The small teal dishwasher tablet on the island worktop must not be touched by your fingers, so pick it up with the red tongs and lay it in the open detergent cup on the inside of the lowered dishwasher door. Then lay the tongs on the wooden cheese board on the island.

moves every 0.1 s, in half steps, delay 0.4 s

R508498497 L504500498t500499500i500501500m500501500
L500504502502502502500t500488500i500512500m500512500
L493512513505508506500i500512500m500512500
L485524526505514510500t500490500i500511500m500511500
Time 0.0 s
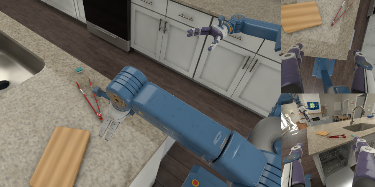C549 R576639459414512451451504587126t500425646i512574647m488574647e689624429 L487634345485593534547476585126t500575645i512426647m488426647e567595278

L480534536507518513500t500493500i500511500m500511500
L475542545510522515500t500494500i500511500m500511500
L473548549512526519500t500494500i500511500m500511500
L471552551514526521500t500494500i500511500m500511500
L471554551515526523500t500493500i500511500m500511500
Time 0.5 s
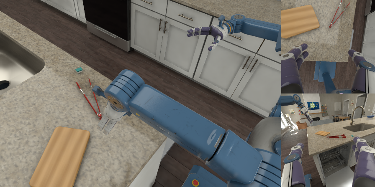C549 R576638459414512451451504587126t500425646i512574647m488574647e689624429 L483640352482590541559477577099t500560646i512444647m488444647e565596280

L473554551515526523500t500492500i500511500m500511500
L475556549515524525500t500491500i500510500m500510500
L475558547513524527500t500491500i500505500m500505500
L475558545513522527500t500491500i500503500m500503500
L477560543513520527500t500491500
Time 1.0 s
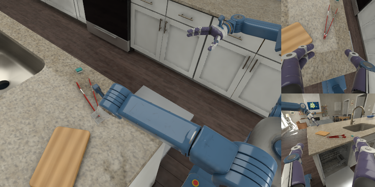C549 R576638459414512451451504587126t500425646i512574647m488574647e689624429 L475655367478580556580482557072t500550646i512460647m488460647e558599285

L476562539511518529500t500499499i500505499m500505499
L478560537507516531500t500490498i500511498m500511498
L479560532505516532500t500495499i500503499m500503499
L481556528503514530500t500498500i500496500m500496500
L484548520501510526500i500494501m500494501
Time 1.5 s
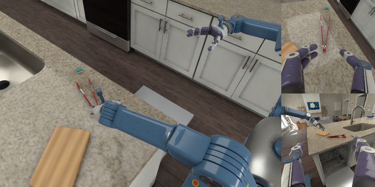C549 R576638459414512451451504587126t500425646i512574647m488574647e689624429 L467672380471568568592500539056t500539646i512467646m488467646e550604292

L489536513500506520500
L493526509500504514500
L498514504499502510500
hold
L504500496
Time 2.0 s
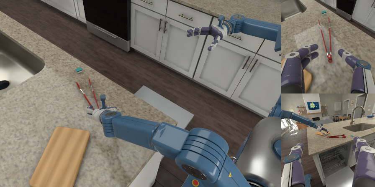C549 R576638459414512451451504587126t500425646i512574647m488574647e689624429 L462685387464560572593521530053t500535645i512465647m488465647e544610299

L504500496
hold
L501510510
L495526527498498502500
L492536535498496502500
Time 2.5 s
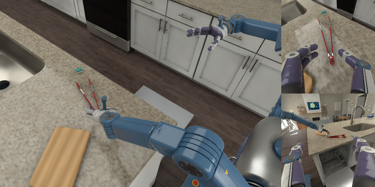C549 R576638459414512451451504587126t500425646i512574647m488574647e689624429 L461686388462559571593524529053t500535645i512465647m488465647e543611301

L492536535500496502500
L495532525500498502500
L498528514500498502500
L499522508
L503518506
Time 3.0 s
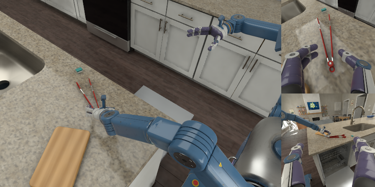C549 R576639459414512451451504587126t500425646i512574647m488574647e689624429 L458693395460560570592525531053t500535645i512465647m488465647e541616310

L504512502
hold
Lt500502501
hold
Lt500503501
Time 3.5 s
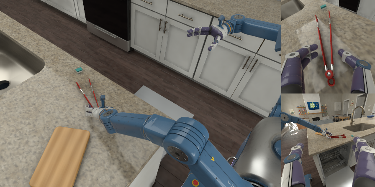C549 R577638459414512451451504587126t500425646i512574647m488574647e689624429 L457698399460559570591525531052t500534645i512465647m488465647e540620314

L506504495
L507500493500498500500
L507498491t500503501
L507498493502500500500
Lt500502500
Lt500500499
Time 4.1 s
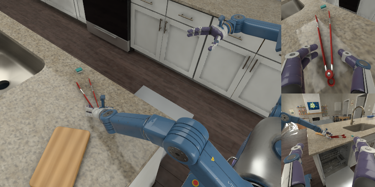C549 R576638459414512451451504587126t500425646i512574647m488574647e689624429 L456698398460559570591525532053t500535646i512465647m488465647e540620314

L508502495t500499499
hold
Lt500496500m500502500
Lt500498501m500502501
hold
Lt500498501m500502501
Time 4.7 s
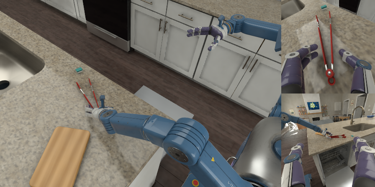C549 R576638459414512451451504587126t500425646i512574647m488574647e689624429 L456697398460559570592524532052t500535645i512465647m488466647e540620313

hold
Lt500497500m500502500
Lt500497500m500503500
Lt500497500
Lt500497500
Lt500497500m500503500
Lt500497500
Lt500497500
Lt500497500m500503500
Lt500497500
Lt500497500m500503500
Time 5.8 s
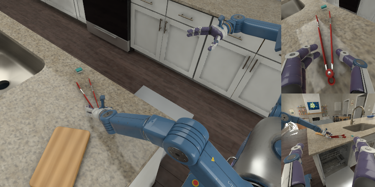C549 R576638459414512451451504587126t500425646i512574647m488574647e689624429 L456697398460559570592524532041t500527646i512465647m488472648e540620313

L510500495t500497500m500503500
L510498495t500497500
Lt500496500m500503500
L508500495t500496500m500503500
Lt500496500m500503500
Lt500495499m500507499
Lt500492498m500508499
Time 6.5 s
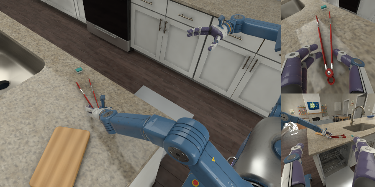C549 R576638459414512451451504587126t500425646i512574647m488574647e689624429 L457697398460559570592524532031t500520646i512465647m488479648e540619313

Lt500490497m500510498
Lt500488496m500509498
Lt500487495
Lt500488494
hold
Lt500494495m500507497
Lt500502497m500503498
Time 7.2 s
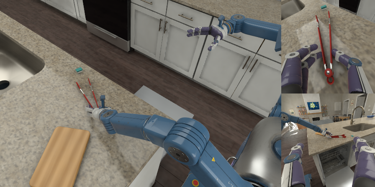C549 R576638459414512451451504587126t500425646i512574647m488574647e689624429 L457697398460559570591524532025t500515646i512465647m488479648e540619313

Lt500507498m500500498
Lt500509500
Lt500508503m500501498
Lt500503503m500501498
Lt500497502m500502499
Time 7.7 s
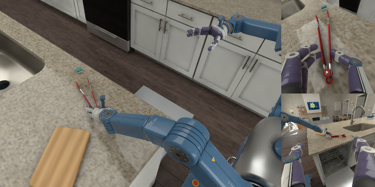C549 R576638459414512451451504587126t500425646i512574647m488574647e689624429 L457697398460559570591524532028t500516643i512465647m488477648e540619313

Lt500495500
Lm500502501
Lm500503502
hold
Lt500499500
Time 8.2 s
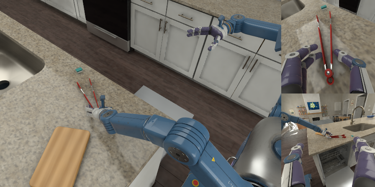C549 R576638459414512451451504587126t500425646i512574647m488574647e689624429 L457697398460559570592524532033t500522645i512465647m488479645e540619313

Lt500498500
Lt500497500m500503499
Lt500494500m500507497
Lt500493500
Lt500492499m500508497
Lt500492498m500510496
Lt500493497m500512496
Lt500494496
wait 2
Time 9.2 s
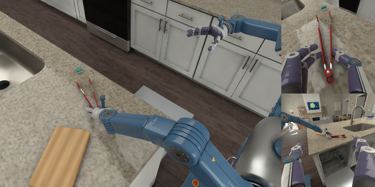C549 R576638459414512451451504587126t500425646i512574647m488574647e689624429 L457697398460559570592524532027t500517646i512465647m488479647e540619313

hold
L508500497
L509500507500498500500
L510502521500494500500
L514502537500492500500
L515502549500490500500
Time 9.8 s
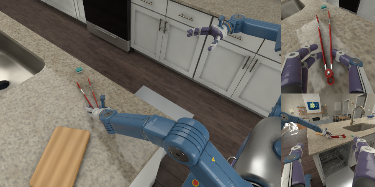C549 R576638459414512451451504587126t500425646i512574647m488574647e689624429 L457697398460559570592524532027t500517645i512465647m488481647e540620313

L515502559500488502500
L511502563500488502500
L502500558502490500500
L494500551502494500500
L486498540
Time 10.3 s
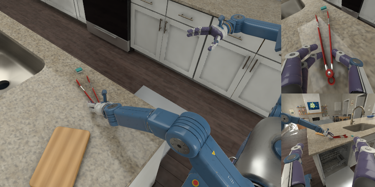C549 R576638459414512451451504587126t500425646i512574647m488574647e689624429 L458697410454560566589524540027t500517645i512465647m488481647e544623324

L485498528502498502500
L490498517
L497498510
L502498502
hold
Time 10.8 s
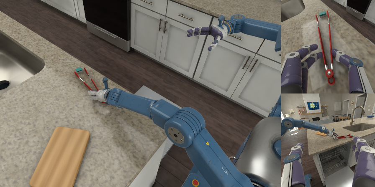C549 R576638459414512451451504587126t500425646i512574647m488574647e689624429 L454697424451560563586525544027t500517645i512465647m488481646e542635333

L509498491502502500500
hold
hold
Lt500494501m500505500
Lt500493501m500506501
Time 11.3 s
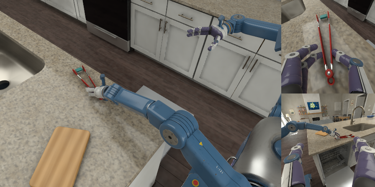C549 R576638459414512451451504587126t500425646i512574647m488574647e689624429 L451697427450559563586525545027t500517645i512465647m488481646e541639334

Lm500506501
Lm500509499
Lt500494499
hold
hold
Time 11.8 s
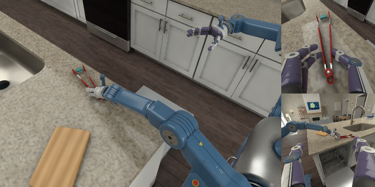C549 R576638459414512451451504587126t500425646i512574647m488574647e689624429 L451697427450559563586525545027t500516647i512465647m488479649e541639334

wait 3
L509498493
hold
hold
L511498493t500503500m500512496
Lt500505500m500513495
Lt500505499
Lt500500499
Lt500494498m500508497
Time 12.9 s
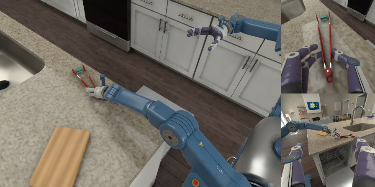C549 R576638459414512451451504587126t500425646i512574647m488574647e689624429 L451697427450559563586525545028t500517648i512465647m488479649e541639334

Lt500489498m500509496
hold
L509498491
Lt500492498m500510496
Lt500493498m500511496
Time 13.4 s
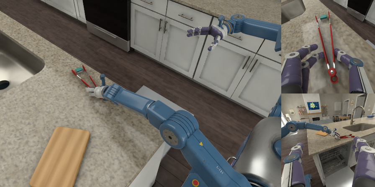C549 R576638459414512451451504587126t500425646i512574647m488574647e689624429 L452697427450559563586525544030t500521648i512465647m488484647e541639334

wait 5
L511496491
hold
hold
L511498493
Lt500486496m500510499
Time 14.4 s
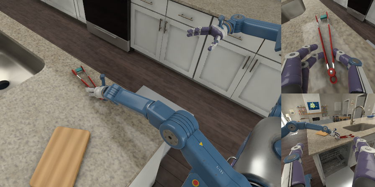C549 R576638459414512451451504587126t500425646i512574647m488574647e689624429 L451697427450559563586525544028t500520648i512465647m488484647e541639334

Lt500476491m500513498
hold
Lt500483493m500517495
Lt500487494m501520493
Lt500489495m501522492
Lm501522493
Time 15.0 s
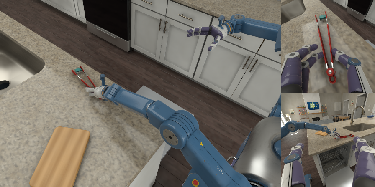C549 R576638459414512451451504587126t500425646i512574647m488574647e689624429 L452697427450559563586525545022t500512646i512465647m488481650e541639334

hold
hold
hold
L512498483500504502500
L515498470498508504500
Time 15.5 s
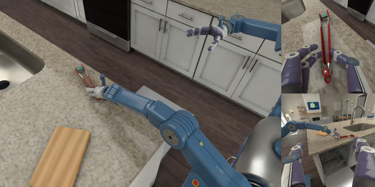C549 R576638459414512451451504587126t500425646i512574647m488574647e689624429 L452697427450559563586525545022t500512646i512465647m488480650e541639334

L517498458499512506500
L521498449497514506500
L523500437497518508500
L528502426497522510500
L531502420497524510500
L533500418497524508500
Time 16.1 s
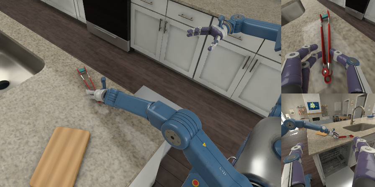C549 R576638459414512451451504587126t500425646i512574647m488574647e689624429 L454696419453559566588530536022t500512646i512465647m488481650e542632330

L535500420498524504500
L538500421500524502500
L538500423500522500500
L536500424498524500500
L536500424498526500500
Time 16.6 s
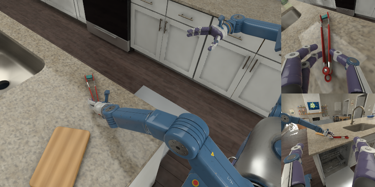C549 R576638459414512451451504587126t500425646i512574647m488574647e689624429 L459696401462557573591537518021t500511646i512465647m488481650e541619314

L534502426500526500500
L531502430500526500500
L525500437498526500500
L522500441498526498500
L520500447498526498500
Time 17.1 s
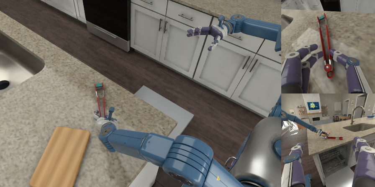C549 R576638459414512451451504587126t500425646i512574647m488574647e689624429 L469696382479556580593538498021t500511646i512465647m488481650e537615292

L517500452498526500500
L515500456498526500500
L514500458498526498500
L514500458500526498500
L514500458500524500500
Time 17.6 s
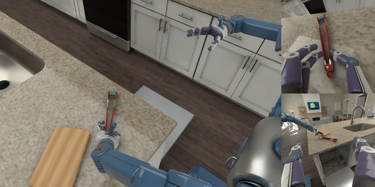C549 R576638459414512451451504587126t500425646i512574647m488574647e689624429 L475696367501556583589538473021t500511646i512465647m488481650e533618275

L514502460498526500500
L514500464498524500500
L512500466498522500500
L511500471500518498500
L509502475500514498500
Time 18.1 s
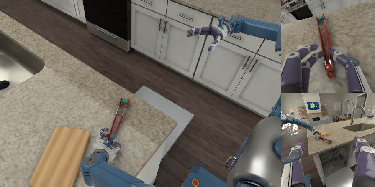C549 R576638459414512451451504587126t500425646i512574647m488574647e689624429 L479696357520557580580538453021t500511646i512465647m488481650e530623269

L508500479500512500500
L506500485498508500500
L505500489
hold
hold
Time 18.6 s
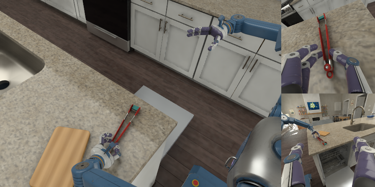C549 R576638459414512451451504587126t500425646i512574647m488574647e689624429 L481696352531556577573538443020t500510645i512465647m488481650e528625268

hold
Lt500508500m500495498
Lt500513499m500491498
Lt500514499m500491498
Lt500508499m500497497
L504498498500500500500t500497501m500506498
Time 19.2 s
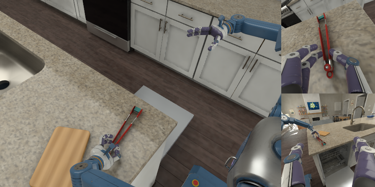C549 R576638459414512451451504587126t500425646i512574647m488574647e689624429 L481696351532557575572537441022t500511645i512465647m488479650e528625268

Lt500493501m500509499
Lt500493501
Lt500496500m500507500
Lm500508499
Lt500497500m500510498
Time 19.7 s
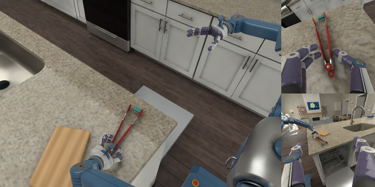C549 R576638459414512451451504587126t500425646i512574647m488574647e689624429 L481697351533557575571537441032t500520645i512465647m488477647e528625268

Lt500495499m500511497
L503498494t500493499m500512496
Lt500492498m500512495
L501498488498498498500t500490497
L496498482496498496500t500490496m500511495
L493498475493500495500
L492498467491500493500
L490498465489498493500
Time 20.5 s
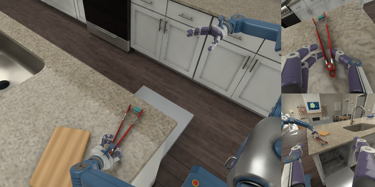C549 R576638459414512451451504587126t500425646i512574647m488574647e689624429 L481697350533557575572537441026t500516646i512465647m488481647e528625268

L490498465489498493500
L490498467489500493500
L493498475491500495500
hold
L503498492
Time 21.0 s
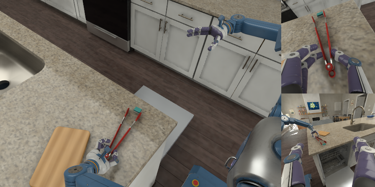C549 R576638459414512451451504587126t500425646i512574647m488574647e689624429 L478697344536560571574529439025t500515646i512465647m488481647e527627267

hold
hold
hold
hold
L504498496496498500500t500501500m500501500
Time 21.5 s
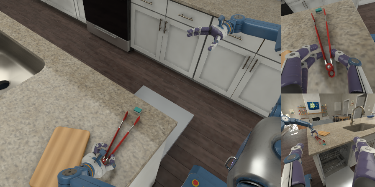C549 R576638459414512451451504587126t500425646i512574647m488574647e689624429 L477697341538563568574524437025t500515646i512465647m488481646e526628267

L504498496494496503500t500499500m500501500
L506496495490494503500t500502500i500498500m500498500
L506496495486494504500t500503500i500495500m500496500
L506492499481492506500t500516499i500489500m500489500
L508488503477490507500t500528499i500479500m500478500
L511482511475490509500i500484500
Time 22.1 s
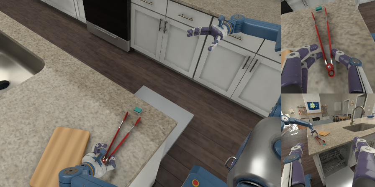C549 R576638459414512451451504587126t500425646i512574647m488574647e689624429 L477697341535566567575522438028t500517646i512465647m488479647e527627267

L514480519471488509500t500514500i500494500
L519480528469486509500i500503500
L524484536469486511500t500501500i500508500
L525488542469488511500i500509500
L525494546471488509500
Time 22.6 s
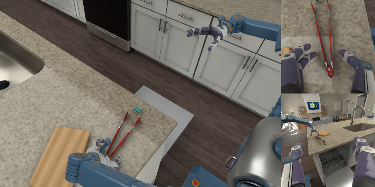C549 R576638459414512451451504587126t500425646i512574647m488574647e689624429 L478694344524583551580513441076t500545646i512447647m488458647e533618272

L528498549471488509500
L528504549469488509500
L525510544471488509500
L522514540471488509500
L517516530475490509500
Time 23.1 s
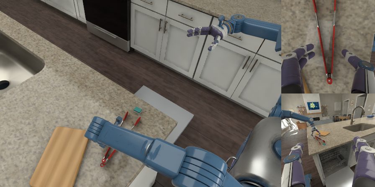C549 R576638459414512451451504587126t500425646i512574647m488574647e689624429 L484693357510596525585505448072t500545645i512456647m488457647e544609293

L515516523481492508500
L509512509489494505500
L504506500
hold
hold
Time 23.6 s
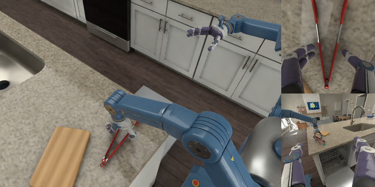C549 R576638459414512451451504587126t500425646i512574647m488574647e689624429 L488697365501600503590500455072t500545645i512456647m488457647e551610313

hold
hold
hold
L504502496
L504504496
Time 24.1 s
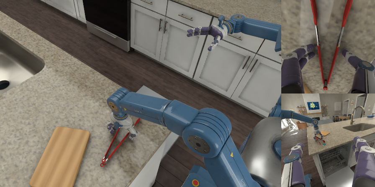C549 R576638459414512451451504587126t500425646i512574647m488574647e689624429 L488698366501600502590500457072t500545645i512456647m488457647e552611315

L502504498
L502504498
L502504496
L504498496
Lm500499500
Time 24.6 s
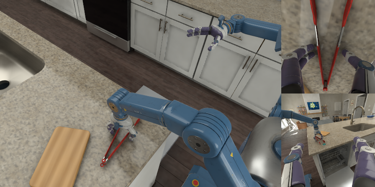C549 R576638459414512451451504587126t500425646i512574647m488574647e689624429 L488699365501600502590500456072t500545645i512456647m488457647e551611315

hold
hold
hold
hold
Lt500495500i500504500m500505500
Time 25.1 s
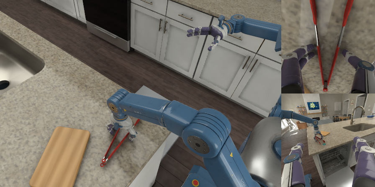C549 R576638459414512451451504587126t500425646i512574647m488574647e689624429 L488699365501600502590500456072t500545645i512456647m488456647e551611315

hold
Lt500495500i500505500m500505500
Lt500495500i500505500m500505500
Lt500495500i500505500m500505500
Lt500495500i500505500m500505500
Lt500495500i500505500m500505500
L504498498t500495500i500505500m500505500
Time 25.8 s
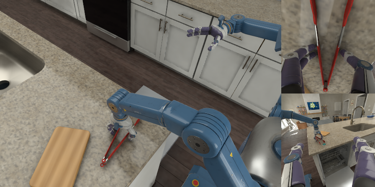C549 R576638459414512451451504587126t500425646i512574647m488574647e689624429 L488699365500600502590500456061t500539645i512461647m488461647e551611315

Lt500495500i500505500m500505500
Lt500495500i500506500m500505500
Lt500499500i500500499m500505500
Li500501499m500501500
Lt500494498i500505498m500503499
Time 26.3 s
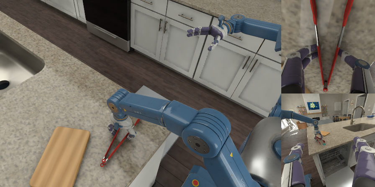C549 R576638459414512451451504587126t500425646i512574647m488574647e689624429 L488699365500600502590500456047t500532646i512467647m488468647e551611315

Lt500487497i500510498m500508498
Lt500483495i500513497m500511497
Lt500487496i500511498m500510497
Lt500489497i500511498m500511498
Li500509499m500510499
Lt500493499i500508499m500509499
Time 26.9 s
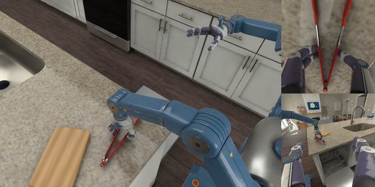C549 R576638459414512451451504587126t500425646i512574647m488574647e689624429 L488699365501600502590500456032t500523644i512474645m488475645e551611315

Lt500493498i500507499m500508498
Lt500492498i500506499m500508498
Lt500492498i500505499m500508498
Lt500492498i500505499
Li500505499m500507498
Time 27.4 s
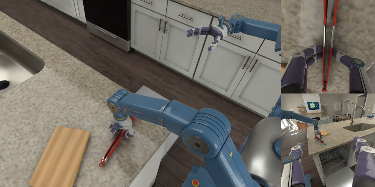C549 R576638459414512451451504587126t500425646i512574647m488574647e689624429 L488699365501600502590500456015t500515642i512483644m488483645e551611315

Lt500495499i500504500m500506499
Lt500498500i500502500m500504499
L504496498t500497500i500502500m500505499
L504494498t500495499i500503500
L504490498
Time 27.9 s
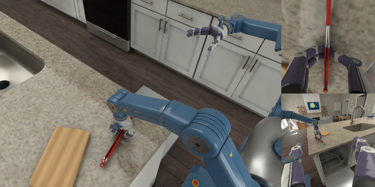C549 R576638459414512451451504587126t500425646i512574647m488574647e689624429 L488699365501600502590500456008t500511642i512487644m488487644e551611315

L504484498t500494498i500504499m500506498
L504478498t500494498i500504499m500507498
L504472498
L504466498t500493498i500505499m500507498
L504474498t500491497i500506498m500508497
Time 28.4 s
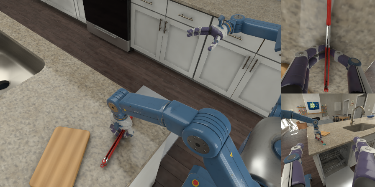C549 R576638459414512451451504587126t500425646i512574647m488574647e689624429 L488698365501600502590500456008t500512644i512487645m488487645e552611314

L504488498t500490495i500507497m500509496
Lt500489495m500510496
Lt500489495i500509497m500511496
hold
hold
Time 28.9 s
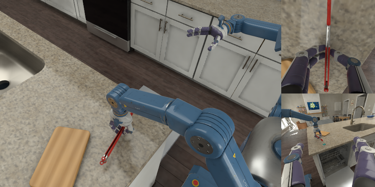C549 R576638459414512451451504587126t500425646i512574647m488574647e689624429 L488692365501600502590500456007t500511644i512488646m488488645e553609313

Rt500510500i500490500m500490500 L508494495498496496500
Rt500512500i500488500m500488500 L509492493495488492500
Rt500511499i500489499m500489499 L513488491493482491500
Rt500508499i500490499m500490499 L517484490493476487500
Rt500506500i500489500m500489500 L521482490490472485500
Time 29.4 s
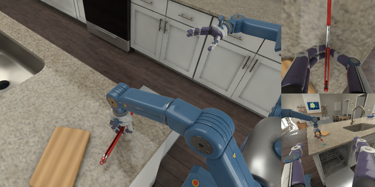C549 R576638459414512451451504587126t500428646i512571647m488571647e689624429 L488692365502600501591499458006t500511644i512488646m488488646e553610314

Rt500506500i500488500m500488500 L523480487488470483500
Rt500506500i500488500m500488500 L523480487488470485500
Rt500507500i500488500m500488500 L523480489488470485500
Rt500508500i500488500m500488500 L525480491488470483500
Rt500509500i500488500m500488500 L525480491490470483500
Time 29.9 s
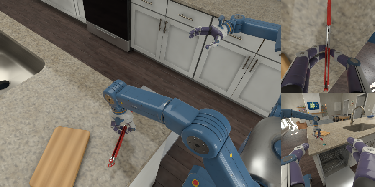C549 R576638459414512451451504587095t500442646i512554647m488554647e689624429 L492688363513599495596486477006t500511644i512488646m488488646e550612315

Rt500509500i500488500m500488500 L525482491490468483500
Rt500509500i500495500m500495500 L525484493490468483500
Rt500509500i500495500m500495500 L526484495492470483500
Rt500512500 L526486497494470483500
Rt500503500i500497500m500497500 L526486499494468483500
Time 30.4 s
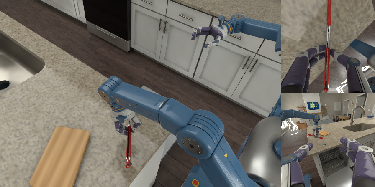C549 R576638459414512451451504587065t500453646i512535647m488535647e689624429 L498683361530595491595470508006t500511644i512488646m488488646e547614315

Rt500511498i500489498m500489498 L524488501494468483500
Rt500504499i500498499m500498499 L523488504496468482500
Rt500513497i500493498m500493498 L523490506496468480500
Rt500499501i500505501m500505501 L521490506498470480500
R506498495 L519490508498470480500
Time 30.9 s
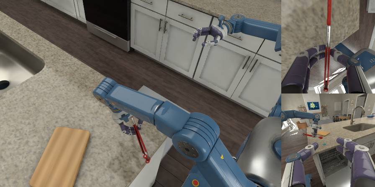C549 R576638459414512451451504587046t500466646i512529647m488529647e689624429 L504680362547588496582457538006t500511644i512488646m488488646e545615313

R497498490502498498500 L517490510498470480500
R484500484504496496500 L517492512500470478500
R471500475503492494500 L513490513500470478500
R462500468505490493500 L509488513499470476500i500508497m500512495
R456500465505490493500 L509488513499472476500
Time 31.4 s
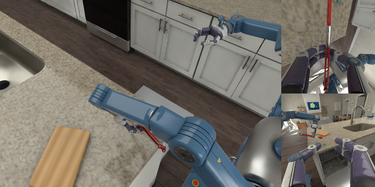C549 R575638459414513450450504587040t500470645i512528646m488528646e687623429 L510677365563577511556445562006t500511644i512488646m488488646e542616310

R454502467505490493500 L507488513497472476500
R454502465505488493500 L506484515497472474500
R454502465505490493500 L504484516499474474500
R452502465505490493500 L502482514499474474500
R454502467506490495500 L499480512497476472500
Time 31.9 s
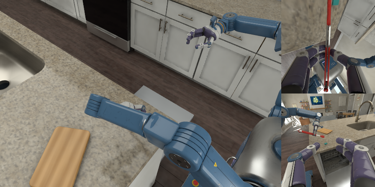C549 R563639451420521443443503582041t500470646i512528647m488528647e671613425 L512674370573562529523437574006t500511644i512488646m488488646e539618307

R454502465506490495500 L497480512497476472500
R454504465504490496500 L496480515497476472500
R454504465504490498500 L496480515497478470500
R454504465504490498500 L495480513497478470500
R454504463504490498500 L494480515497478470500
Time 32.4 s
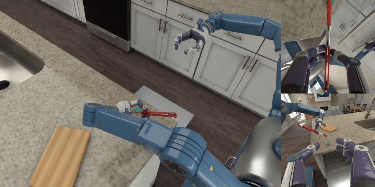C549 R551641443428528437435502576041t500470646i512528647m488528647e652609420 L511669375578545544492437578006t500511644i512488646m488488646e535620305

R458504462504492498500 L494482515499480470500
R458506462504492498500 L494484515498480468500
R457506460504490498500 L494486517496480468500
R459506458504492498500 L494488517496482468500
R457508456504492498500 L492492519496482468500
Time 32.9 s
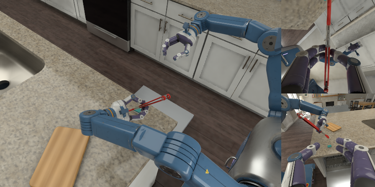C549 R536642432436534431427502568041t500470646i512528647m488528647e635610415 L508664381577523560457448574006t500511644i512488646m488488646e533622303

R459508458504492500500 L492496519496482468500
R461506458504492500500 L492500521496482466500
R461508456504492500500 L492504523494482466500
R461510454504492500500 L492506523495484468500
R465508454502492500500 L492508521495486470500
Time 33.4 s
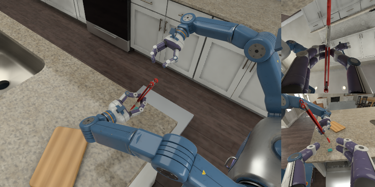C549 R523645422444539427421501562041t500470646i512528647m488528647e621614409 L505661387569502572432468566006t500511644i512488646m488488646e531624304

R471508455502492500500 L494512517495488472500
R478508462 L495510513498488478500
R489506471502498502500 L497506508498492486500
R500502482 L500502502497496494500
hold
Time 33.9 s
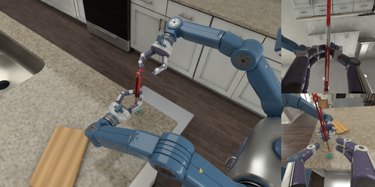C549 R511648410451542424416501555041t500470646i512528647m488528647e610621405 L502663394557487581418494557006t500511644i512488646m488488646e530627306

R508498495498500500500 L504496498
hold
hold
R509500493
hold
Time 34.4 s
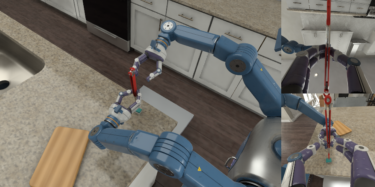C549 R508648407451542424416500554041t500470646i512528647m488528647e607622404 L501664396553485584415500553006t500511644i512488646m488488646e530627307

R502504486
R493512473
R488516463498500500500
R488514461496500500500
R490512467
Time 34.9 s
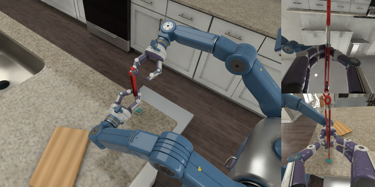C549 R508648407451542423416500554041t500470646i512528647m488528647e607622403 L501664396553485584416500553006t500511644i512488646m488488646e530627307

R493512471498500500500
R495510474
R497508476498500500500
R500506480
R502504484
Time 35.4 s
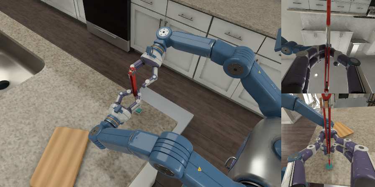C549 R503653399452541422416502554041t500470646i512528647m488528647e604623399 L501664396553485584416500553006t500511644i512488646m488488646e530627307

R505502489
hold
R507498493
hold
hold
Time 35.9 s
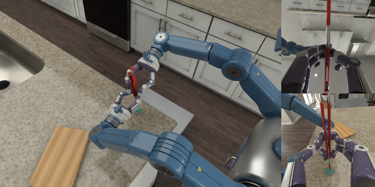C549 R501655396452540422416502554041t500470646i512528647m488528647e602624397 L501664396553485584416500553006t500511644i512488646m488488646e530627307

hold
hold
R511498493
R511496491
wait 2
R508500495
Rt500505500i500495500m500495500
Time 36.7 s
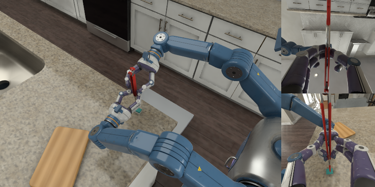C549 R501654395451540422416502554041t500470646i512528647m488528647e603623397 L501664396553485583416500553006t500511644i512488646m488488646e530627307

R508498497
R506498497t500505500i500495500m500495500
Rt500505500i500495500m500495500 Li500507497m500513494
Rt500505500i500495500m500495500
Rt500505500i500495500m500495500
Rt500505500i500495500m500495500
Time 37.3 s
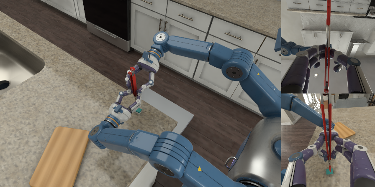C549 R501654395452540422416502554033t500474646i512525647m488525647e602624398 L501664396553485584416500553006t500511644i512488646m488488646e530627307

Rt500505500i500495500m500495500
Rt500505500i500495500m500495500
Rt500505500i500495500m500495500
Rt500505500i500495500m500495500
Rt500505500i500495500m500495500
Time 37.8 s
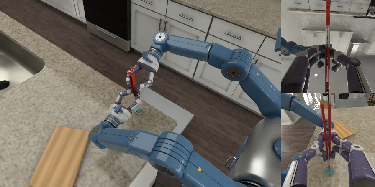C549 R500654396451540422416502554017t500482646i512517647m488517647e602624398 L501664396553485584416500553006t500511644i512488646m488489645e530627307

Rt500501500i500499500m500499500
Rt500506497i500495498m500496498
Rt500512494i500491496m500492496
Rt500516493i500488495m500488495
Rt500515493m500489495
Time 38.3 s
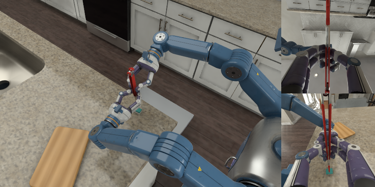C549 R500654396451540422416502554009t500486646i512513647m488512647e602624398 L501664396553485583416500554006t500511644i512488646m488489645e530627307

Ri500488495
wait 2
Lt500494498i500504499m500507498
Lt500499500i500501500m500501500
Lt500502500i500498500m500498500
Lt500504500i500496500m500496500
Lt500510500i500490500m500491500
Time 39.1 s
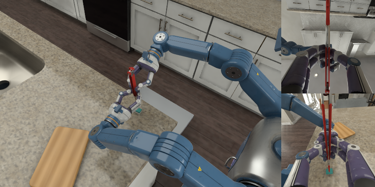C549 R500654396451540422416502554007t500488645i512512647m488511646e602624398 L501664396553485584416500553006t500512644i512488646m488489645e530627307

Lt500517500i500486500m500485500
Lt500513500
Li500493500m500492500
Lm500496501
hold
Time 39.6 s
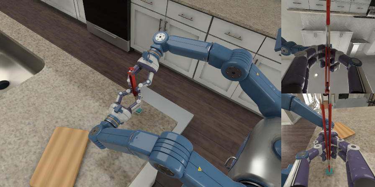C549 R500654396451540422416502554007t500488645i512512647m488512646e602624398 L501664396553485584416500553021t500519645i512481646m488482646e530627307

hold
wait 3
L501500492
L496500484
L491502477
L485502471
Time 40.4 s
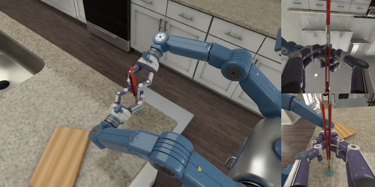C549 R500654396451540422416502554007t500488645i512512647m488512646e602624398 L501664396553485583416500554041t500530645i512472646m488471647e530627307

L480500464
L477496454
L477494452
L479492456
L484492468
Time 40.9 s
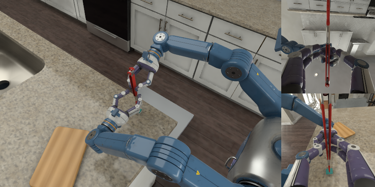C549 R500654396451540422416502554007t500488645i512512647m488512646e602624398 L497665390553485584416500553041t500530645i512472646m488471647e528629303

hold
hold
L504498498
hold
R509502493t500512495i500490496m500491497
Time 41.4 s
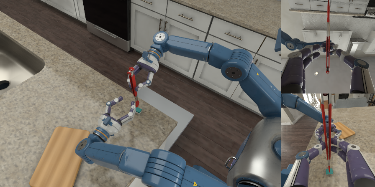C549 R500654396451540422416502554007t500488645i512512647m488512646e602624398 L492664381553485583416500554041t500530645i512472646m488471647e525630296

R509510493t500510496i500492497m500493498
R509514493t500508497i500493497m500494498
R509512493t500507497i500494497m500495498
R509508493t500506498i500494498
Ri500495498
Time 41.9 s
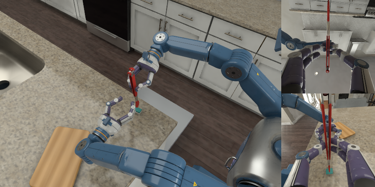C549 R501656396451540422416502554008t500487645i512512647m488512647e602624397 L492664381553485583416500554041t500530645i512472646m488471647e525630296

Rt500505498m500496498
Rm500496499
hold
Rt500498500i500502500m500502500
hold
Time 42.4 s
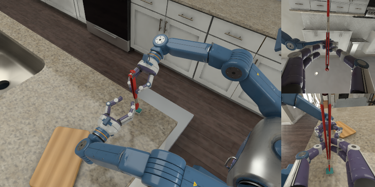C549 R501658395451540422416502554008t500487646i512512646m488512647e602624397 L492664381553485583416500554041t500530645i512472646m488471647e525630296

Rt500498500i500502500m500502500
Rt500498500i500502500m500502500
Rt500498500i500502500m500502500
Rt500498499i500502499m500502499
hold
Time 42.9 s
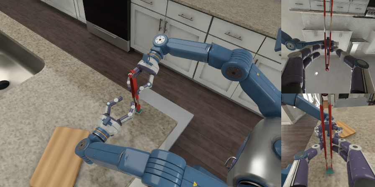C549 R501658395451540422416502554020t500481647i512517647m488518648e602624397 L492664381553485583416500554041t500530645i512472646m488471647e525630296

hold
hold
hold
R512506503
R515516510
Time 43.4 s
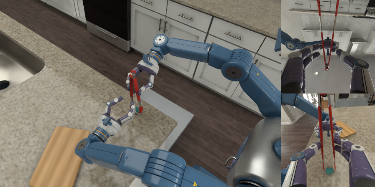C549 R501658395451540422416502554032t500474647i512522647m488524648e602624397 L492664381553485583416500554041t500530645i512472646m488471647e525630296

R513520507
R508522499
R507518493
R507512493
R508508495t500505499i500497500m500496499
hold
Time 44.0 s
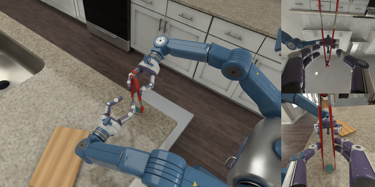C549 R502662398451540422416502554032t500474647i512522647m488524648e602625399 L492664381553485583416500554041t500530645i512472646m488471647e525630296

Rt500505499m500496499
Rt500505499i500496499
R505500493t500506498
Rt500512496i500492497m500492497
Rt500517494i500488496m500487496
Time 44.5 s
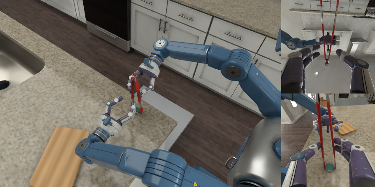C549 R502664398451540422416502554030t500475647i512521647m488523647e602625399 L492664381553485583416500554041t500530645i512472646m488471647e525630296

Rt500518494i500487496m500486496
hold
Rm500488496
Rt500514495
R506498495i500488496
R506494495
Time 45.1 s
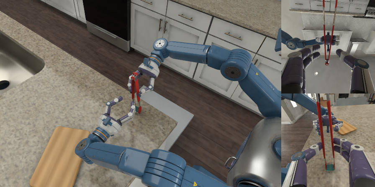C549 R502664397451540422416502554023t500479645i512519646m488520646e602625399 L492664381553485583416500554041t500530645i512472646m488471647e525630296

R508488495
R508480495
R508474495
R507470493
R507468493
R508478495
hold
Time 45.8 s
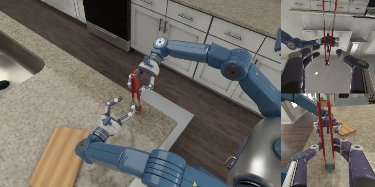C549 R502660398452540422416502554023t500479645i512519646m488520646e602625399 L492664381553485583416500554041t500530645i512472646m488471647e525630296

hold
hold
R509494505498504502500
R508490519498508504500 L504496496
R508486535499512506500 L504484496502500502500
R507484547499518506500 L503468494505500506500
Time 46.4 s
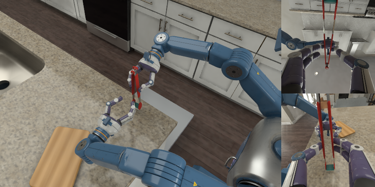C549 R502657398452540422416502554023t500479645i512519646m488520646e603624399 L492664381553485583416500554041t500530645i512472646m488471647e525630296

R509482561499522508500 L503452490507500511500
R510482573499526510500 L502440486510500515500
R511484585499532510500 L504432485510500515500
R512490591497534510500 L504430485510500515500
R510504591495536511500 L506428485510498517500
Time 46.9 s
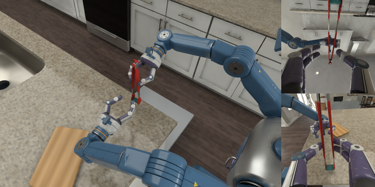C549 R502653410439536429424499565023t500479645i512519646m488520646e607622403 L492658380554484583416494554041t500530645i512472646m488471647e526628295

R505518586495536509500 L506430485510498517500
R503534582495536507500 L506430481510498515500
R500552574494534505500 L508432481510498515500
R498568569494534505500 L508430483512498515500
R499576563494532503500 L510430483510498515500
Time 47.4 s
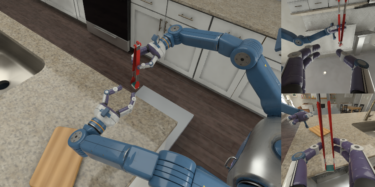C549 R502653436417527451448496585023t500479645i512518646m488520646e616620411 L492639377556485581418476552041t500530645i512472646m488471647e531621291

R502580556494530501500 L512432481510498515500
R504582554494530501500 L512430479512498517500
R508584551496530498500 L514430478512498517500
R512582551498530496500 L514434480510498515500
R518580552497530494500 L516434480510496515500
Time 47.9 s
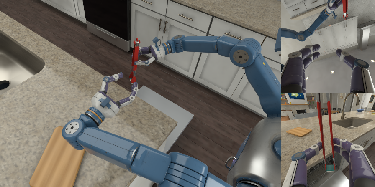C549 R501669455406522474473499596023t500479645i512518646m488520646e616626418 L494623374557486581422462549041t500530645i512472646m488471647e535615287

R522580554497530494500 L516432478510496515500
R526574555499530494500 L518434478512496515500
R529574559501530492500 L520434478512496515500
R533570561501530492500 L520434478512496515500
R535564561501532492500 L521436476510496515500
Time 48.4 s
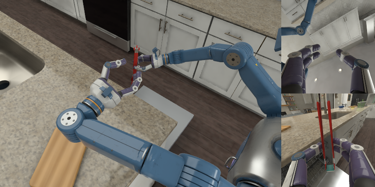C549 R503692471403524500500504600023t500479645i512518646m488520646e614634424 L496605369558488581428445543041t500530645i512472646m488471647e540611284

R539564560499532490500 L523436475510494515500
R541562560499532490500 L523436475512494515500
R543560558501530490500 L523438475511494513500
R544566555499530490500 L525436475511494513500
R541560546499528492500 L525440475511494513500
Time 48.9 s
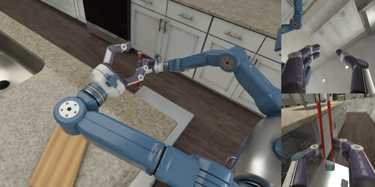C549 R510713490409532527529503596023t500479645i512518646m488520646e613644428 L500587364557488581436432535041t500530645i512472646m488471647e544607281

R538556538497526492500 L525444475512494515500
R531542525497520494500 L522456477509496511500
R524526513500512496500 L518470484507496507500
R514514502500506496500 L513484489
hold
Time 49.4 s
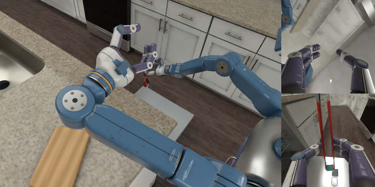C549 R521731507422540549554501584023t500479645i512518646m488520646e612655432 L505569358554487583444420524041t500530645i512472646m488471647e548605279

R505496491
hold
hold
hold
R505494491
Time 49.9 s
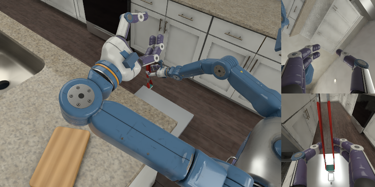C549 R525737511428543554560500580023t500479645i512519646m488520646e612658432 L507564356553487584448417520041t500530645i512472646m488471647e549604278

hold
R505494489 L506502497
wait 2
R505496491 L508502495
R505498491
R505502491 L508506495e466530536
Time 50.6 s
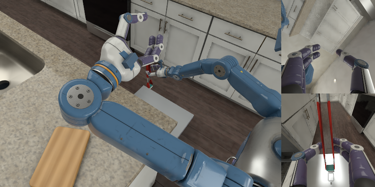C549 R524737511428543554560500580023t500479645i512519646m488520646e612657432 L507564356553487584448417520041t500530645i512472646m488471647e549604278

R505508491e488554497 L508514495e464536538
R505514491e488560497 L506522495e464544538
R505520491e488566497 L506526495e464550538
R505526489e488572497 L506532495e464556538
R505534489e488578497 L506538497e464560538
R505538491e488584497 L506544497e468562536
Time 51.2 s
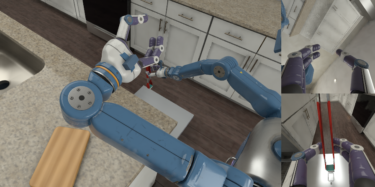C549 R524740511428543554560500580023t500479645i512519646m488520646e611660432 L507567356553487584448417520041t500530645i512472646m488471647e549606278

R505544491e486588498 L508548497e469560532
R507546491e486590498 L508552495e471560529
R507542491e488586497 L506548495e467562532
R505536491e488580497 L506540495e466562536
R505534491e488580497 L506538495e466562538
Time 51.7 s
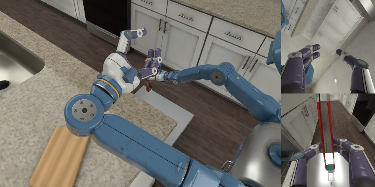C549 R524751511428543554560500580023t500479645i512519646m488520646e611671432 L507578356553487584448417520041t500530645i512472646m488471647e549616277

R505536491e488580497 L506540495e466562536
R505536491e488580497 L506540497e468560536
R505534491e488578497 L506538497e468560536
R505534491e488578497 L506540495e468560534
R505536491e490578497 L508540495e468562534
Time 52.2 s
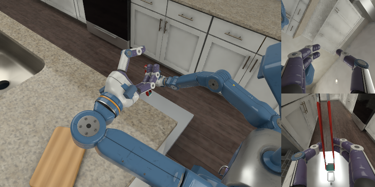C549 R524763512428543554560500580023t500479645i512519646m488520646e611683432 L507590356553487584448417520041t500530645i512472646m488471647e549628277

R505538491e490580497 L506542495e469562534
R505536491e490578497 L506542497e468562534
R505534491e490576497 L506538497e468560536
R505538491e490580497 L506542495e469560534
R505538491e490580497 L506542495e469560532
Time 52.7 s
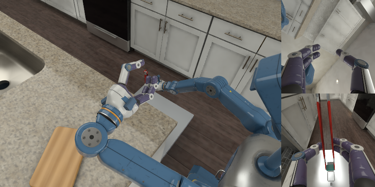C549 R524774511428543554560500580023t500479645i512519646m488520646e611695432 L507601356553487584448417520041t500530645i512472646m488471647e549639277

R505534491e490576497 L506540497e469560534
R505534491e490576497 L506540497e469562534
R505534493e490576497 L506538495e469560534
R503536494e490578497 L506542495e471558529
R505538491e490580497 L506542495e471560531
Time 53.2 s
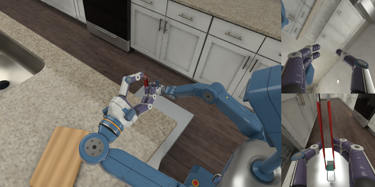C549 R524785511428543554560500580023t500479645i512519646m488520646e611706432 L507612356553487584448417520041t500530645i512472646m488471647e549650278

R505536491e490576497 L506540497e469562534
R505538493e490578497 L506544497e471562531
R505536493e490578497 L506542497e471560531
R505540493e490578497 L506542495e471560529
R503538494e490578497 L506542497e471558529
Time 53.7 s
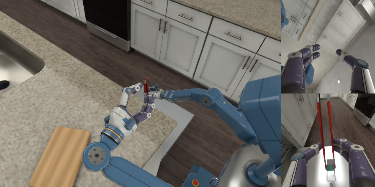C549 R524795511428543554560500580023t500479645i512519646m488520646e611717432 L507622356553487584448417520041t500530645i512472646m488471647e549662278

R503536492e490576497 L506540495e471560531
R503534492e490572497 L504540498e471562531
R505540493e490578497 L504544498e473560529
R505538493e490576497 L506540497e473558529
R505536493500502502500e490574497 L506540495e473558527
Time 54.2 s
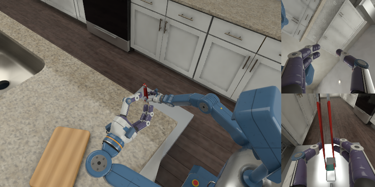C549 R524808511428543554560500580023t500479645i512519646m488520646e611729432 L507635356553487584448417520041t500530645i512472646m488471647e549673278

R503534494e490572497 L506540495e473560529
R503538492e492576497 L504542496e473560527
R503538494e492574499 L504542498e473560529
R503536494e492574499 L506540497e473558527
R503534494e492572499 L506540497e475556527
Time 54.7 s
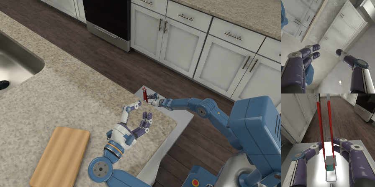C549 R525818511428543555561500579023t500479645i512519646m488520646e611741432 L507645356553487584448417520041t500530645i512472646m488471647e549685278

R505538493t500513496i500487495m500488496e492574499 L506542497e475558527
R504534496e494570499 L504538498e473558529
R504528496e494566499 L504532498e471560531
R503522494e494558499 L506526497e469558534
R503516494e494552499 L506520497e473546529
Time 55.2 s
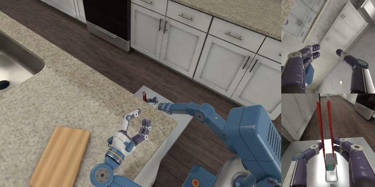C549 R524830511428543555561500579023t500479645i512518646m488520646e611752432 L507657356553487584448417520041t500530645i512472646m488471647e548696279

R503510494 L504514498e475532525
Le476522523
L506504495
hold
hold
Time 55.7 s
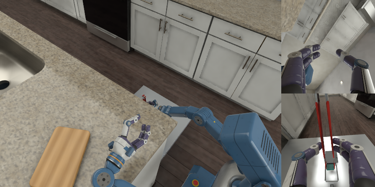C549 R524837511428543555561501579023t500478646i512518646m488520646e611759432 L507663356553487584448417520041t500530645i512472646m488471647e547705280

hold
R513516493i500489496m500489496
R521534492t500512496i500490497m500490497
R519540492t500511496i500491497m500491497
R513534493502500500500t500510497m500492498
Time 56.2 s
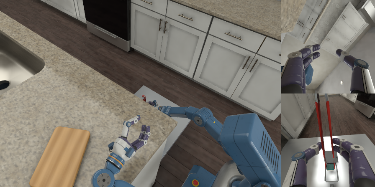C549 R524837511428543555561500579023t500478646i512518646m488520646e611759432 L507664356553487584448417520041t500530645i512472646m488471647e548705280

R510530495t500509497i500492497
R506526495
R505522493i500493498m500493498
R504516496
R504512496
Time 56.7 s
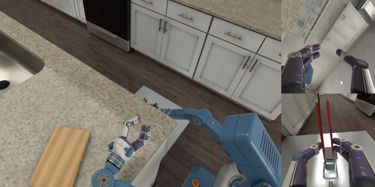C549 R528846510428543555561500579024t500478646i512518646m488520646e611765433 L507664356553487584448417520041t500530645i512472646m488471647e548705280

R503508494t500509498
hold
hold
hold
R504498496t500495500i500499500m500499500
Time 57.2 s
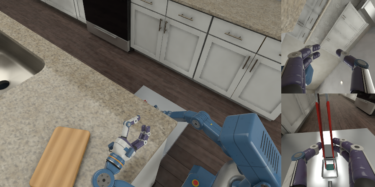C549 R528852510428543555561500579024t500478646i512518646m488520646e610770433 L507664356553487584448417520041t500530645i512472646m488471647e548705280

Rt500496499i500499500m500499500
Ri500499500m500499500
Rt500498499i500500499m500499500
Rt500500499
Rt500503500
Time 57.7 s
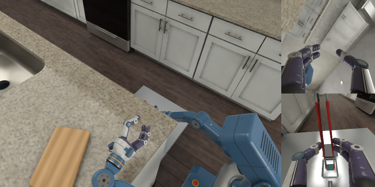C549 R528852510428543555561500579029t500473646i512518646m488520647e610771433 L507664356553487584448417520041t500530645i512472646m488471647e548705280

Ri500500501
Rt500504501
Rt500505500
Rm500498499
Rt500507499i500498499
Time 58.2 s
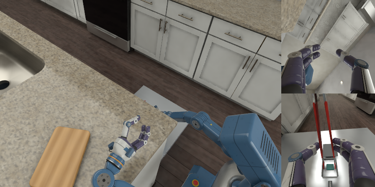C549 R528852510428543555561500579032t500472646i512519646m488521647e610771433 L507664356553487584448417520041t500530645i512472646m488471647e548705280

Rt500507499
R504496496t500508498
R504488496
R504476496
R504462496
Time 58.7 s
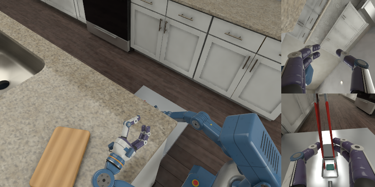C549 R528852510428543555561500579029t500475647i512520646m488522647e610771433 L507664356553487584448417520041t500530645i512472646m488471647e548705280

R504458496
R502470496
hold
hold
hold
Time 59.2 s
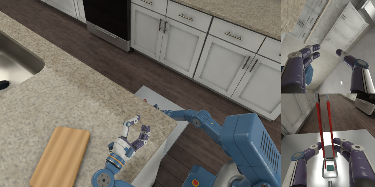C549 R528846510428543555561500579027t500477646i512520646m488522647e611765433 L507664356553487584448417520041t500530645i512472646m488471647e548705280

hold
R504492496t500505498i500497499m500495498
R504486496t500510496i500493498m500491497
R504480496t500514495i500490497m500489496
R504476496m500490497
R504472498i500492498m500492498
R502470498t500507498i500493498m500493498
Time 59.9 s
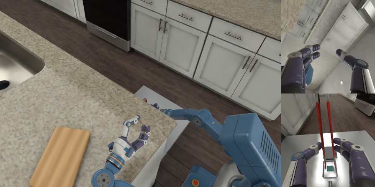C549 R528845510428543555561500579026t500478645i512520646m488522647e611763433 L507664356553487584448417520041t500530645i512472646m488471647e548705280

R502482496t500507498i500493498
Rm500494498
R504496496t500507498i500494498m500494499
Ri500494498
R504494496t500507498i500494498m500494499
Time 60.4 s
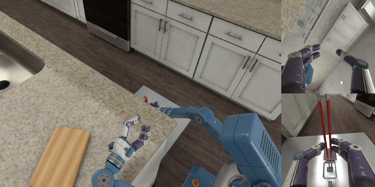C549 R528839511428543555561500579011t500486643i512513645m488514645e612758433 L507664356553487584448417520041t500530645i512472646m488471647e548705280

R504492496i500493498m500494498 L504496498
R504486496t500508497e492520499 L504490498e475510527
R502480496i500493498m500493498e492514499 L506486497e478498523
R502474496e490508499 L508478497e478492523
R503470494i500492498e492502499 L506472497e477488525
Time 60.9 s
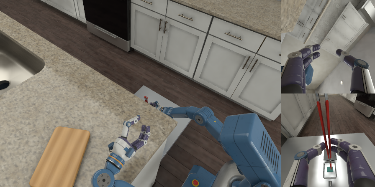C549 R528838511428543555561500579008t500487644i512512645m488513645e612758433 L507663356553487584448417520041t500530645i512472646m488471647e547705280

R503462494e492494499 L504466498e477482525
R504456496e492490499 L506462495e475478525
R504450496e492486499 L506456495e473478529
R504446496e494482499 L506450497e469482534
R504450496e492484499 L506454497e471482533
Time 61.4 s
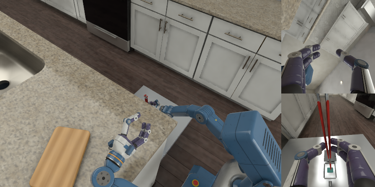C549 R528831510428543555561500579008t500487644i512511645m488513646e612751433 L507657356553487584448417520041t500530645i512472646m488471647e548698280

R504456496e492490499 L506460497502500500500e475480527
R504458496e490494499 L506464497e475478525
R504456496e490492499 L506462497e475478525
R503456494e490492499 L506460495e473480527
R503460494e490496499 L506464495e475480527
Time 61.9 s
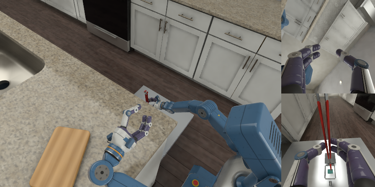C549 R528819510428543555561500579008t500487644i512511646m488512646e613738433 L507644356553486584448417520041t500530645i512472646m488471647e547687281

R502458496e490494499 L506464497e473480527
R504458496e490494499 L506462497e473480527
R503458494e490494499 L506464497e473480527
R504456496t500509497i500492496m500493497e490492499 L506462497e473480529
R504454496e490492499 L506460495e473478529
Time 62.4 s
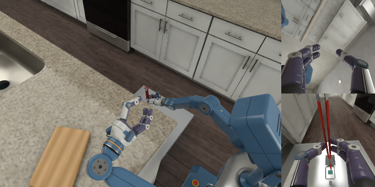C549 R528808510428543555561500579008t500487644i512511646m488512646e613727433 L507633356553486584448417519041t500530645i512472646m488471647e547676281

R504456496e490494499 L508462495e473480527
R503458494e490496499 L508462495e471482529
R503458494e490494499 L506462497e471482531
R503458494e488496499 L506464497e471482531
R503458494e488496499 L506462497e471482531
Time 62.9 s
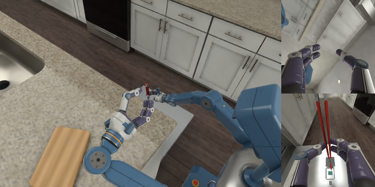C549 R528797511428543555561500579008t500487644i512511645m488512646e613716433 L507623356553486584448417519041t500530645i512472646m488471647e548665280

R504456496e488494499 L506460495e471480529
R504456496e488496499 L508462495e471478529
R505458493e488496499 L508464495e471480529
R503458494e488496499 L506464497e469482532
R504458496e488498499 L506462497e469482532
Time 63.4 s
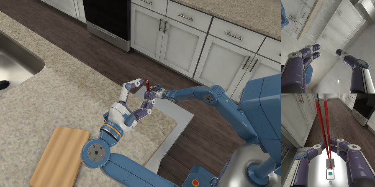C549 R528786510428543555561500579008t500487644i512511645m488512646e613705433 L507612356553486584448417519041t500530645i512472646m488471647e548654280

R503456494e490496499 L506460497e468484534
R505456493e490496499 L506462497e468484534
R503456494e488496499 L508464495e469482532
R503460494e488500499 L508464495e471482529
R503456494e488498499 L506462495e468482534
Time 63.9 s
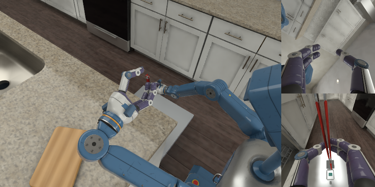C549 R528776510428543555561500579008t500487644i512511645m488512646e613694433 L507601356553486584448417519041t500530645i512472646m488471647e548643280

R505456493e488498499 L506462495e468484534
R506456495e488496499 L506460497e468484536
R504456496e488498499 L508462497e468482534
R503458494e488500499 L508464497e469482534
R503456494e488498499 L508462495e468484534
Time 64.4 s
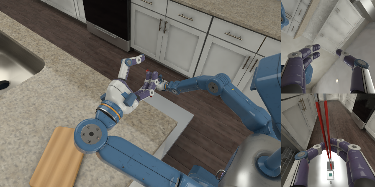C549 R528765510428543555561500579008t500487644i512511645m488512646e613683433 L507590356553486584448417519041t500530645i512472646m488471647e548633280

R505458493e488500499 L506462495e468484534
R505456493e488498499 L508462495e468482534
R505456493e488498499 L508462495e468482534
R503454494e488498499 L508460495e466484536
R503458494e486500500 L506462495e466484536
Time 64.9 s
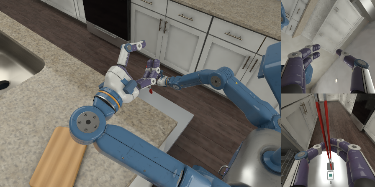C549 R528755511428543555561500579008t500487644i512511645m488512646e613672433 L507580356553486584448417519041t500530645i512472646m488471647e548622280

R503462494e486504500 L506468497e468482534
R505466493e486506500 L508470495e471480529
R505470493e486512500 L508474495e471484529
R505476493 L508482495e468498534
R503482494 L506490495e466510538
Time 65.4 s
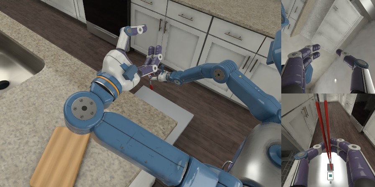C549 R528744510428543555561500579008t500487644i512511645m488512646e613661433 L507569356553486584448417519041t500530645i512472646m488471647e548610279

hold
L506498497
hold
hold
hold
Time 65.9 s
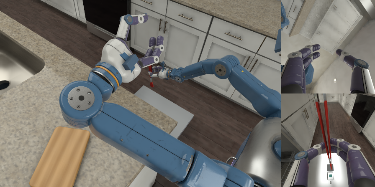C549 R528739511428543555561500579008t500487644i512511645m488512646e613657433 L507564356553486584448417519041t500530645i512472646m488471647e549604278

R496480484500494502500 L502514502496500496500
R487464473501488506500 L497532508493502493500
R478448462501484508500 L492548515489504489500
R470438451501480510500 L488558519487504487500
R465426441501474512500 L487568524484504486500
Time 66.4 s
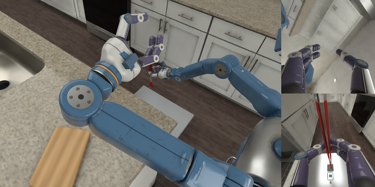C549 R526736509426542553559500581008t500487644i512511645m488512646e613656433 L507566357553487584447418521041t500530645i512472646m488471647e549604278

R466424433499472512500 L487572524482504486500
R466420429499472512500 L488572523482504486500
R468422431499472512500 L488570521484504486500
R468422429499470512500 L490572521484502484500
R470422431499470512500 L490574521484502484500
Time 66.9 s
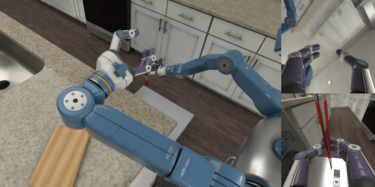C549 R517719495413534537540505591008t500487644i512511645m488512646e614645430 L502584364556492583438430535041t500530645i512472646m488471647e546606281

R474416430501470512500 L492574521484502484500
R478416432501470510500 L492574521484502486500
R481414434501470510500 L494574519484502486500
R485412435503472508500 L494572519484502484500
R491408435505470508500 L496576519482500484500
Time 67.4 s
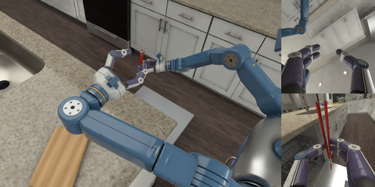C549 R507698477404524512514507599008t500487644i512511645m488512646e615634425 L498604371557495582430446546041t500530645i512472646m488471647e542610284

R495410436505470506500 L498572516484500486500
R499410436504470504500 L498572516484500486500
R503410433506468503500 L498576516484500484500
R504418431506466501500 L500574514484500484500
R504422425506464499500 L502574514484500486500
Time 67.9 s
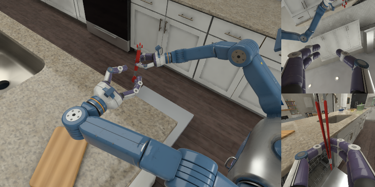C549 R503677461402518489490504599008t500487644i512511645m488512646e618625419 L496623377558498581424462554041t500530645i512472646m488471647e537614289

R503436419506462499500 L502574514484500486500
R502448411506462499500 L502576514484498484500
R502464405506462497500 L504574514486498485500
R501474401506462495500 L505570510486498485500
R501486397507462493500 L505554506489498489500
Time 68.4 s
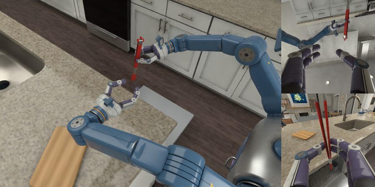C549 R503656441410520460459499591008t500487644i512511645m488512645e619618412 L495644382559501581421483558041t500530645i512472646m488471647e532620294

R502496393507464491500 L504538504491498493500
R505502397507466489500 L504520502
R508506409507470489500 L504506498
R510508428507478489500
R510504449505484491500
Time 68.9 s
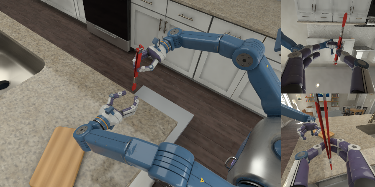C549 R503651412433530432429498570008t500487644i512511645m488512646e612618403 L495662386558503581419500558041t500530645i512472646m488471647e529625298

R509500469
hold
hold
hold
hold
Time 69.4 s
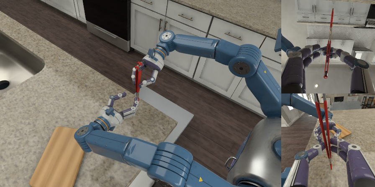C549 R504653398446538425419500558008t500487644i512511645m488512646e607618396 L495662385558504581419499558041t500530645i512472646m488471647e529626299

R506498495 L518496514500498504500
L530494533501498508500
L532496539501498508500
L528498533
L523498526500498502500
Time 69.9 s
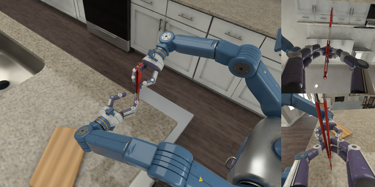C549 R504653398446537425419500558008t500487644i512511645m488512646e607618396 L496662387558504581419498558041t500530645i512472646m488471647e530625299

L518498518
L515498512
L513498509
L508498503
hold
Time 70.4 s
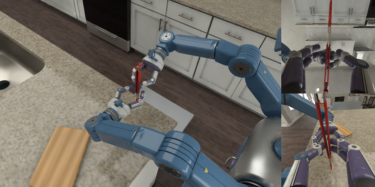C549 R504653398446537425419500558008t500487644i512511645m488512646e607618396 L502662396557506582418495557041t500530645i512472646m488471647e534622305

hold
hold
hold
Lt500496501i500504501m500505500
hold
Lt500496500i500505500m500505500
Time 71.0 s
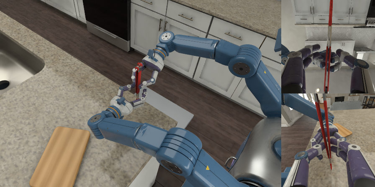C549 R504653398446537425419500558008t500487644i512511645m488512646e607618396 L504662398557506582418495557041t500529645i512472646m488471647e535622307

Lt500495500i500506500m500505500
Lt500495500i500506500m500505500
Lt500495500i500506500m500505500
Lt500495500i500506500m500505500
Lt500495500i500506500m500505500
Lt500495500i500506500m500505500
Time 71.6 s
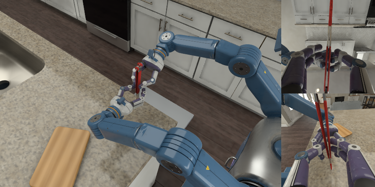C549 R504653398446537425419500558008t500487644i512511645m488512646e607618396 L504662398557506582418495557027t500523646i512479647m488478647e535622307

Lt500495500i500506500m500505500
Lt500495500i500506500m500505500
Lt500495500i500506500m500505500
Lt500500499i500501499m500505500
Lt500498500i500503499m500501500
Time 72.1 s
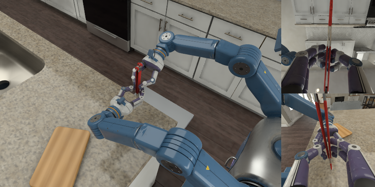C549 R504653398446537425419500558008t500487644i512511645m488512646e607618396 L504662398557506582418495557012t500515646i512487647m488485647e535622307

Lt500492497i500507497m500504498
Lt500486495i500511496m500508496
Lt500483492i500514494m500512495
Lm500511495
R506498495
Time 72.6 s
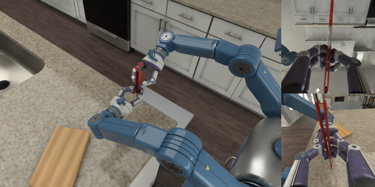C549 R504653398446537425419500558008t500487644i512511645m488512646e607618396 L504662398557506582418495557008t500514646i512490647m488489647e535622307

Lm500511495
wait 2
Rt500505498i500496499m500497499
Rt500500501i500499500m500499500
Rt500498500i500502500m500502500
Rt500496500i500504500m500504500
Rt500489499i500512500m500511500
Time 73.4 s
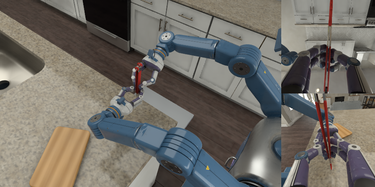C549 R504653398446537425419500558008t500487645i512511645m488512646e607618396 L504662398557506582418495557006t500512646i512490647m488489646e535622307

Rt500478500i500522501m500521501
Rt500482500
Rm500512500
Rt500496500i500506500
hold
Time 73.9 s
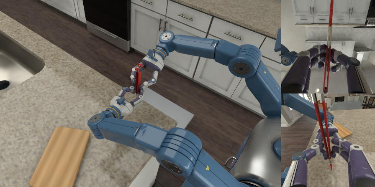C549 R504653398446537425419500558032t500474645i512523646m488523646e607618396 L504662398557506582418495557006t500512645i512490647m488489646e535622307

Rm500501500
Rm500501500
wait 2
R510496501
R515492508
R522488518
R531484527
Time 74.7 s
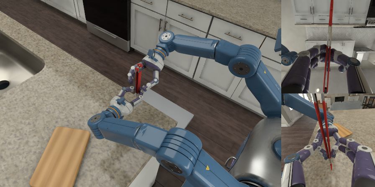C549 R504653398446537425419500558055t500463645i512536646m488536646e607618396 L504662398557506582418495557006t500512645i512490647m488489646e535622307

R542482534
R551484541
R561486546
R570486549
R568488549
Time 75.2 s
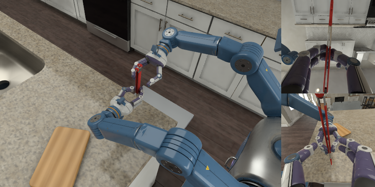C549 R510650405446537425419500558056t500463645i512536646m488536646e611617400 L504662398557506582418495557006t500512645i512490647m488489646e535622307

R555490538
R537494522
R517496506
hold
hold
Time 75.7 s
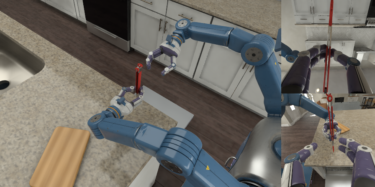C549 R526647418446537425419500558056t500463645i512536646m488536646e623612408 L504662398557506582418495557006t500512645i512490647m488489646e535622307

hold
hold
hold
hold
hold
L503498494503502506500
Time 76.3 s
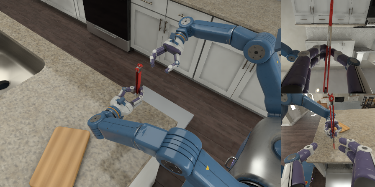C549 R527647420446537424419500558056t500463645i512536646m488536646e624612409 L504662398557506582418495557006t500512645i512490647m488489646e535622307

L503498488503506512500
L502498482502510520500
L501498476503512526500
L501498472503514530500
L499500470501516530500
L498500468502518532500
L498504468502518532500
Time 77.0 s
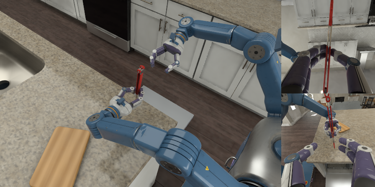C549 R527647420446537424419500558056t500463645i512536646m488536646e624612409 L504663395561511579423485562006t500512645i512490647m488489646e534622306

L498504468502518532500
L498506468501520530500
L496506468501520530500
L495506470499520530500
L495506470499520530500
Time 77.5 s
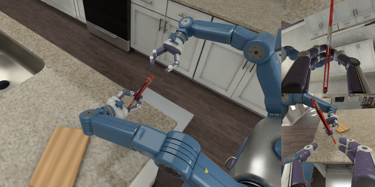C549 R527647420446537424419500558056t500463645i512536646m488536646e624612409 L502664387567531568444461573006t500512645i512490647m488489646e533622304

L495508468501520530500
L495508468501520530500
L493510471499520528500
L491510471499522528500
L491510471499524528500
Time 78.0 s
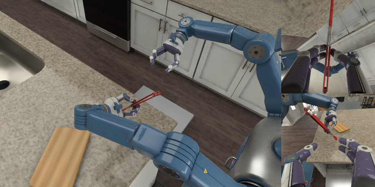C549 R527647420446537424419500558056t500463645i512536646m488536646e624612409 L500667379568550554473449581006t500512645i512490647m488489646e533623304

L491510471501524528500
L491512471501524526500
L489512471499524526500
L487512473497524527500
L485512473497524527500
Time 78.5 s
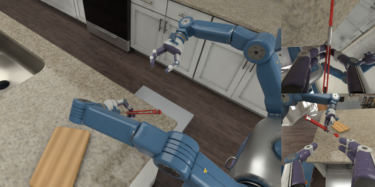C549 R527647420446537424419500558056t500463645i512536646m488536646e624612409 L496671372563566541502445584006t500512645i512490647m488489646e533623305

L485512473497526527500
L485510473497526527500
L483508474497526525500
L481510474497526525500
L479510476497526525500
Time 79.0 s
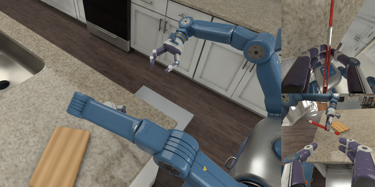C549 R527647420446537424419500558056t500463645i512536646m488536646e624612409 L489675364551582525538452579006t500512645i512490647m488489646e533624307

L477508476499528524500
L475508477499528524500
L473510477499526524500
L471510477498526522500
L467508477500528522500
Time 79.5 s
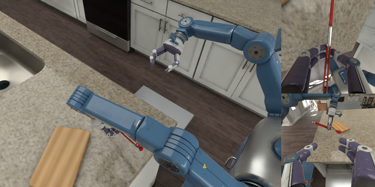C549 R527647420446537424419500558056t500463645i512536646m488536646e624612409 L481678359536593511567466566006t500512645i512490647m488489646e534624309

L463510478501528524500
L461512478503528524500
L459512478505530524500
L457514479505530524500
L455514479506528521500
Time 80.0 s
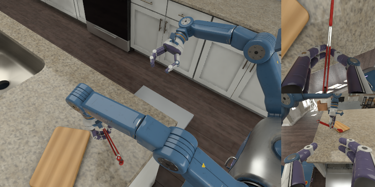C549 R527647420446537424419500558056t500463645i512536646m488536646e624612409 L469681354517598504587483546006t500512645i512490647m488489646e533625309

L453516479508526521500
L451518475509526523500
L453518475507526523500
L455516475507526523500
L461514476506522521500
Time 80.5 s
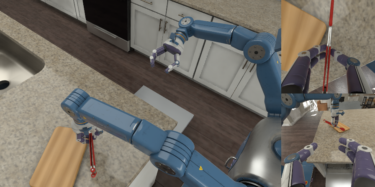C549 R527647420446537424419500558056t500463645i512536646m488536646e624612409 L453685351499600507598500519006t500512645i512490647m488489646e530628306

L469512475506516517500
L478510480506512513500
L486506483503508512500
L499502488501504508500
hold
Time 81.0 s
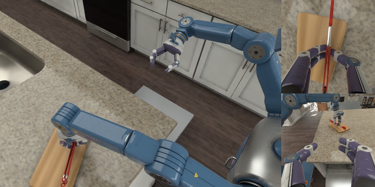C549 R527647420446537424419500558056t500463645i512536646m488536646e624612409 L440689346484598515599517498006t500512645i512490647m488489646e527630301

Lt500485493m500513494
hold
hold
hold
L511498495
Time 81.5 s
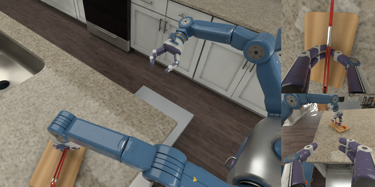C549 R527647420446537424419500558056t500463645i512536646m488536646e624612409 L435690345478596518597523493006t500512645i512490647m488489646e526630300

hold
hold
hold
L511500493t500487494i500512495m500511495
L511506493t500489495i500511496m500510496
L509510493t500490496i500510496m500509496
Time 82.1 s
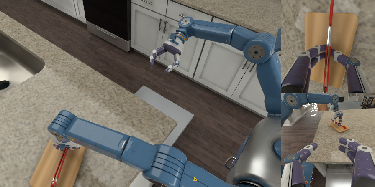C549 R527647420446537424419500558056t500463645i512536646m488536646e624612409 L435690345478596518597523493006t500512645i512490647m488489646e526630300

L509510493t500490496m500508497
L509508493t500491496i500509496
L511506493i500509497m500507497
L511506493t500491497i500508497
L509504493
L509506493
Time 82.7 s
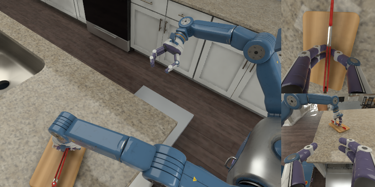C549 R527647420446537424419500558056t500463645i512536646m488536646e624612409 L435693345478596518597523493006t500513646i512490647m488489646e526631300

L509506493
L509500493t500492497
hold
hold
hold
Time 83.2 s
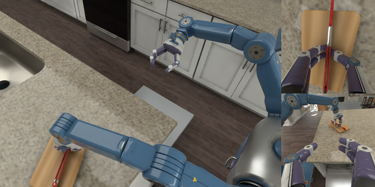C549 R528647420446537424419500558056t500463645i512536646m488536646e624612409 L435694345478596518597524493006t500513646i512490647m488489646e526631300

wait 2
L510498495t500494498i500506498m500505498
L510496497t500498499i500502499m500501499
L510496497t500501500i500499500m500499500
Lt500503500i500496500m500497500
L511496493t500504500i500494500m500495500
Lt500516498i500482498m500483499
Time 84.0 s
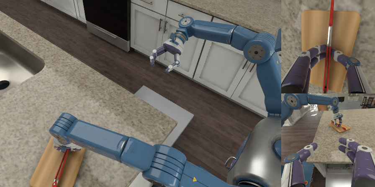C549 R527647420446537424419500558056t500463645i512536646m488536646e624612409 L435694345478596518597523493007t500513646i512490647m488488647e526631300

L509498493t500528497i500476497m500470498
L509498493t500531496i500470495m500468497
Lt500525496i500476495m500481498
L511500493t500516497i500493500m500498500
Lt500508499i500504502m500505501
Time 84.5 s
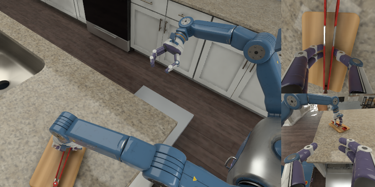C549 R527647420446537424419500558056t500463645i512536646m488536646e624612409 L435693346478596518597523493036t500527646i512474648m488475647e526631300

L509498493t500502501i500508503m500506502
Lt500498502m500503501
Lt500494502
L509498493t500491502i500502500m500501500
Lt500490502
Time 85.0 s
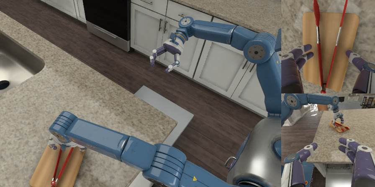C549 R527647420446537424419500558056t500463645i512536646m488536646e624612409 L435692346478596518597523493084t500556642i512454646m488456646e526631300

Lt500492501
L511498493
hold
L509498493
hold
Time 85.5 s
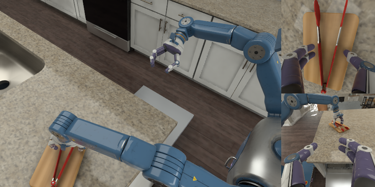C549 R527647420446537424419500558056t500463645i512536646m488536646e624612409 L435692346478596518597523493070t500545645i512458647m488458647e526631300

hold
hold
hold
L513490493t500511500i500489500m500489500
L517478490
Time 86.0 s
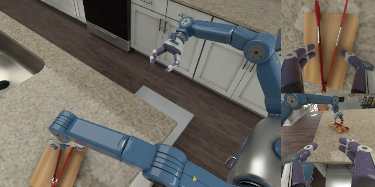C549 R527647420446537424419500558056t500463645i512536646m488536646e624612409 L435692346478596518597523493068t500543645i512458647m488458647e526631300

L521464490
L525456487
L534450482
L544446479
R506498495 L550442476
L552442476
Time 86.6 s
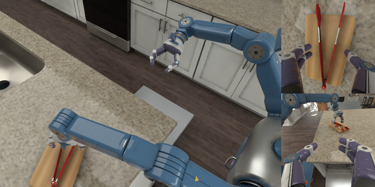C549 R527647420446537424419500558056t500463645i512536646m488536646e624612409 L437686345478596518597523493089t500553645i512448647m488448647e528627299

L544452479
L532466482
L519482490
hold
hold
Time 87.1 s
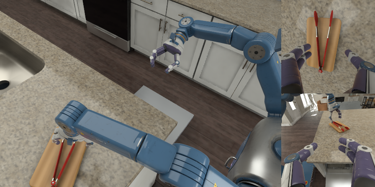C549 R527647419446537424419500558056t500463645i512536646m488536646e624612409 L448671341477596518597524493090t500554645i512447647m488447647e538613291

hold
hold
hold
hold
hold
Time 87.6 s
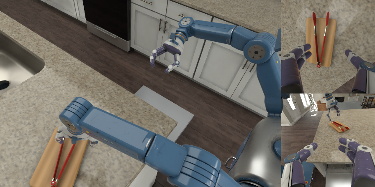C549 R527647420446537424419500558056t500463645i512536646m488536646e624612409 L450668340478596518597524493090t500554645i512447647m488447647e539612290

hold
hold
hold
hold
hold
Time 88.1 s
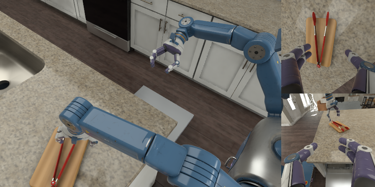C549 R527647419446537424419500558056t500463645i512536646m488536646e624612409 L450668340478596518597523493090t500554645i512447647m488447647e539612290

hold
hold
hold
hold
hold
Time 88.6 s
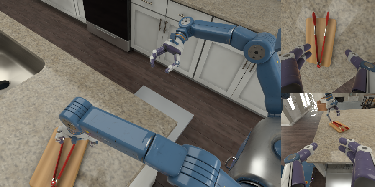C549 R527647419446537424419500558056t500463645i512536646m488536646e624612409 L450668340478596518597523493090t500554645i512447647m488447647e539612290

done
